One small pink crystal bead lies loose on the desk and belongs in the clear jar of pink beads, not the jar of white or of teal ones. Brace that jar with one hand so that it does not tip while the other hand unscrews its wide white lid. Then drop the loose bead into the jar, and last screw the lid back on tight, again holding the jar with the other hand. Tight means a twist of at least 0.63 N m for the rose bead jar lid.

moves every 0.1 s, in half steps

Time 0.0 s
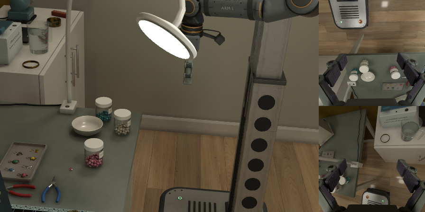C528 R435639738436571473497533594106e549622754 L527667619500600500494500400106e596590581

R502498500 L502498500
R502502501 L502504500e500504500
R502514501e500516500 L502514500e500516500
R502530501e500532500 L502532501e503534503
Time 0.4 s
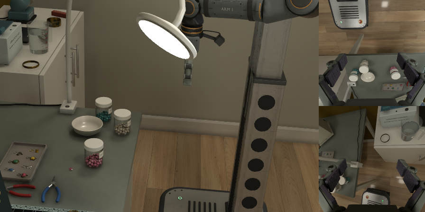C528 R435640738436572473497533594106e549623754 L527669619500600500493500400106e596591581

R502550501e502548500 L502550501e507552511
R502564500e503556497 L502564501e512566524
R502564500e503558497 L502564501e511566520
R502562500e503558497 L502562501e508564515
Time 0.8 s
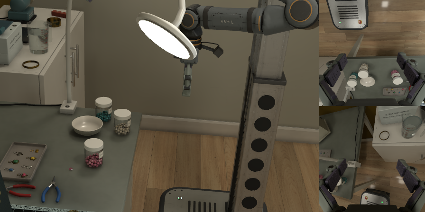C528 R435650738436571473497533594106e550631754 L527678619500600500494500400106e597600584

R504554501e502558500 L502556501e500558502
R504554499e500558500 L502556500e500556498
R504554499e500558500 L502556500e500556498
R502556500e500558500 L502556500e500556500
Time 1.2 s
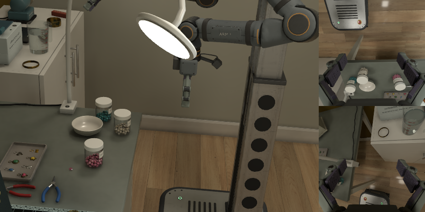C528 R435658738436571473497533594106e550640754 L527686619500600500494500400106e597609584

R502552501e499556502 L502552500e497554495
R502542501e497554503 L502540501e488544476
Re497538503 L502524501e488528476
hold
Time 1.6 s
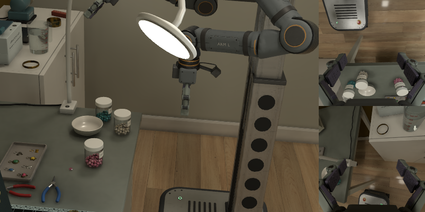C528 R435666738436571473497533594106e549648754 L527694619500600500494500400106e596617582

hold
hold
L502500500
hold
hold
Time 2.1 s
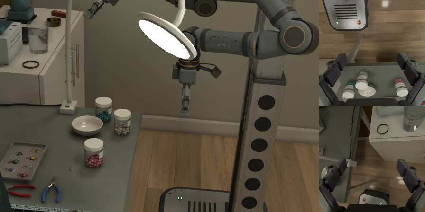C528 R435666738436571473497533594106e549649755 L527694619500600500494500400106e596617581

R500512494483514490500 L495500497500508500500
R503528487464530478500 L488500495499516502500
R504548476438550460500 L474502486499536504500
R506560467422566445500 L460504479497552505500
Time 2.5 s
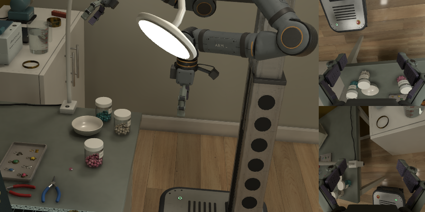C528 R435670736440574468518551584106e548649753 L525694618499600500482500402106e594617579

R507566461414576435500 L446506472497572505500
R510568456412580427500 L434506469495582505500
R513564453413582423500 L430506466493590506500
R516560451416582420500 L428504467492594508500
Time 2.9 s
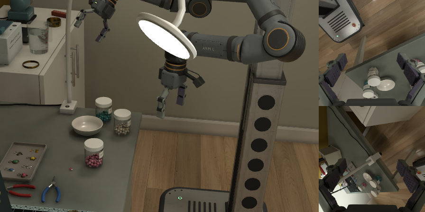C528 R436681729454576455569563535106e544649750 L514696613496600498442496419106e584618573

R518552448421582417500 L428504467491594506500
R521550445424582412500 L427504465489594507500
R520544441427582407500 L425506465489594505500
R522542441431580404500 L425506465487596505500
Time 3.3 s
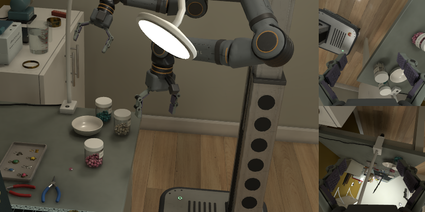C528 R439690720467574441594523477106e540649747 L502697607492600496409491459106e577621571

R524536438434578401500 L428506467487596505500
R526532438437574398500 L428504467487594505500
R527526435440572393500 L428504467485594506500
R527522435444568390500 L427504465484594504500
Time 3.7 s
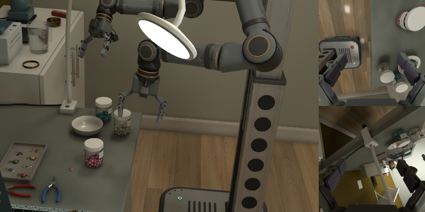C528 R443695710480566427572459444106e535648744 L490698602487599495401488511106e571625572

R527518435449566387500 L427504465483594504500
R527512435450562385500 L425504465482594502500
R529508435454560382500 L426504467480594503500
R529504435457556379500 L428506467478594503500
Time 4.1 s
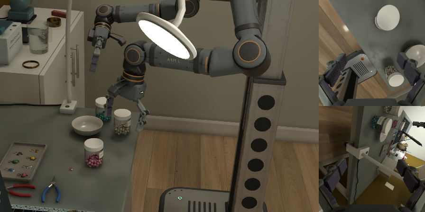C528 R447697699491553416510416446106e531647741 L478699596483598493420490559106e565630575

R529500435461550376500 L428506467478592503500
R530496437462546373500 L430504466478592501500
R528490437465542371500 L433504469478586501500
R530488437467538368500 L440502474480576501500
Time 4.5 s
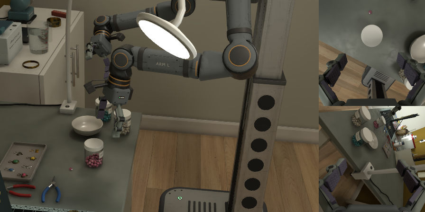C528 R451697689501538407440426470106e527645737 L467700590479597491458499591106e559634579

R528482439469532368500 L454502481484558502500
R531482441472528371500 L469500485488540501500
R525480451477520384500 L484498492492524502500
R523482461482514405500
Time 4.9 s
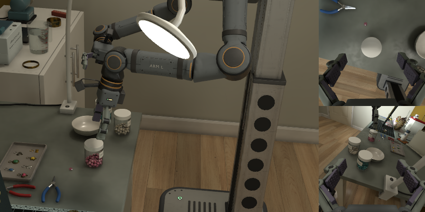C528 R456695680507521402403480489106e523643734 L462701588476597490480505598106e555637581

R515486476489508439500 L500496500498504500500
hold
hold
hold
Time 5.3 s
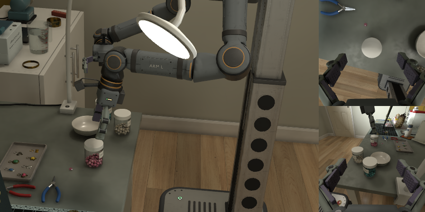C528 R457694677508516402400500492106e522643733 L462700588476597490480505598106e555637581

hold
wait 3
R505496503 L503496503
L505496503
hold
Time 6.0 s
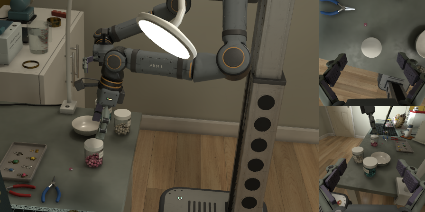C528 R457694677508516402400499492106e523643733 L462700588476597490480505598106e555637581

hold
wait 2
L500500500503496497470
L498502499506492492500
L493508498512482483500
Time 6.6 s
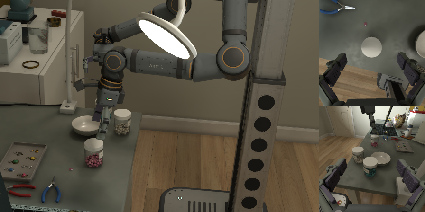C528 R457693677508516402400499492106e523643733 L462701588478597491479504598106e554637581

L491516496516474473500
L490522494517470469500
L491528496515470469500
L493534498511478477500
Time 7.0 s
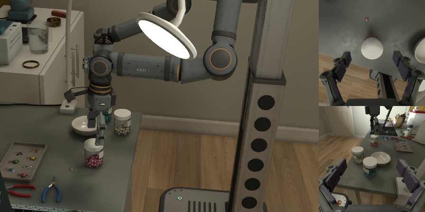C528 R457693677508516402400499492106e523643733 L460704587494600498465500594085e545639585

L498536500
L500530502502494493500
L502520501
L502510501
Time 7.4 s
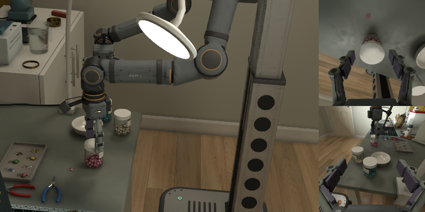C528 R457693677508516402400499492106e523643733 L459709586500600501460500591076e540641589

L502504501498500500460
L502500501499500502460
L502498501499500502460
L502498501500500500460
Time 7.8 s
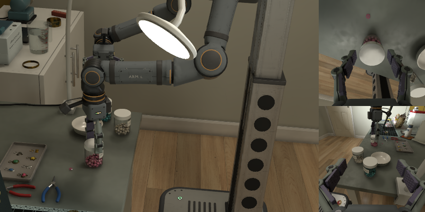C528 R457693677508516402400499492106e523643733 L459710587500600500459500591065e540641590

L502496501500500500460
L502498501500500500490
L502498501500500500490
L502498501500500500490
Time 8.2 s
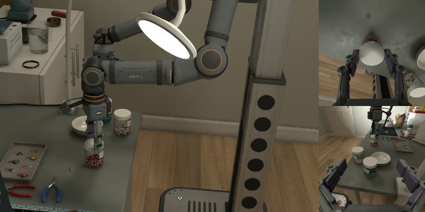C528 R457693677508516402400499492106e523643733 L459710587500600500459500591056e540641590

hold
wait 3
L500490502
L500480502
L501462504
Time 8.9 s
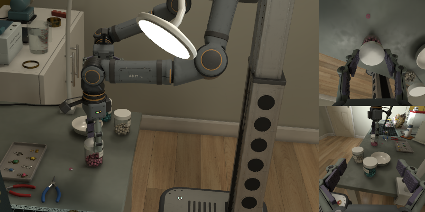C528 R457693677508516402400499492106e523643733 L459709587500600500459500591056e540641589

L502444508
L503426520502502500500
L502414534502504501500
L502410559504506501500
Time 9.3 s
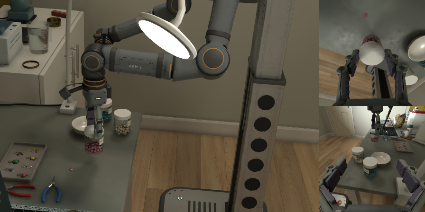C528 R457693677508516402400499492106e523643733 L459698590499600501460499592057e541639586

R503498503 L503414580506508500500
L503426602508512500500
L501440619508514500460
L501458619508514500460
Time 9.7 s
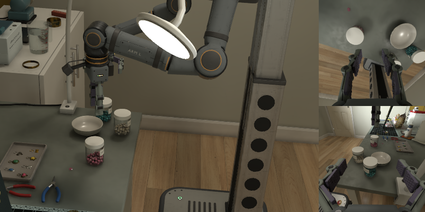C528 R457693678508516402400499492106e523643733 L459687605499600504466495594046e540642590

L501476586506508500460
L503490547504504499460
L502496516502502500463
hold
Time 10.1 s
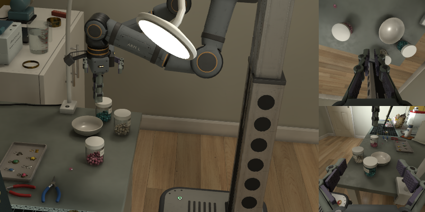C528 R457693678508516402400499492106e523643733 L459685614499600506469494595011e539646599

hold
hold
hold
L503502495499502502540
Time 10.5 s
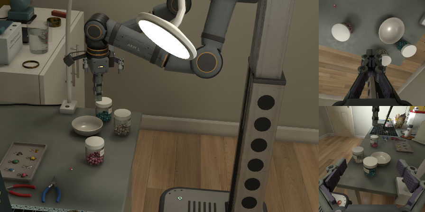C528 R457694678508516402400499492106e523643733 L459685613499600507469493595000e538646599

L504508484497502505540
L506520467492504510540
L508530451489506515540
L511542435486510520540
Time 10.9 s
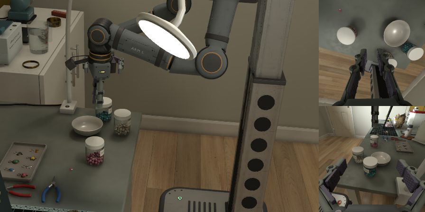C528 R457693678508516402400499492106e523643733 L460688608494600503472496596031e542645596

L513546427483512523540
L512546425483512523540
L511542429483510521540
L510536440486508518540
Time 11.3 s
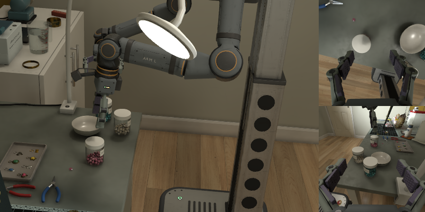C528 R457693678508516402400499492106e523643733 L461696596483598495478501598087e551641587

L509530452489508515500
L508520467492506510500
L507514478494504508500
hold
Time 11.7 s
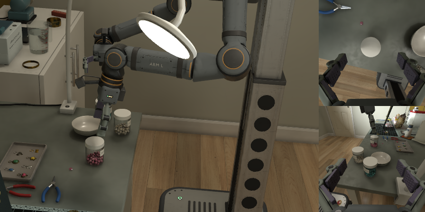C528 R457693678508516402400499492106e523643733 L462700591477597491481504598106e555638582

hold
hold
hold
L500500500501496496470
L500504498506490490500
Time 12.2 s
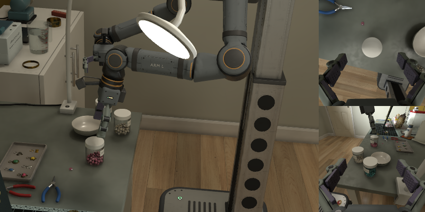C528 R457693678508516402400499492106e523643733 L462700590477597491480505598106e556638582

L495510497512482481500
L491516496516474473500
L489522497515470469500
L489528499515472469500
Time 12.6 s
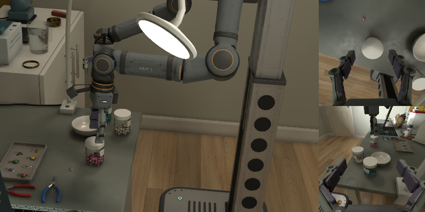C528 R457693678508516402400499492106e523643733 L460704589492600496467501595076e548640586

L494534501511480477500
L499536502507488486500
L500530502
L502520501
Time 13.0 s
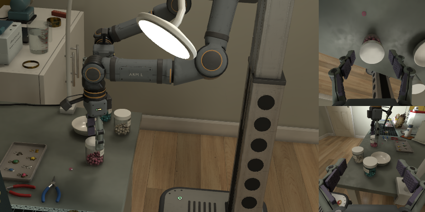C528 R457694678508516402400499492106e523643733 L460709589500600500461500592076e541642590

hold
L502502501498500500460
L500500502498500500460
L502498501500500500460
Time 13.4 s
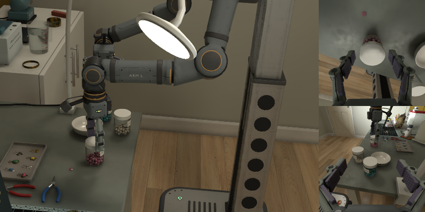C528 R457693678508516402400499492106e523643733 L460710589500600500461500592072e540642591

hold
L502496501500500500460
L502498501500500500460
L502498501500500500490
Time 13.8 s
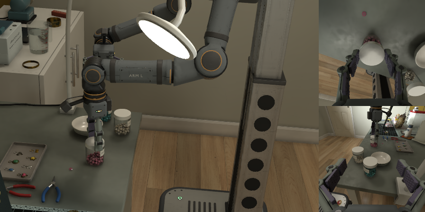C528 R457693678508516402400499492106e523643733 L460710589500600500461500592056e540642591

L502498501500500500490
L502498501500500500490
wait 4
R502498501500500500460 L500490502
R502498501500500500460 L500482502
R502498501500500500460 L501464504
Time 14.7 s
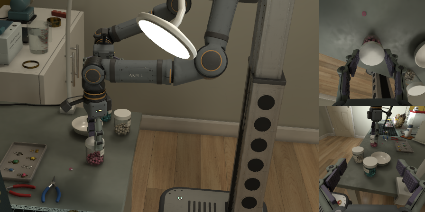C528 R457694678508516402400499492103e523643733 L460710589501600500461500592056e540642591

R502496501500500500460 L502446508
R502496501500500500460 L502428518500502502500
R502496501500500500460 L503416530
R504498501500500500460 L503412553504506501500
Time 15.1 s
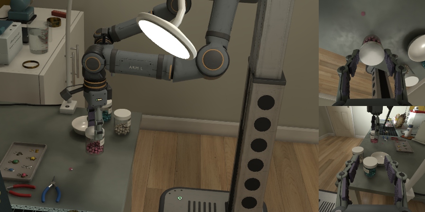C528 R457693678508516402400500492050e523643733 L460700591500600500461500592056e541641588

R503498503500500500460 L502414572506508500500
R503498503500500500465 L502424597508510500500
L500438614508512500500
L499454628510514500500
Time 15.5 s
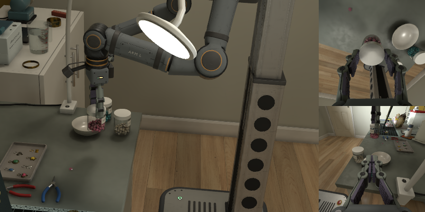C528 R457693678508516402400500492000e523643733 L459688604499600504466496594056e540643592

R502498500500500500540 L501470636511514501500
R504500491500500500540 L500484640511514501500
R504502476498500500540 L501492642511514503500
R505506453498500500540 L500496640511514503500
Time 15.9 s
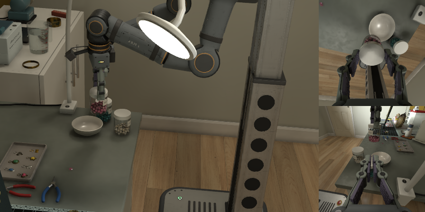C528 R457694676508516402400500492009e523643732 L459685626499600509473491596056e538650612

R505508429498500500540 L500498632511514503500
R505512412500500500540 L502498613509512502500
R506514408500500500540 L502500592509510502500
R505512414502500501539 L502498565
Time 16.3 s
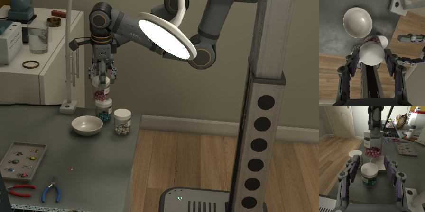C528 R457696664508515401400500491063e520641727 L459685645499599514480486597056e538651633

R507510428 L502500541504504501500
R505506447 L501498520
R506504466 L502498510
R503500481500500500500
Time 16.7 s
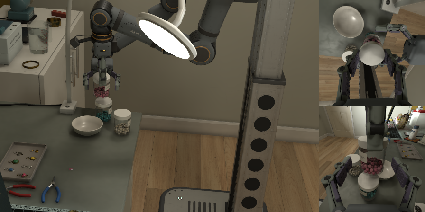C528 R458697655508516402400499491088e516638722 L458685650498599516482484597056e538650638

L502498501
hold
hold
hold
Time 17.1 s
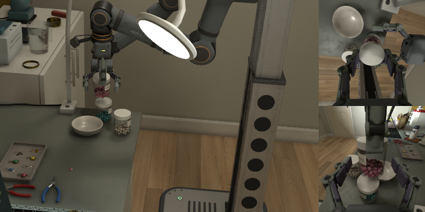C528 R458698653509516402400500491088e515637722 L458685650498599516482484597056e538650638

R504496501500500500460
R504496501500500500460
R504496501500500500460
R502496501500500500460
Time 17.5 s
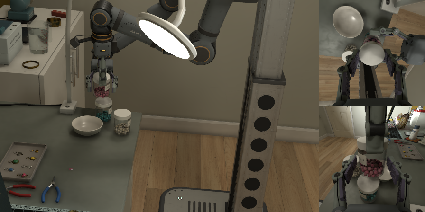C528 R458698653509516402400500491062e515637722 L458685650498599516482484597056e538650638

R502496501500500500460
R502496501500500500460
R502496501500500500490
R504496501500500500490
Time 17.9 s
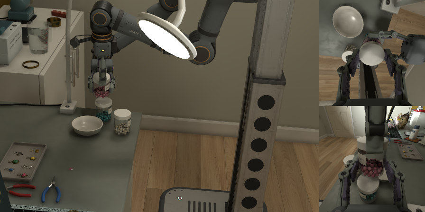C528 R458698653509516402400500491053e515637722 L458685650499599516482484597056e538650638

R504496501500500500490
hold
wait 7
L502498500500490500500
L502498501500478498500
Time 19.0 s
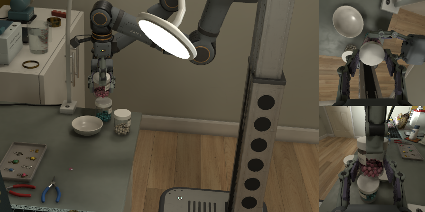C528 R458698653509516402400500491053e515637722 L459685650499599516482484597056e538650638

L502498500499460496500
L500500500500442492500
L498500500500418490500
R500498498499508502500 L498500499500400485500
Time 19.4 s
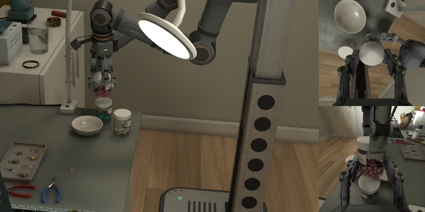C528 R459697653512516402401501488053e513635722 L459684650499599516460485590056e538650638

L498500499500380484500
L500500500500368482500
L502500500501362479500
L502500501501362479500
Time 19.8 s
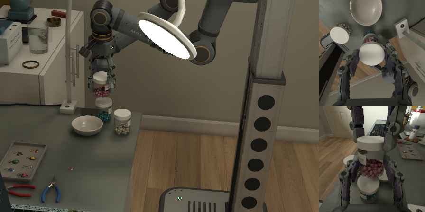C528 R458697653508516402400500492053e516637722 L459684650498599516416490553056e538650638

L502500501503362479500
L502500501501362479500
R502496501 L502500500503362479500
L502498500503362479500
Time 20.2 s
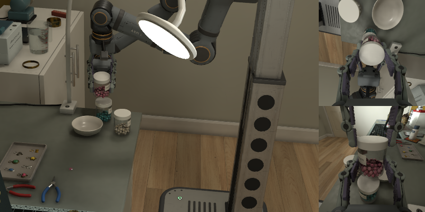C528 R458698653508516402400500492053e516637722 L458684650498599516404503472056e538650638

L502498500503362479500
L502498500502362477500
L502500501502362477500
L502500501502362477500
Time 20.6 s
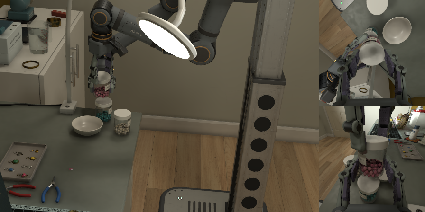C528 R458698653508516402400500492053e516638722 L458684650498599516451513414056e538650638

L502500501500360477500
L502498501501360479500
L502498501503362479500
L502500501503362479500
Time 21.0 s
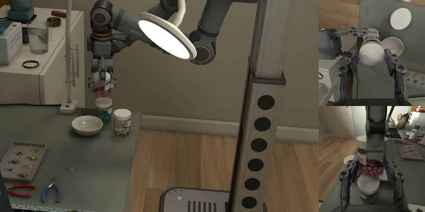C528 R458698653508516402400500492053e516637722 L458684650498599515516515402056e538650639

L502500500503362479500
L502500500503362479500
L502500501503362479500
L502498501503362479500
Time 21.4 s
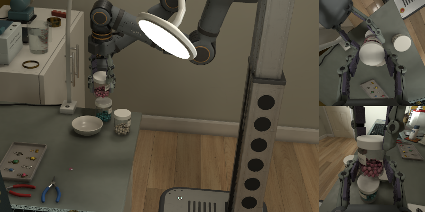C528 R458698653508516402400500492053e516637722 L458684650498599516585510448056e538650638

L502498501503360479500
L502498501503360479500
L502500501503360479500
L502500501503362479500
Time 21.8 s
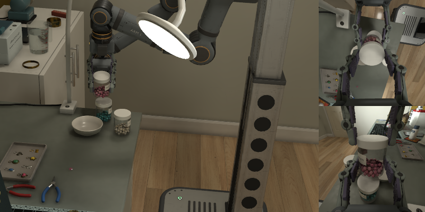C528 R458698653508516402400500492053e516637722 L458684650498599515599500512056e538650638

L502498501503366479500
L502496501501374481500
L502496501502388483500
L502494500500406485500
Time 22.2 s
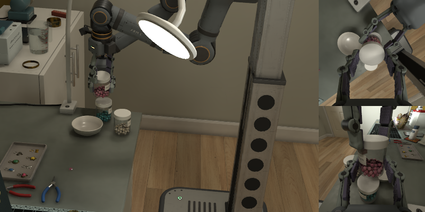C528 R458697653508516402400500492053e516638722 L458684650498599515560489580056e538650638

L502494500502436491500
hold
hold
L502498501500496500500
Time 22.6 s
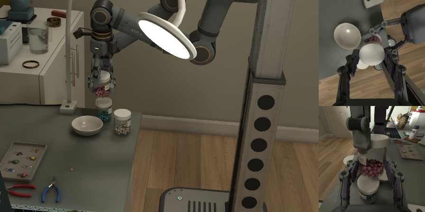C528 R458697653508516402400500492053e516638722 L458683650498599516535486593056e538650638

hold
hold
L502494500
L502490500
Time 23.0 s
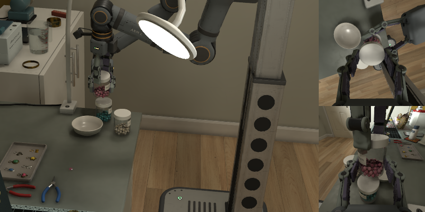C528 R458697653508516402400500492053e516638722 L459683650498599516534486593056e538650638

L503482495
L503476489500502502500
L502474475500508508500
L502480458500512515500
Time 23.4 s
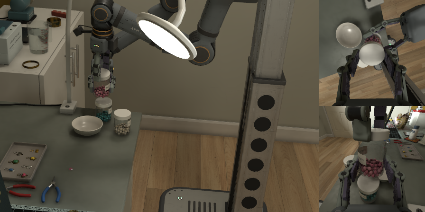C528 R458698653508516402400500492053e516638722 L459681649497599516535486593056e538650637

L501490438498518525500
L499502422498522532500
L500516409494524533500
L500530403491522531500
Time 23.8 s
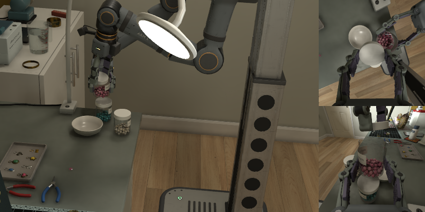C528 R458697653508516402400500492053e516638722 L458680637484598515547494588056e544652622

L501548399485514524500
L500564395482506519500
L502578392480498511500
L502584392481492505500
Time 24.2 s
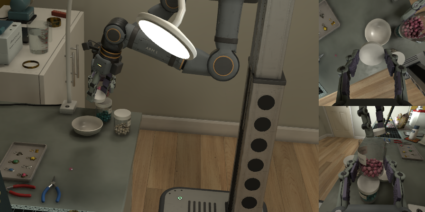C528 R458697653508516402400500492053e516638722 L458689621474596509552507585056e552648603

L504586392484486496500
L504584394488482486500
L507580395494476477500
L506576400499474469500
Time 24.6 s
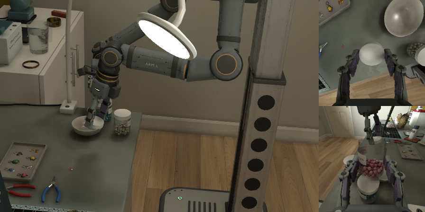C528 R458697653508516402400500492053e516638722 L458703603479598500545510589056e551645594

L506574408502472468500
L506574418503474470500
L505572437500480477500
L506570457500486484500
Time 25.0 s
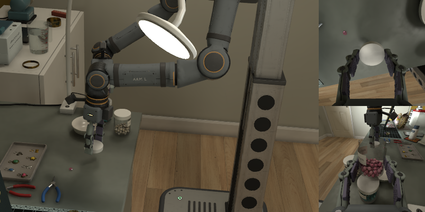C528 R458698653508516402400500492053e516638722 L459716589496600500533501594056e542643593

L505560478
L504548493499496496500
L502530500
L502518501
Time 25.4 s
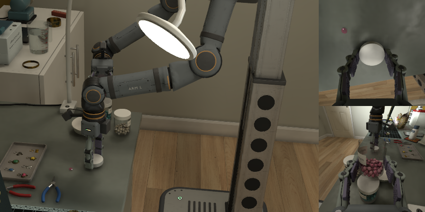C528 R458698653508516402400500492053e516638722 L459725586500600500530500595056e537644596

hold
hold
hold
L502500501500500500520
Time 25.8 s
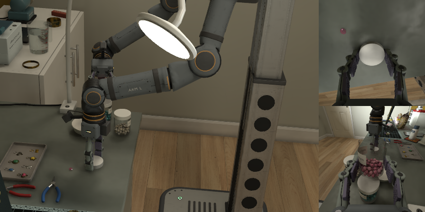C528 R458697653508516402400500492053e516638722 L459726586500600500530500595056e536644596

hold
hold
hold
hold
hold
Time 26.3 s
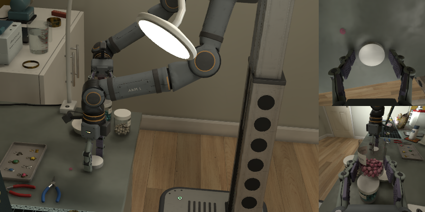C528 R458698653508516402400500492053e516638722 L459726586500600500530500595076e536644596

hold
L500492502
L500486502
L500474502
L498464500499500502500
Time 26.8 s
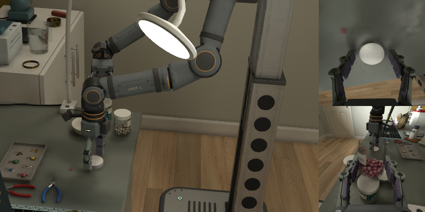C528 R458698653508516402400500492053e516638722 L459724586500600500530500595076e537644596

L490454494496500509500
L481450488494502516500
L466454480488502526500
L455462476485502533460
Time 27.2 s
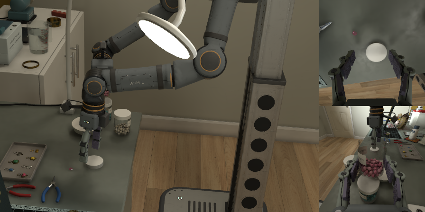C528 R458697653508516402400500492053e516638722 L455717584491599496530507595076e540643592

L452474473484502535460
L454484474485502533460
L465492482488502526462
L476496487490502519500
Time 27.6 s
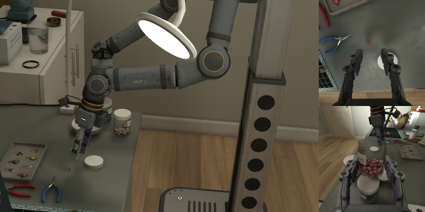C528 R458698653508516402400500492053e516638722 L448715580475596488529519594035e542643591

hold
hold
hold
L500498502
hold
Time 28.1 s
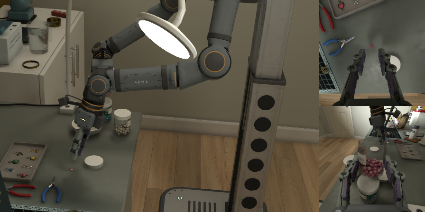C528 R458698653508516402400500492053e516638722 L447715579471595487529522593030e543643591

hold
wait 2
L500504500500500500496
L498514499
L491528496
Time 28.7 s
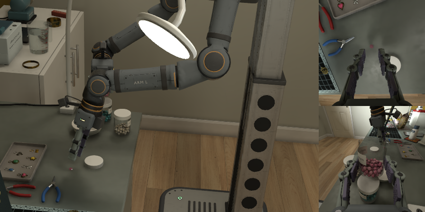C528 R458697653508516402400500492053e516638722 L447716579471595487529522593030e542643592

L488540493500498502500
L486542493
L488538495
L493526498
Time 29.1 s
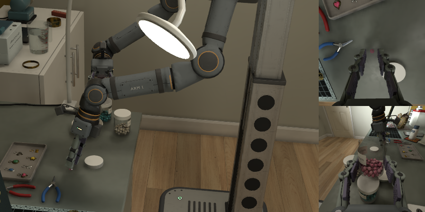C528 R458698653508516402400500492053e516638722 L445722578471595487528521594026e538644595

L498514499
hold
hold
hold
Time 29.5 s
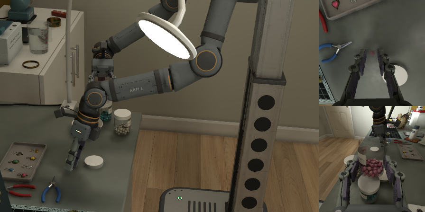C528 R459697653508516402400500492053e516637722 L444724578471595487528521594026e537644596

hold
L500504500500500500481
hold
hold
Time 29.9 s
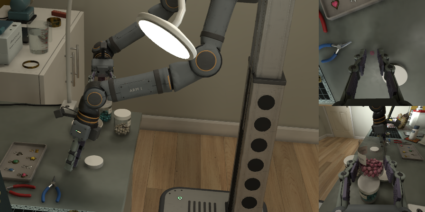C528 R458697653508516402400500492053e516637722 L444724578471595487528521594024e537644595

L500504500498500500500
hold
hold
hold
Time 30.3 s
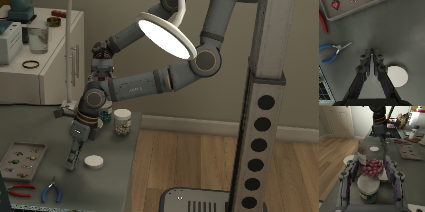C528 R458697653508516402400500492053e516637722 L443724578471595487528522593005e537644596

hold
L502498501
hold
hold
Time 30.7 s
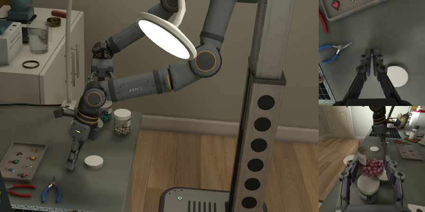C528 R458697653508516402400500492053e516637722 L443724578471595487528522593003e537644596

hold
hold
L502498501
hold
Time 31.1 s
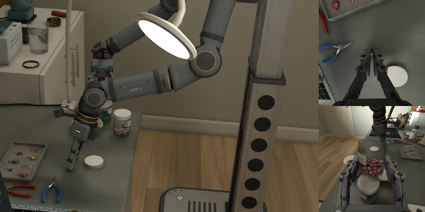C528 R458697653508516402400500492053e516638722 L443724578471595487528522593004e537644596

hold
hold
hold
hold
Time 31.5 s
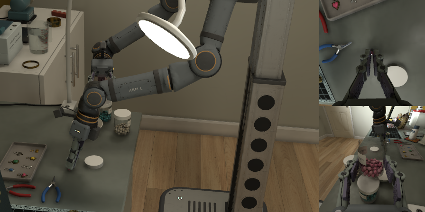C528 R458697653508516402400500492053e516638722 L443724578471595487528522594004e537644596

hold
hold
L500496502
L500496502500500500526
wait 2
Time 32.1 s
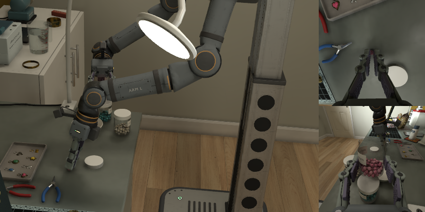C528 R458698653508516402400500492053e516638722 L443724578471595487528522594011e537644596

hold
hold
hold
hold
L507496502
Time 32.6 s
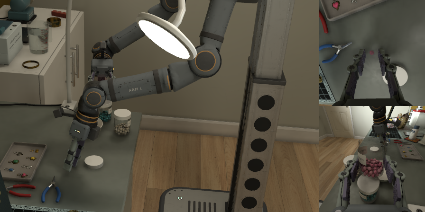C528 R458698653508516402400500492053e516638722 L443724578471595487528521594030e537644596

L509492502
L513480503
L514466505
L516456506
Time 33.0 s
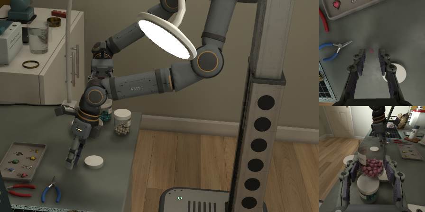C528 R458698653508516402400500492053e516638722 L445722578471595487528521594030e539644594

L515454509
L512462507
L510472506
L507484502
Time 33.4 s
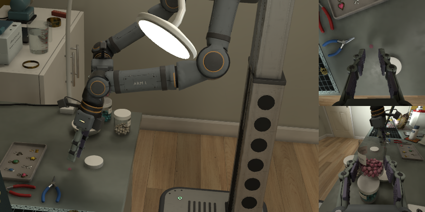C528 R458697653508516402400500492053e516638722 L446716579471595487528522594030e542643592

hold
hold
hold
L498504500500500500496
L494512500
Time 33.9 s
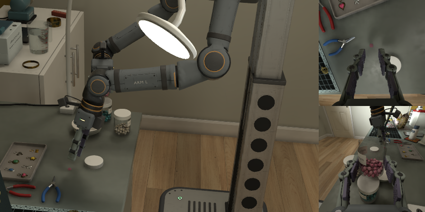C528 R458698653508516402400500492053e516638722 L447715579471595487528521594030e543643591

L489528497
L484538494
L486542493
L486538495
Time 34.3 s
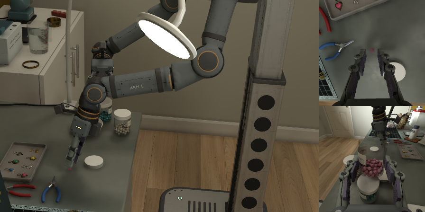C528 R458698653508516402400500492053e516638722 L444721578471595487528521594026e538644594

L493526498
L498516499
hold
hold
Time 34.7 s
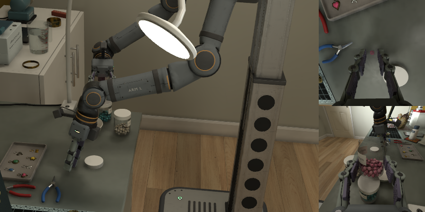C528 R458697653508516402400500492053e516638722 L443724577471595487528521594026e536644596

L500504500
hold
L500504500498498500481
hold
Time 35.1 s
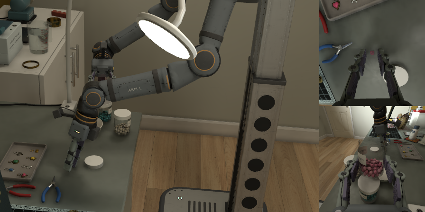C528 R458697653508516402400500492053e516637722 L443724577472595487528521594026e536644596

hold
hold
L502500500500500502500
L504502501
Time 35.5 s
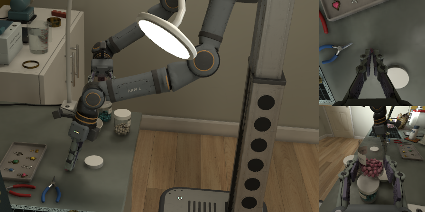C528 R458698653508516402400500492053e516637722 L443724577471595487527522594004e536644596

hold
hold
L502498501500500500526
hold
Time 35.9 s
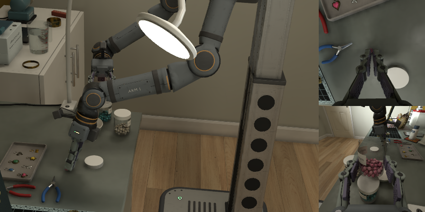C528 R458697653508516402400500492053e516638722 L443724577471595487527521594004e536644596

hold
hold
hold
hold
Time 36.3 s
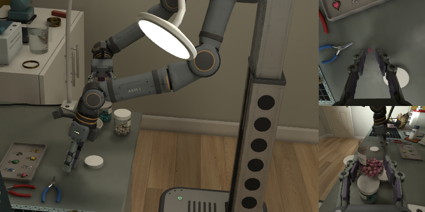C528 R458697653508516402400500492053e516638722 L443724577471595487527521594029e536644596

hold
L505494503
L505488503
L509476504
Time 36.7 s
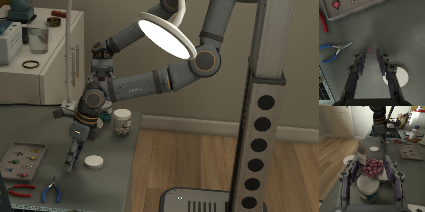C528 R458698653508516402400500492053e516638722 L443724578471595487527521594030e536644596

L512462505
L516454506
L516452508
L512460507
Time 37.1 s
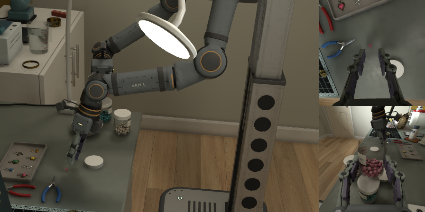C528 R458697653508516402400500492053e516638722 L445717578471595487527521594030e540643593

L510472506
hold
hold
L502494501
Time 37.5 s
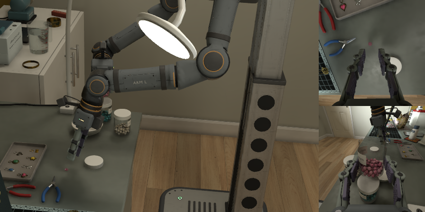C528 R458698653508516402400500492053e516638722 L446715579471595487527521594030e542643591

L502496501
hold
hold
L496504501500500500496
L489512499500498500500
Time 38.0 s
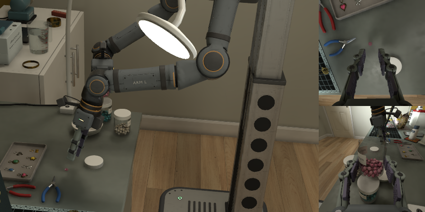C528 R458697653508516402400500492053e516638722 L446715579471595487527521594027e542643591

L482526494
L477538491500496502500
L477542491
L482540494
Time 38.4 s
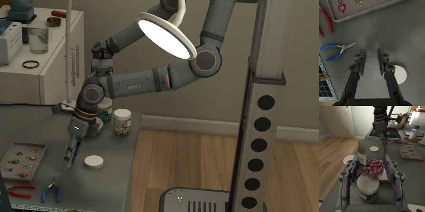C528 R458698653508516402400500492053e516638722 L442721577471595487526521594026e537643594

L489528497
L496516499
hold
hold
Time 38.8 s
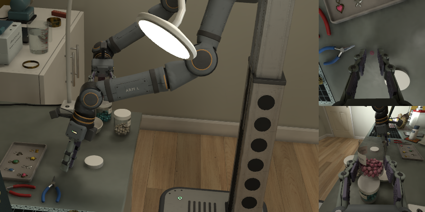C528 R459697653508516402400500492053e516638722 L441724577471595487526521594026e534643596

hold
hold
L502504500498500500481
hold
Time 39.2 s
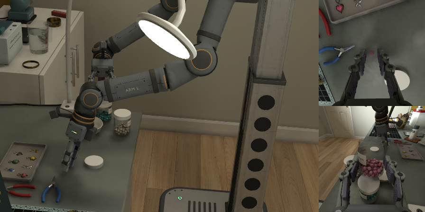C528 R458697653508516402400500492053e516637722 L441724577471595487526521594024e534643596

hold
hold
L502500500
hold
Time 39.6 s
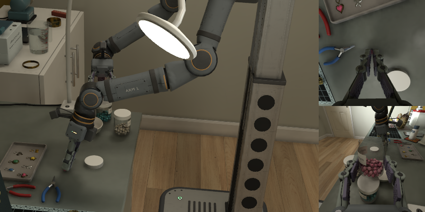C528 R458697653508516402400500492053e516637722 L441724577471595486526522594004e534644596

hold
hold
L502498501
hold
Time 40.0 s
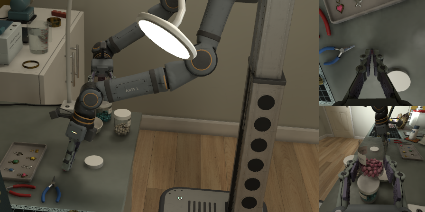C528 R458697653508516402400500492053e516637722 L441724577471595486526522594004e534644596

hold
hold
L502498501
hold
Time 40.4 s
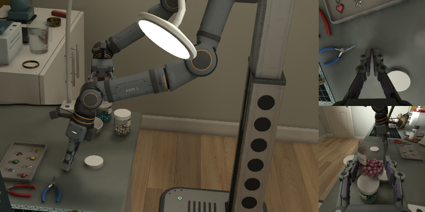C528 R458697653508516402400500492053e516638722 L441724577471595486526522594004e534644596

hold
hold
L502498501500500500525
hold
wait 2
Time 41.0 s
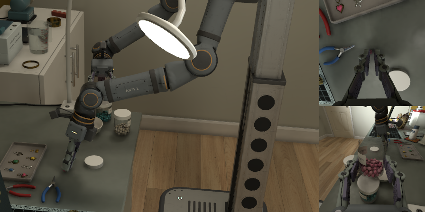C528 R458697653508516402400500492053e516638722 L441724577471595486526522594014e534644596

hold
hold
L500498502
L502494501
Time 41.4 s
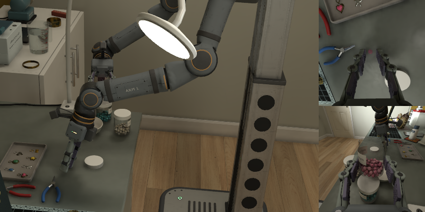C528 R458697653508516402400500492053e516638722 L441724577471595486526522594029e534644596

L505490503
L509476504
L514464507
L515454509
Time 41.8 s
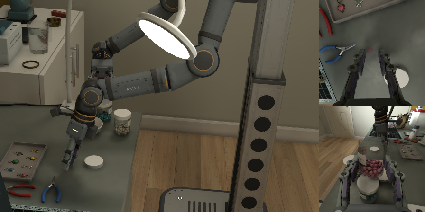C528 R458698653508516402400500492053e516638722 L442722577471595486526522594029e536644595

L516454508
L512460505
L509472504
hold
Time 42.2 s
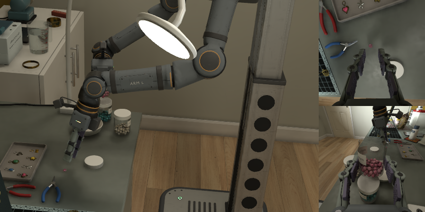C528 R458697653508516402400500492053e516638722 L444715578470595486526522594029e540643592

L505492503
hold
hold
hold
L500498500500500500497
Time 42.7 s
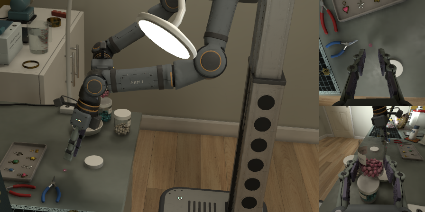C528 R458698653508516402400500492053e516638722 L444715578471595486526522594029e540643592

L500500498504496499500
L495504497510492498500
L492512492517484496500
L484520487525478492500
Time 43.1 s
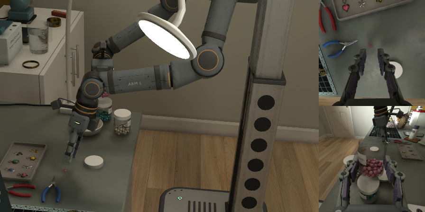C528 R458698653508516402400500492053e516638722 L443716577473596490521516596026e538642592

L482528486529476491500
L481532488527478491500
L484534494519484493500
L489534497512490497500
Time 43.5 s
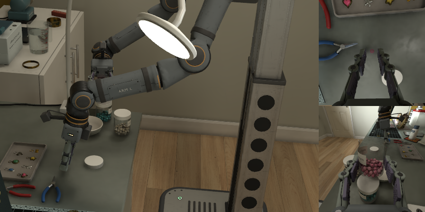C528 R458698653508516402400500492053e516638722 L440722575478598501510501599026e528640592

L494526501
L498516500
hold
hold
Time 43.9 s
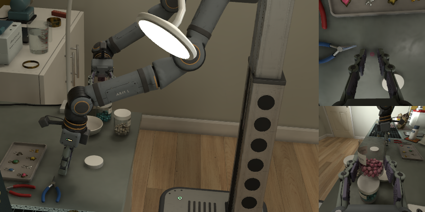C528 R458697653508516402400500492053e516638722 L439725575478598502509500600026e525639594

hold
hold
L500500502500500500481
hold
hold
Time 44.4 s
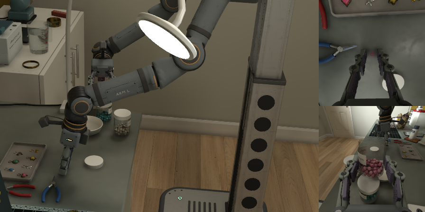C528 R458697653508516402400500492053e516638722 L439725575478598502509500600020e524639594

hold
L503500503
hold
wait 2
L505494503
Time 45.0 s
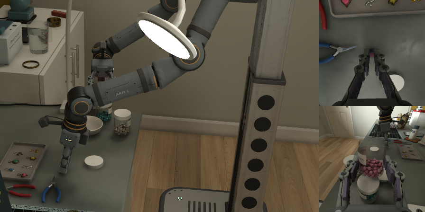C528 R458697653508516402400500492053e516638722 L439725575478598502509500600009e524639594

L505484505
L505468511
L507452521500502500500
L514436538502506500500
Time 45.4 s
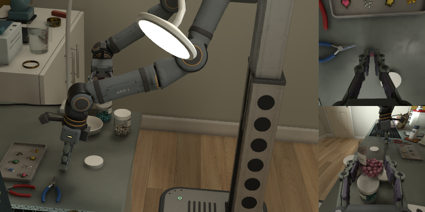C528 R458698653508516402400500492053e516638722 L439723576478598502509500600009e527640593

L518424555504510501500
L523416577506514500500
L528414594508518500500
L531414606508522500500
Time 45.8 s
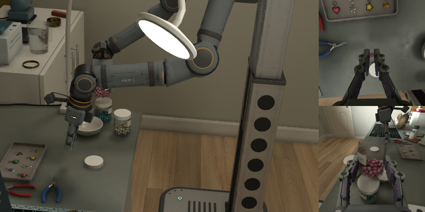C528 R458697653508516402400500492053e516638722 L442710586478597506515498599009e535641591

L532414612509524502500
L534416617511524501500
L534418619511524503500
L535420621513524503500
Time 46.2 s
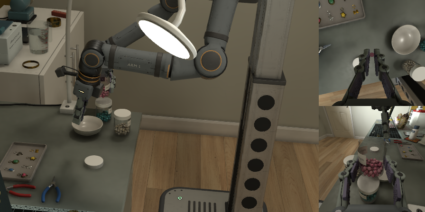C528 R458698653508516402400500492053e516638722 L447696604478597513528494596009e541643592

L535424623511524503500
L535426623511526503500
L536430625511526503500
L533436624512524505500
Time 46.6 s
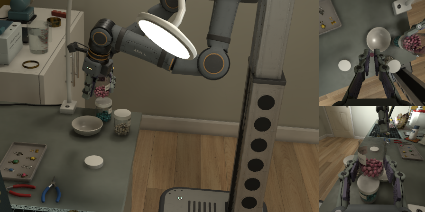C528 R458697653508516402400500492053e516638722 L452685623477595521541489591009e544647599

L532448620511520503500
L530466612509516504500
L529482600
L525498582
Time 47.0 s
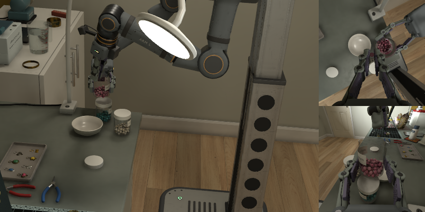C528 R458697653508516402400500492053e516638722 L456679639478594527549486586009e546651616

L519508561
L512512538
L507510521
L504506509
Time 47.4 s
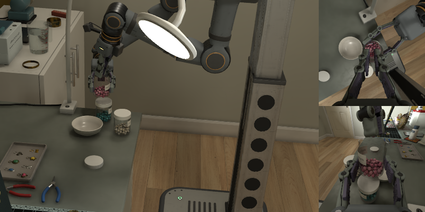C528 R458697653508516402400500492053e516638722 L458680649478593528550486586009e548652628

hold
hold
hold
L502498501500502500515
hold
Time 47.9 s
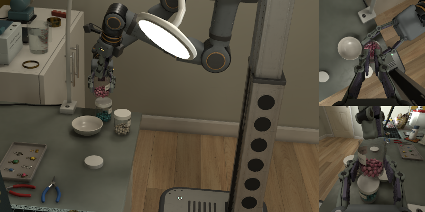C528 R458697653508516402400500492053e516638722 L458681649478593529550486585009e549652629

hold
hold
hold
hold
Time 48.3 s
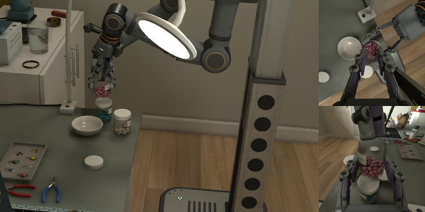C528 R458698653508516402400500492053e516638722 L458681649478593529551486585024e548652629

hold
L503494497
L503490489
L504486474498498500500
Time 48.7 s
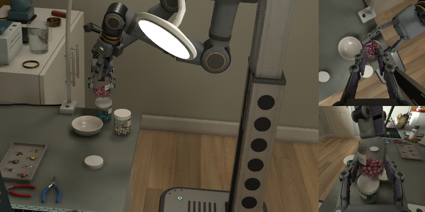C528 R458697653508516402400500492053e516638722 L459680648478593529551486585024e548652628

L503490456496498501540
L504504433492500500540
L505522414488500501540
L507546397482500500540
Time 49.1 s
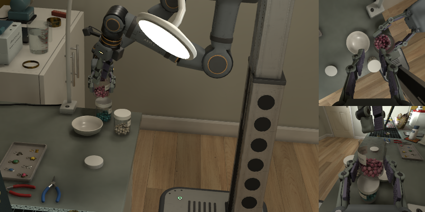C528 R458697653508516402400500492053e516638722 L459681638478594524550490586039e549652616

L509564386478498501540
L508578383476498502540
L509582380476498502531
L509584380474500502500
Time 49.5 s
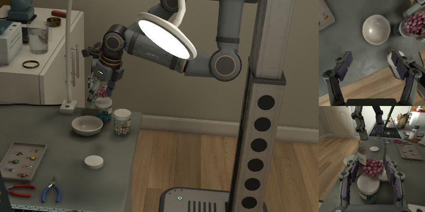C528 R458698653508516402400500492053e516638722 L460694619477597513550500587091e552648601

L509584380474500502500
L509584380474500502500
L508582383474498502500
L508576391476498502500
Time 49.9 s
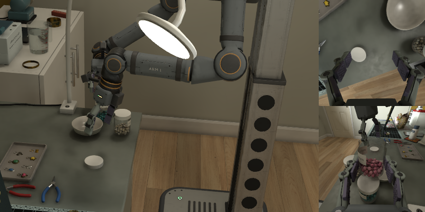C528 R458698653508516402400500492053e516638722 L461706602477597501549511586090e555644592

L507568403478498501500
L506550426484500500500
L506534451488500501500
L504516474
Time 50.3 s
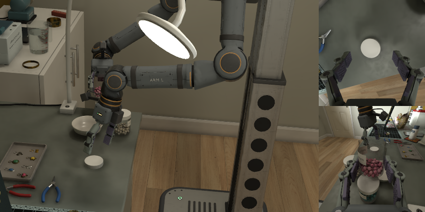C528 R458698653508516402400500492053e516638722 L462715589477597492549519585090e554643590

hold
hold
hold
hold
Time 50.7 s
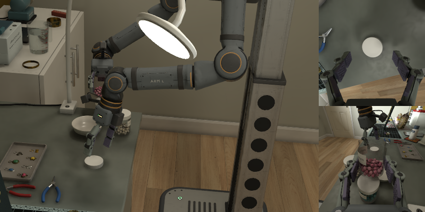C528 R458697653508516402400500492053e516638722 L462716587476597490549521585090e555643590

hold
hold
hold
hold
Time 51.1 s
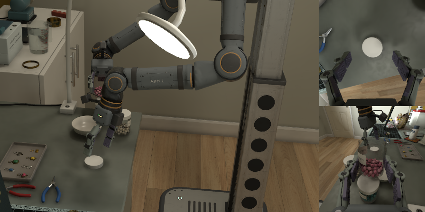C528 R458698653508516402400500492053e516638722 L462716587476597490549521585090e555643590

hold
hold
hold
hold
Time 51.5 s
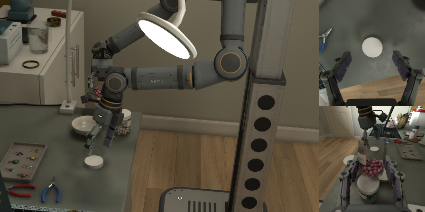C528 R458697653508516402400500492053e516638722 L462716587476597490549521585090e555643590

hold
hold
hold
hold
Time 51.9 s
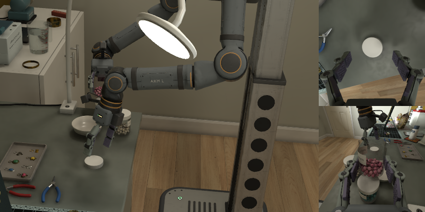C528 R458697653508516402400500492053e516638722 L462716587476597490549521585090e555643590

hold
hold
hold
hold
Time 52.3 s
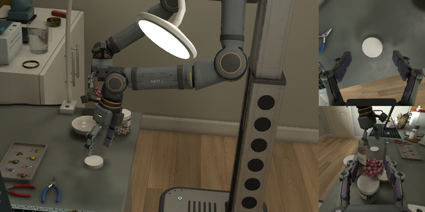C528 R458697653508516402400500492053e516638722 L462716587476597490549521585090e555643590

hold
hold
hold
hold
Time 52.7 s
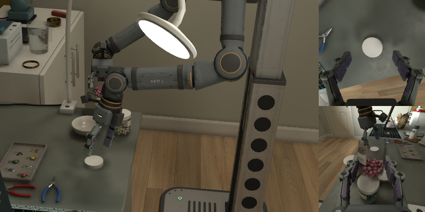C528 R458697653508516402400500492053e516638722 L462716587476597490549521585090e555643590

hold
hold
hold
hold
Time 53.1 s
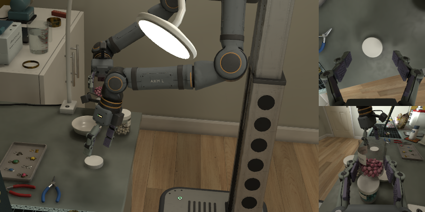C528 R458697653508516402400500492053e516638722 L462716587476597490549521585090e555643590

hold
hold
hold
hold
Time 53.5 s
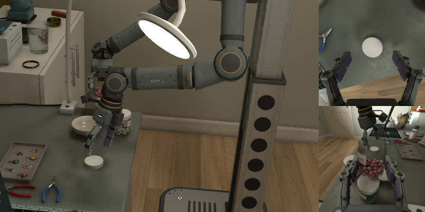C528 R458697653508516402400500492053e516638722 L462716587476597490549521585090e555643590

hold
hold
hold
hold
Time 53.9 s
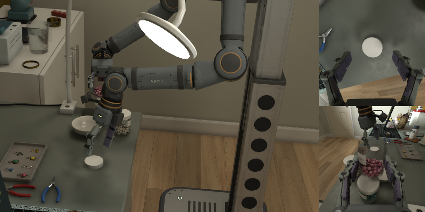C528 R458697653508516402400500492053e516638722 L462716587476597490549521585090e555643590

hold
hold
hold
hold
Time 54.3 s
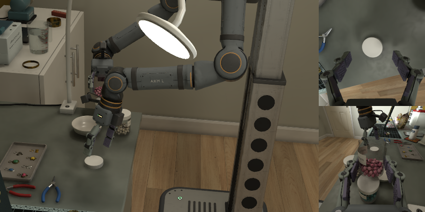C528 R458698653508516402400500492053e516638722 L462716587476597490549521585090e555643590

L500500500501496496486
L498504500506492490500
L493508498512482481500
L491514496516476473500
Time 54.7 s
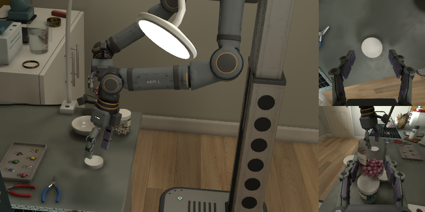C528 R458697653508516402400500492053e516638722 L461717587483598492545515588076e552643591

L489520497517472471500
L491526498516474471500
L494530500511480479500
L498534500505488486500
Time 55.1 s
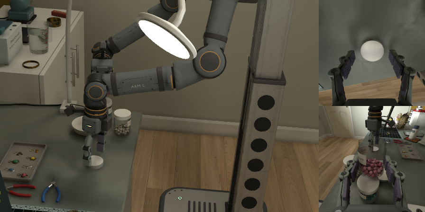C528 R458698653508516402400500492053e516638722 L459722586498600499534501594076e540644594

L500528502502494493500
L502520501
hold
L502502501500500500460
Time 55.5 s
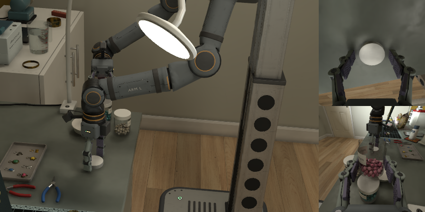C528 R458698653508516402400500492053e516638722 L459726586500600500532500595076e536644596

L500498502500500500460
L500498502500500500460
L502498501498500500460
L502498501498500500460
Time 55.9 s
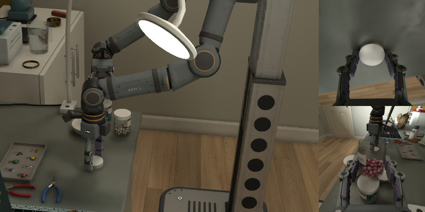C528 R458698653508516402400500492053e516638722 L459726586500600500532500595056e536644596

L502498501500500500490
L502498501500500500490
L502498500500500502490
hold
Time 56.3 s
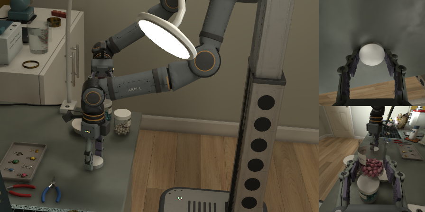C528 R458698653508516402400500492053e516638722 L459726586500600500532500595056e536644596

hold
hold
hold
hold
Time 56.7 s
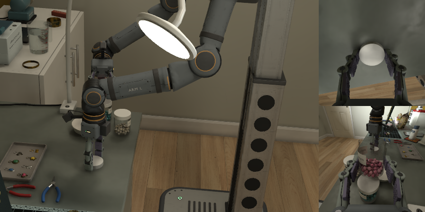C528 R458698653508516402400500492053e516638722 L459726586500600500532500595056e537644596

hold
hold
hold
hold
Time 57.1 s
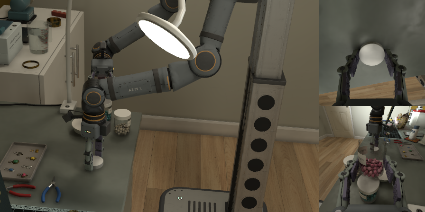C528 R458698653508516402400500492053e516638722 L459726586500600500532500595056e537644596

hold
hold
hold
hold
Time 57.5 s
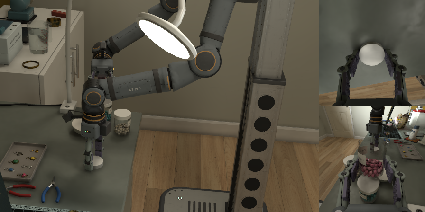C528 R458698653508516402400500492053e516638722 L459726586500600500532500595056e537644596

hold
hold
hold
hold
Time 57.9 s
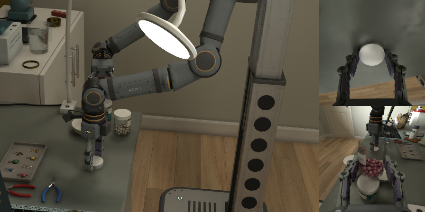C528 R458698653508516402400500492053e516638722 L459726586500600500532500595056e537644596

hold
hold
hold
hold
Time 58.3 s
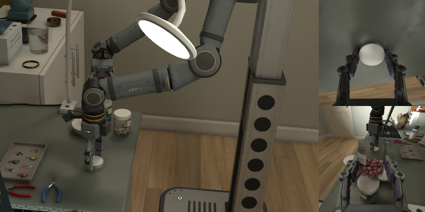C528 R458698653508516402400500492053e516638722 L459726586500600500532500595056e537644596

hold
hold
hold
hold
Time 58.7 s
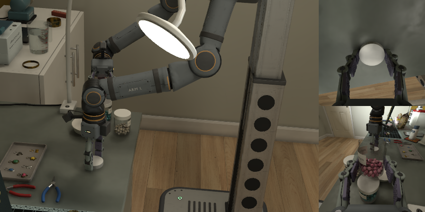C528 R458698653508516402400500492053e516638722 L459726586500600500532500595056e537644596

hold
hold
hold
hold
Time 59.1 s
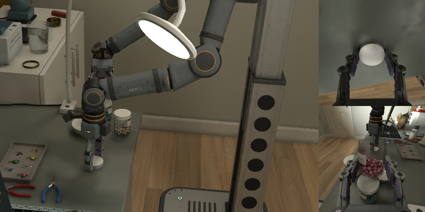C528 R458698653508516402400500492053e516638722 L459726586500600500532500595056e537644596

hold
hold
hold
hold
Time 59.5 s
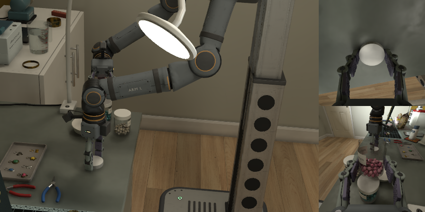C528 R458698653508516402400500492053e516638722 L459726586500600500532500595056e537644596

hold
hold
hold
hold
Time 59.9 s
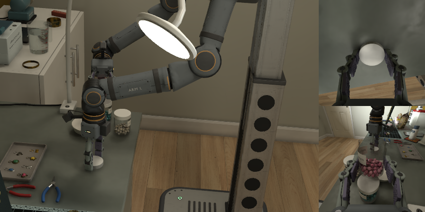C528 R458698653508516402400500492053e516638722 L459726586500600500532500595056e537644596

hold
hold
hold
hold
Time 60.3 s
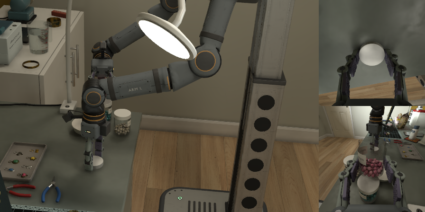C528 R458698653508516402400500492053e516638722 L459726586500600500532500595056e537644596

hold
hold
hold
hold
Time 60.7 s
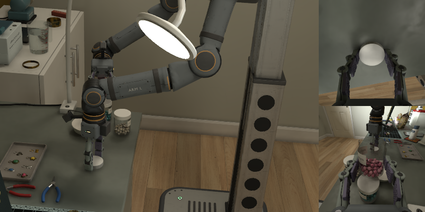C528 R458698653508516402400500492053e516638722 L459726586500600500532500595056e537644596

hold
hold
hold
hold
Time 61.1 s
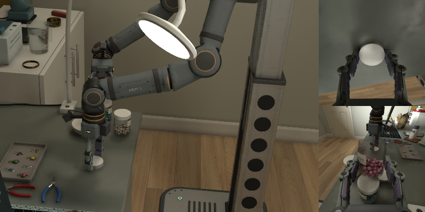C528 R458698653508516402400500492053e516638722 L459726586500600500532500595056e537644596

hold
hold
hold
hold
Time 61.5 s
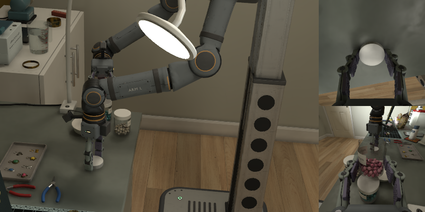C528 R458698653508516402400500492053e516638722 L459726586500600500532500595056e537644596

hold
hold
hold
hold
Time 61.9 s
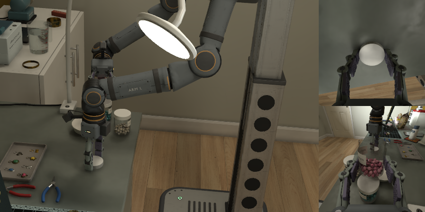C528 R458698653508516402400500492053e516638722 L459726586500600500532500595056e537644596

hold
hold
hold
hold
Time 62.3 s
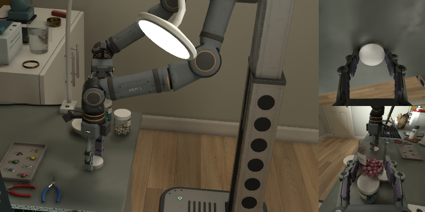C528 R458698653508516402400500492053e516638722 L459726586500600500532500595056e537644596

hold
L503492503
L501482506
L502462510
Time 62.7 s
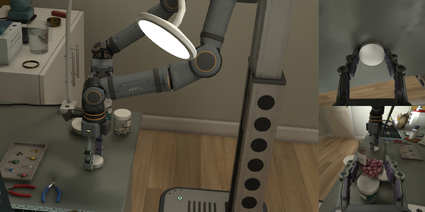C528 R458698653508516402400500492053e516638722 L459725586500600500532500595056e537644596

L502444516
L503426530500502506500
L501412545497504511500
L502402564497506519500
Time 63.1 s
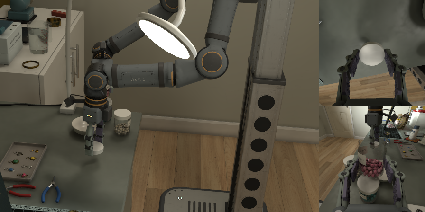C528 R458698653508516402400500492053e516638722 L459713591496600499534503594056e541644593

L502398580496506524500
L501398595498508525500
L502400605500508523500
L501404611506510515500
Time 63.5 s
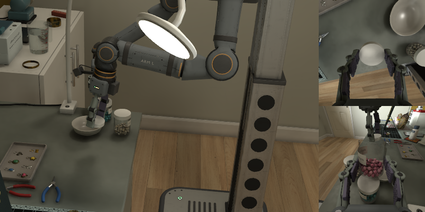C528 R458697653508516402400500492053e516637722 L459699603484599497536508593056e549645595

L502408615514512507500
L503414619524512496500
L504420623529514491500
L504430625530512486500
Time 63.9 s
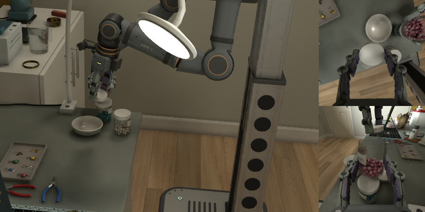C528 R458697653508516402400500492053e516637722 L459686621482598508542500591056e547649605

L504442623526512487500
L504462616520508491500
L504480606513506495500
L503496588
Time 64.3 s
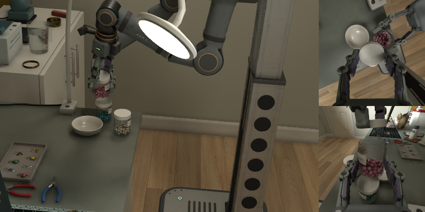C528 R458698653508516402400500492053e516638722 L459679641489597521546487588056e542651621

L502506567
L502510543502500500500
L502510524
L502510510
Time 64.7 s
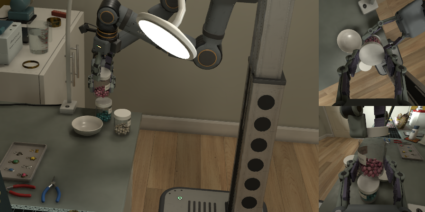C528 R458697653508516402400500492053e516638722 L459680648489597522546486587056e542651633

L503510503
L502510501
L500508502
L499504504
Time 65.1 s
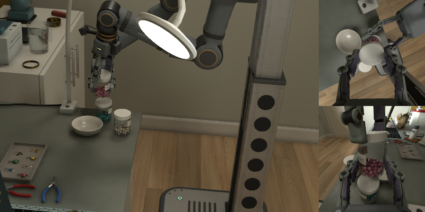C528 R458698653508516402400500492053e516638722 L459682649489597522546485587056e543651633

L495502505
L494500508
L493498506498500499500
L495500505495500495500
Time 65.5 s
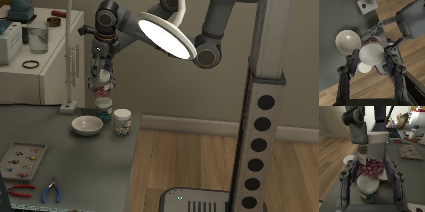C528 R458698653508516402400500492053e516637722 L458682649491597522547485587056e542651634

L495502505494500493500
L497504505491500490500
L497506505491500490500
L499508502492500492500
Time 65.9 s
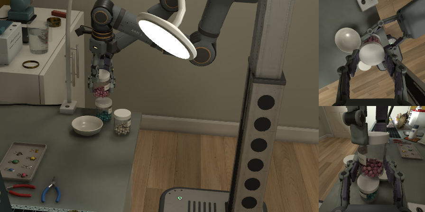C528 R458698654508516402400500492053e516637722 L458683650497598518546486587056e538650637

L500510502
L502510500496500499500
L504512499
hold
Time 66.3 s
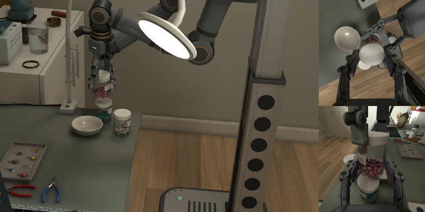C528 R458698654508516402400500492053e516637722 L458683650499599517547486587056e537650638

hold
hold
hold
hold
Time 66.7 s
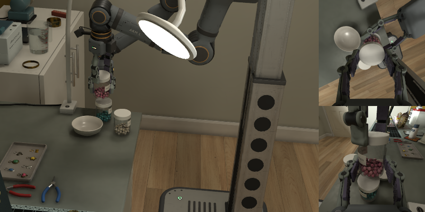C528 R458698654508516402400500492053e516637722 L458683650499599517547486587056e537650638

hold
hold
hold
hold
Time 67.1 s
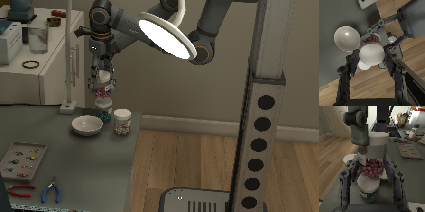C528 R458698654508516402400500492053e516637722 L458683650499599517547486587056e537650638

hold
hold
hold
hold
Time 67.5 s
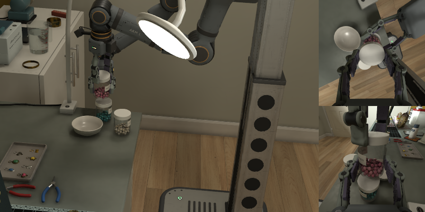C528 R458698654508516402400500492053e516637722 L458683650499599517547486587056e537650638

hold
hold
hold
hold
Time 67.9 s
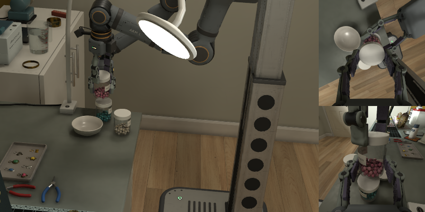C528 R458698654508516402400500492053e516637722 L458683650499599517547486587056e537650638

hold
hold
hold
hold
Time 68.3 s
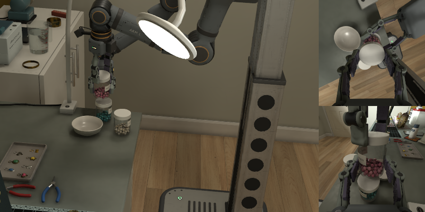C528 R458698654508516402400500492053e516637722 L458683650499599517547486587056e537650638

hold
hold
hold
hold
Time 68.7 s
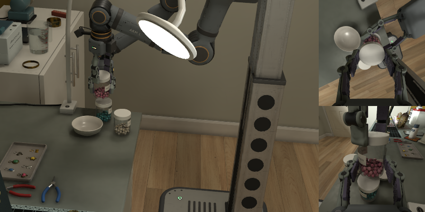C528 R458698654508516402400500492053e516637722 L458683650499599517547486587056e537650638

hold
hold
hold
hold
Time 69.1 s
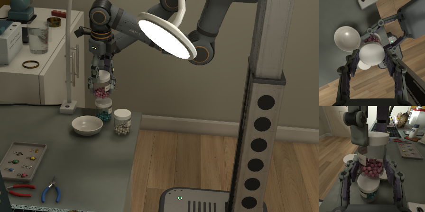C528 R458698654508516402400500492053e516637722 L458683650499599517547486587056e537650638

hold
hold
hold
hold
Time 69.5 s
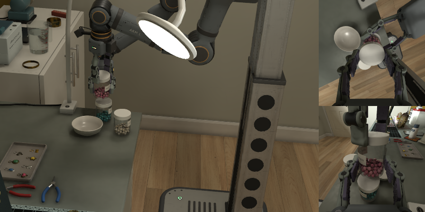C528 R458698654508516402400500492053e516637722 L458683650499599517547486587056e537650638

hold
hold
hold
hold
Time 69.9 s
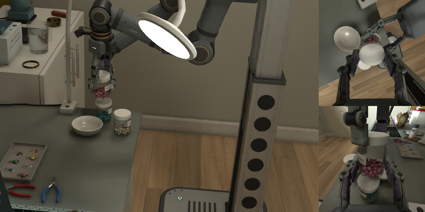C528 R458698653508516402400500492053e516637722 L458683650499599517547486587056e537650638

hold
hold
hold
hold
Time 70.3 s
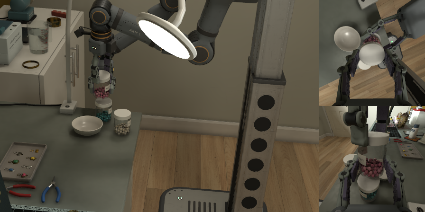C528 R458698653508516402400500492053e516637722 L458683650499599517547486587056e537650638

hold
hold
hold
hold
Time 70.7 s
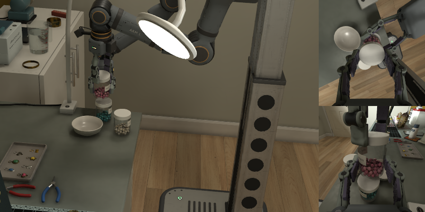C528 R458698653508516402400500492053e516637722 L458683650499599517547486587056e537650638

hold
hold
hold
hold
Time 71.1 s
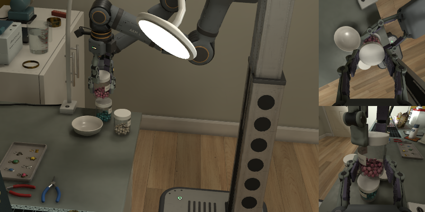C528 R458698653508516402400500492053e516637722 L458683650499599517547486587056e537650638

hold
hold
hold
hold
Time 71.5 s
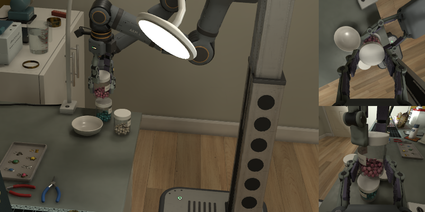C528 R458698653508516402400500492053e516637722 L458683650499599517547486587056e537650638

hold
hold
hold
hold
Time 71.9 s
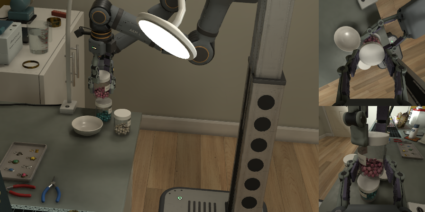C528 R458698653508516402400500492053e516637722 L458683650499599517547486587056e537650638

hold
hold
hold
hold
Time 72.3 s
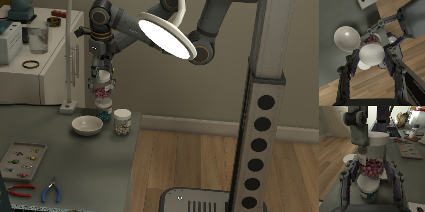C528 R458698653508516402400500492053e516637722 L458683650499599517547486587056e537650638

hold
hold
hold
hold
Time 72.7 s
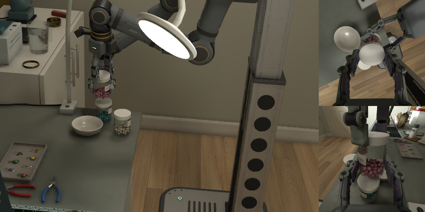C528 R458698653508516402400500492053e516637722 L458683650499599517547486587056e537650638

hold
hold
hold
hold
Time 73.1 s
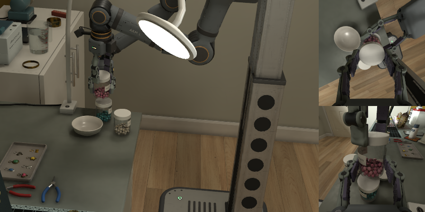C528 R458698653508516402400500492053e516637722 L458683650499599517546486587056e537650638

hold
hold
hold
hold
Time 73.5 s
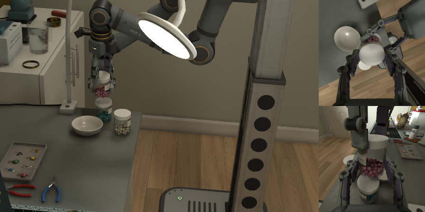C528 R458698653508516402400500492053e516637722 L458684650499599516546487588056e537650638

hold
hold
hold
hold
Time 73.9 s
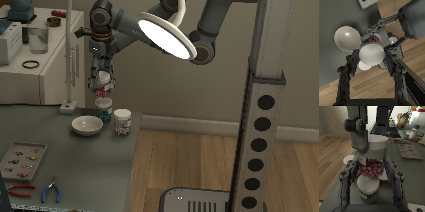C528 R458698653508516402400500492053e516638722 L458684650499599516546487588056e538650638

hold
hold
hold
L504496499500500502500
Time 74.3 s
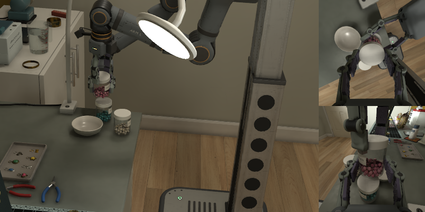C528 R458698653508516402400500492053e516638722 L458684650499599516546487588056e538650638

L503492497503500505500
L505488497504498507500
L507486494507498511500
L507484496509498512500
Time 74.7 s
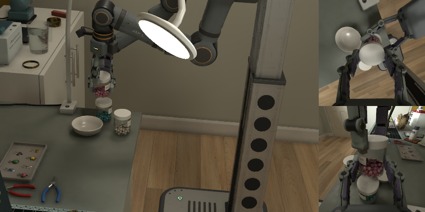C528 R458697653508516402400498491053e517638721 L459683649495598517546487588056e539650637

L507486496509498512500
L506490499
L504498499503500505500
hold
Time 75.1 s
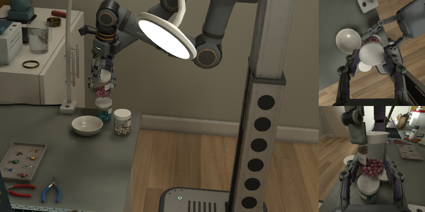C528 R458697653508516402400500492053e516638722 L459682649490597521546486587056e542651634

L500500502
L499500504500500500500
L497498505500500498500
L497498505497500497500
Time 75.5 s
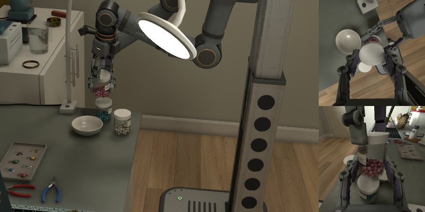C528 R458697653508516402400500492053e516638722 L459682649491597521547486587056e542651634

L499500502495500495500
L500500502494500493500
L500500502494502491500
L501502504494502491500
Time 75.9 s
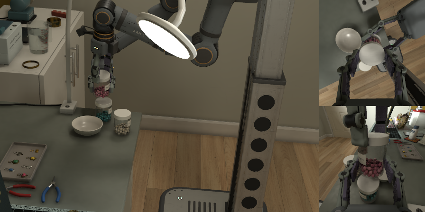C528 R458698653508516402400500492053e516638722 L458683649495598518546486588056e540651636

L501504504494502493500
L502504501495500495500
L502504501
L502504501
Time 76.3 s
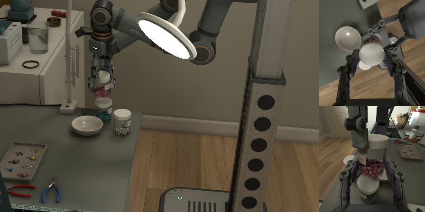C528 R458698653508516402400500492053e516638722 L458684650498599515546487588056e538650638

L502504501
hold
L502502500
hold
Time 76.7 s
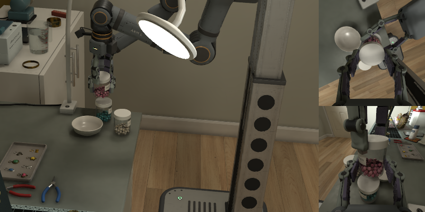C528 R458698653508516402400500492053e516637722 L458684650498599516546487588056e538650638

hold
hold
hold
hold
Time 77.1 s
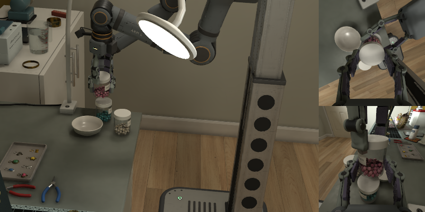C528 R458698653508516402400500492053e516637722 L459684650498599516546487588056e538650638

hold
hold
hold
hold
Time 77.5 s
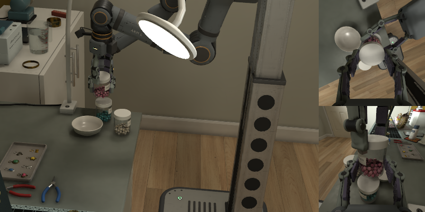C528 R458698653508516402400500492053e516637722 L458684650498599516546487588056e538650638

hold
hold
L502502500499526504500
L502502500498556509500
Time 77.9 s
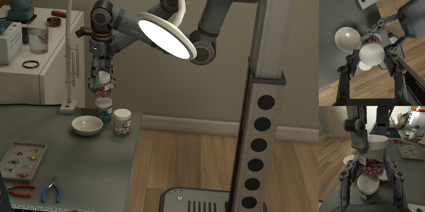C528 R458698653508516402400500492053e516638722 L458684650498599516551487585056e538650638

L502502500497590513500
L502502501496614517500
L502502501497632521500
L502502501498642523500
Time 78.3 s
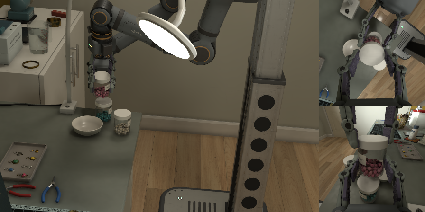C528 R458698653508516402400500492053e516638722 L458684650498599516591495540056e538650638

L502504501498648523500
L504504499496648524500
L504502499496648524500
L504502499496648524500
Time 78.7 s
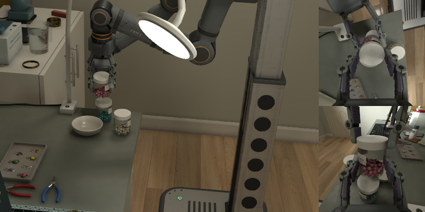C528 R458698653508516402400499492053e516638722 L458684650498599516592507462056e538650638

L502502501498650523500
L502502501498650523500
L502502501498650525500
L504502501498650525500
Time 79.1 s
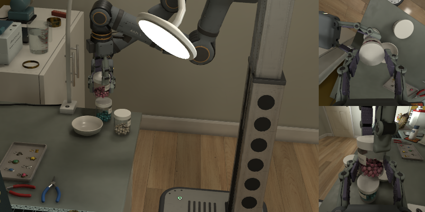C528 R458698653508516402400499492053e516638722 L458684650499599515535515407056e538650638

L504502501498650525500
L504500501498650525500
L504500501498648523500
L502500501498648523500
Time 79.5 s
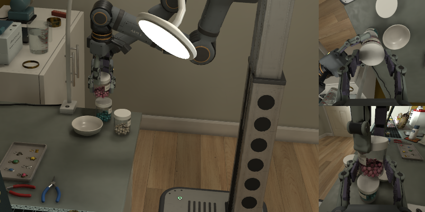C528 R458698653508516402400499492053e517638721 L458685650498599515455513412056e538650638

L502500501498648523500
L502500501500646523500
L504500501500640523500
L504500501499630521500
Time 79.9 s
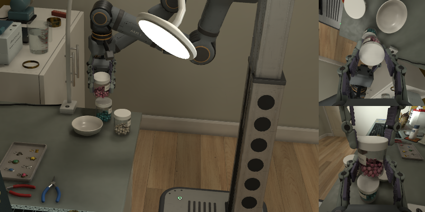C528 R458698653508516402400500492053e516638721 L458685650498599515405503470056e538650638

L504500501498612517500
L504500501500594515500
L502500501499576511500
L502500500500560508500
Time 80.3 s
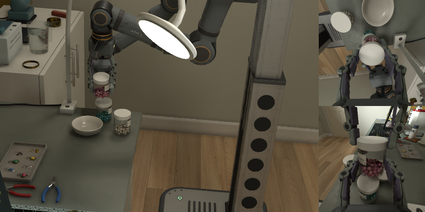C528 R458698653507516402400499493053e517638721 L458685650498599515402495520056e538650638

L504498501500548506500
L504498501499536504500
L506498500500526502500
hold
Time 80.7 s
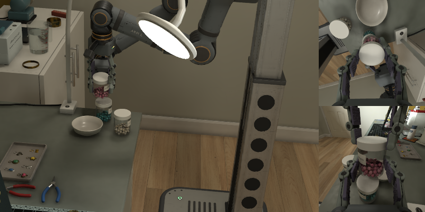C528 R458698653506516401400499494053e518639721 L458685650498599515407492535056e538650639

hold
hold
hold
hold
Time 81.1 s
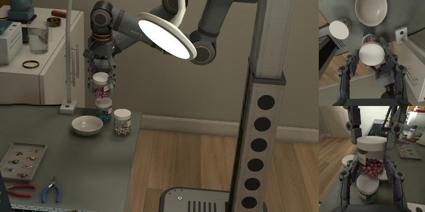C528 R458698653505516401400499494053e518639721 L458685650498599515407492537056e538650638

hold
hold
hold
hold
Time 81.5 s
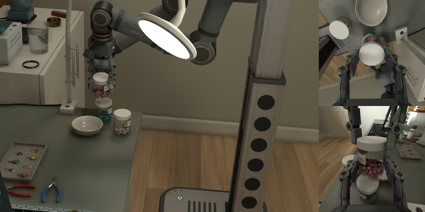C528 R458698653505516401400499494053e518639721 L458685650498599515407492537056e538650638

hold
hold
hold
L504498501500506500500
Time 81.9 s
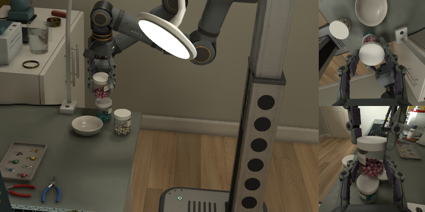C528 R458698653505516401400499494053e518639721 L458685650498599515407492537056e538650638

hold
hold
hold
hold
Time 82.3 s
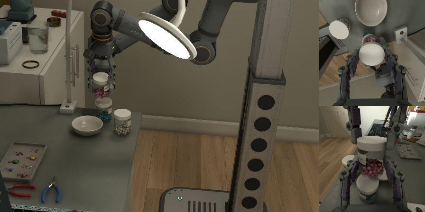C528 R458698653505516401400499494052e518639721 L458685650497599515407492537056e538650638

hold
hold
hold
hold
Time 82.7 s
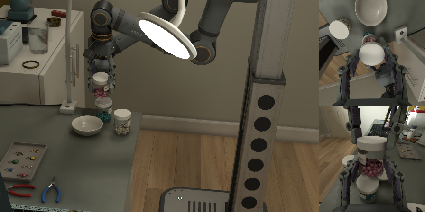C528 R458698653505516401400499494052e518639721 L458685650497599515407492537056e538650638

hold
hold
hold
R502496501500500500500
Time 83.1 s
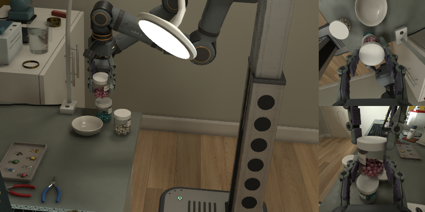C528 R458698653505516401400499494052e518639721 L458685650497599515407492537056e538650638

hold
hold
hold
R504496501500498500540
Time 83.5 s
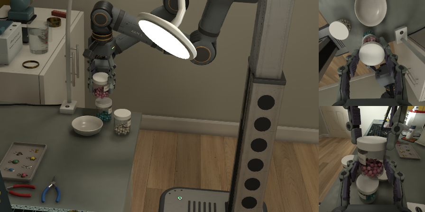C528 R458698653504515401400499496052e519639721 L458685650497599515408492538056e538650638

R502496501500498500540
R504496501500496500540
R502496501500496500540
R504498501500498500539
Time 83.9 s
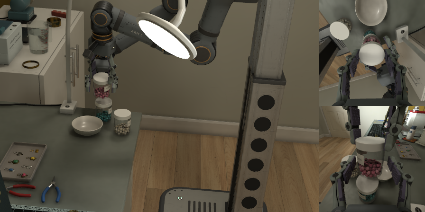C528 R458698653505515401400498495073e518639721 L459685650498599515408492539056e538650638

R504498501
L502496501
hold
R505496503500498498500 L504496499
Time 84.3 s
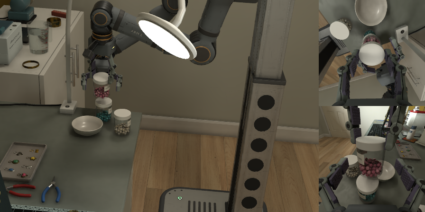C528 R458698653505515401400498495100e518639721 L459685650498599515408492539056e538650638

R505494513501496498500 L503496495
R503490528501494498500 L502494485
R502486551 L502492468500498498500
R499484570 L505490445498496499500
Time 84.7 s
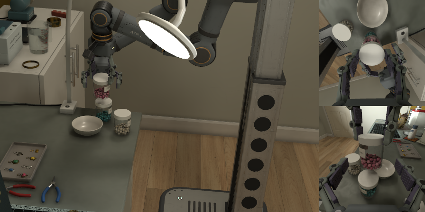C528 R458697658508516402400500492100e518639723 L459684647499599515408493539056e538650636

R499482587 L504490417496494499500
R497480596 L504492392494490500500
R497482596 L502496370491488498500
R495482588 L501500357489484497500
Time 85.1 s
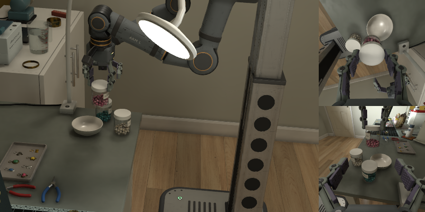C528 R457694673508516402400500492100e522642729 L459684630498599512406495534056e538651619

R497486569 L502510353489484497500
R500490548 L501522355489484497500
L502540361489484499500
R503496512 L502558370487484499500
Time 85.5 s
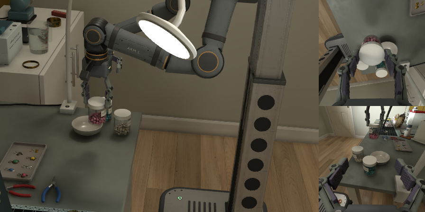C528 R456693680508516402400500492100e522643734 L459687610500600507404498527056e539645596

L503574380490486500500
L502582392490488500500
L502584411492490500500
L502578434492492500500
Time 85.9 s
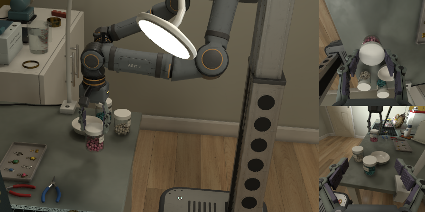C528 R456693680508516402400500492100e522642734 L459701590500600502402500519056e540640588

L502566460
L504550483
L503532497
L502518501
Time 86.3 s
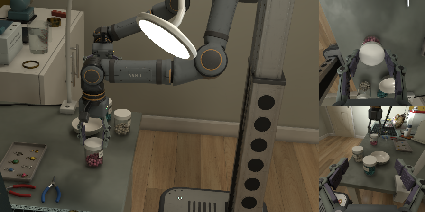C528 R456693680508516402400500492100e522642734 L459709586500600500402500518056e540641589

hold
hold
hold
hold
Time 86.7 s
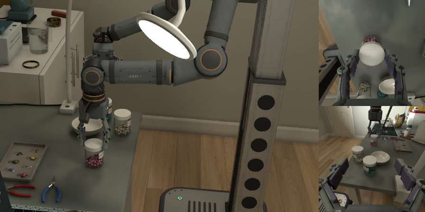C528 R456693680508516402400500492100e522642734 L459710586500600500402500518056e540641590

hold
hold
R501498504
hold
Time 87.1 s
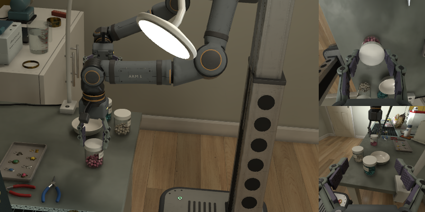C528 R456693680508516402400500492100e522642734 L459710586500600499402500518056e540642590

hold
R500498502
hold
hold
L502498501500500500530
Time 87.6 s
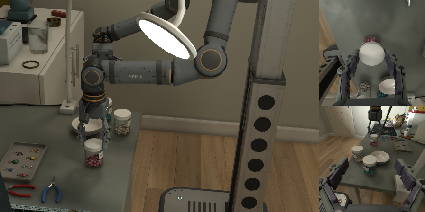C528 R456693680508516402400500492100e521642735 L459710586500600499402500518056e540642590

hold
hold
hold
hold
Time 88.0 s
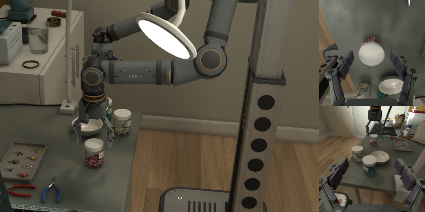C528 R456693680508516402400500492100e521642735 L459710586500600500402500518086e540642590

hold
hold
L502496501
L502490501
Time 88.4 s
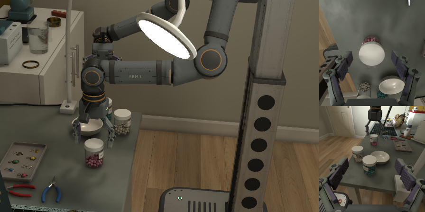C528 R456693680508516402400500492100e521642735 L459710586500600500402500518086e540642590

L502480501500500502500
L502468501499500504500
L504454501496500509500
L505444503493500514500
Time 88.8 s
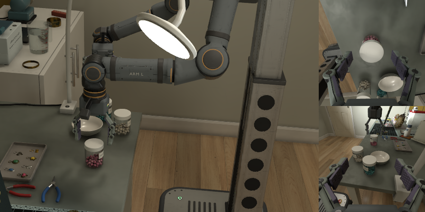C528 R456693680508516402400500492100e521642735 L459707586499600499402499518086e542640588

L509436502491500523500
L509432504489500530500
L510436506487500532500
L510442508489500530500
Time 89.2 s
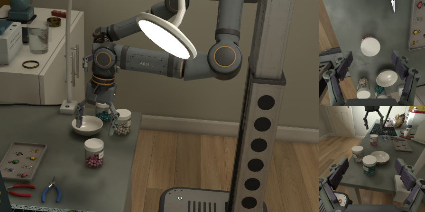C528 R456693680508516402400500492100e521642735 L460698586486599494402488518086e550635579

L508454506491500523500
L506468507494502516500
L505480505
L505490503497500505500
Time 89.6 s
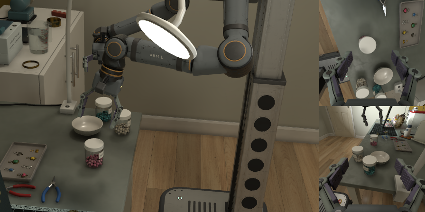C528 R456693680508516402400500492100e521642735 L461691587474596489405476519086e555630574

L502494501
hold
hold
hold
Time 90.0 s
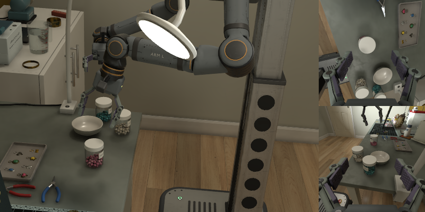C528 R456693680508516402400500492100e521642735 L461690587473595488405475519086e555630573

hold
hold
hold
hold
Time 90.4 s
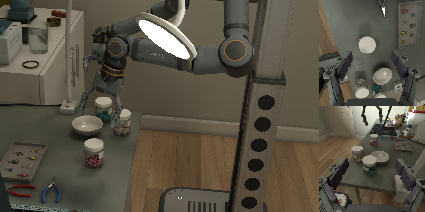C528 R456693680508516402400500492100e521642735 L461690587473595488405475519086e555630573

hold
hold
hold
hold
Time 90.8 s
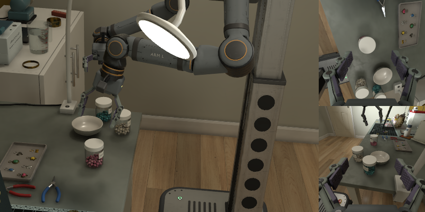C528 R456693680508516402400500492100e521642735 L461690587473595488405475519086e555630573

hold
hold
hold
hold
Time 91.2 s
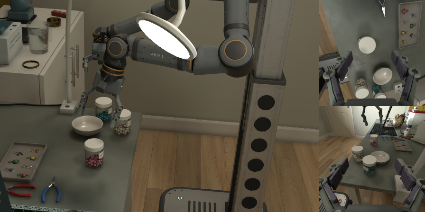C528 R456693680508516402400500492100e521642735 L461690587473595488405475519086e555630573

hold
hold
hold
hold
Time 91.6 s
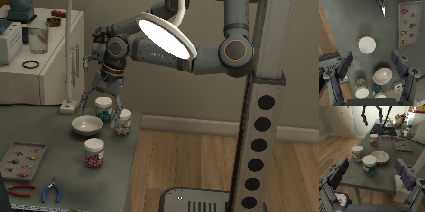C528 R456693680508516402400500492100e521642735 L461690587473595488405475519086e555630573

done
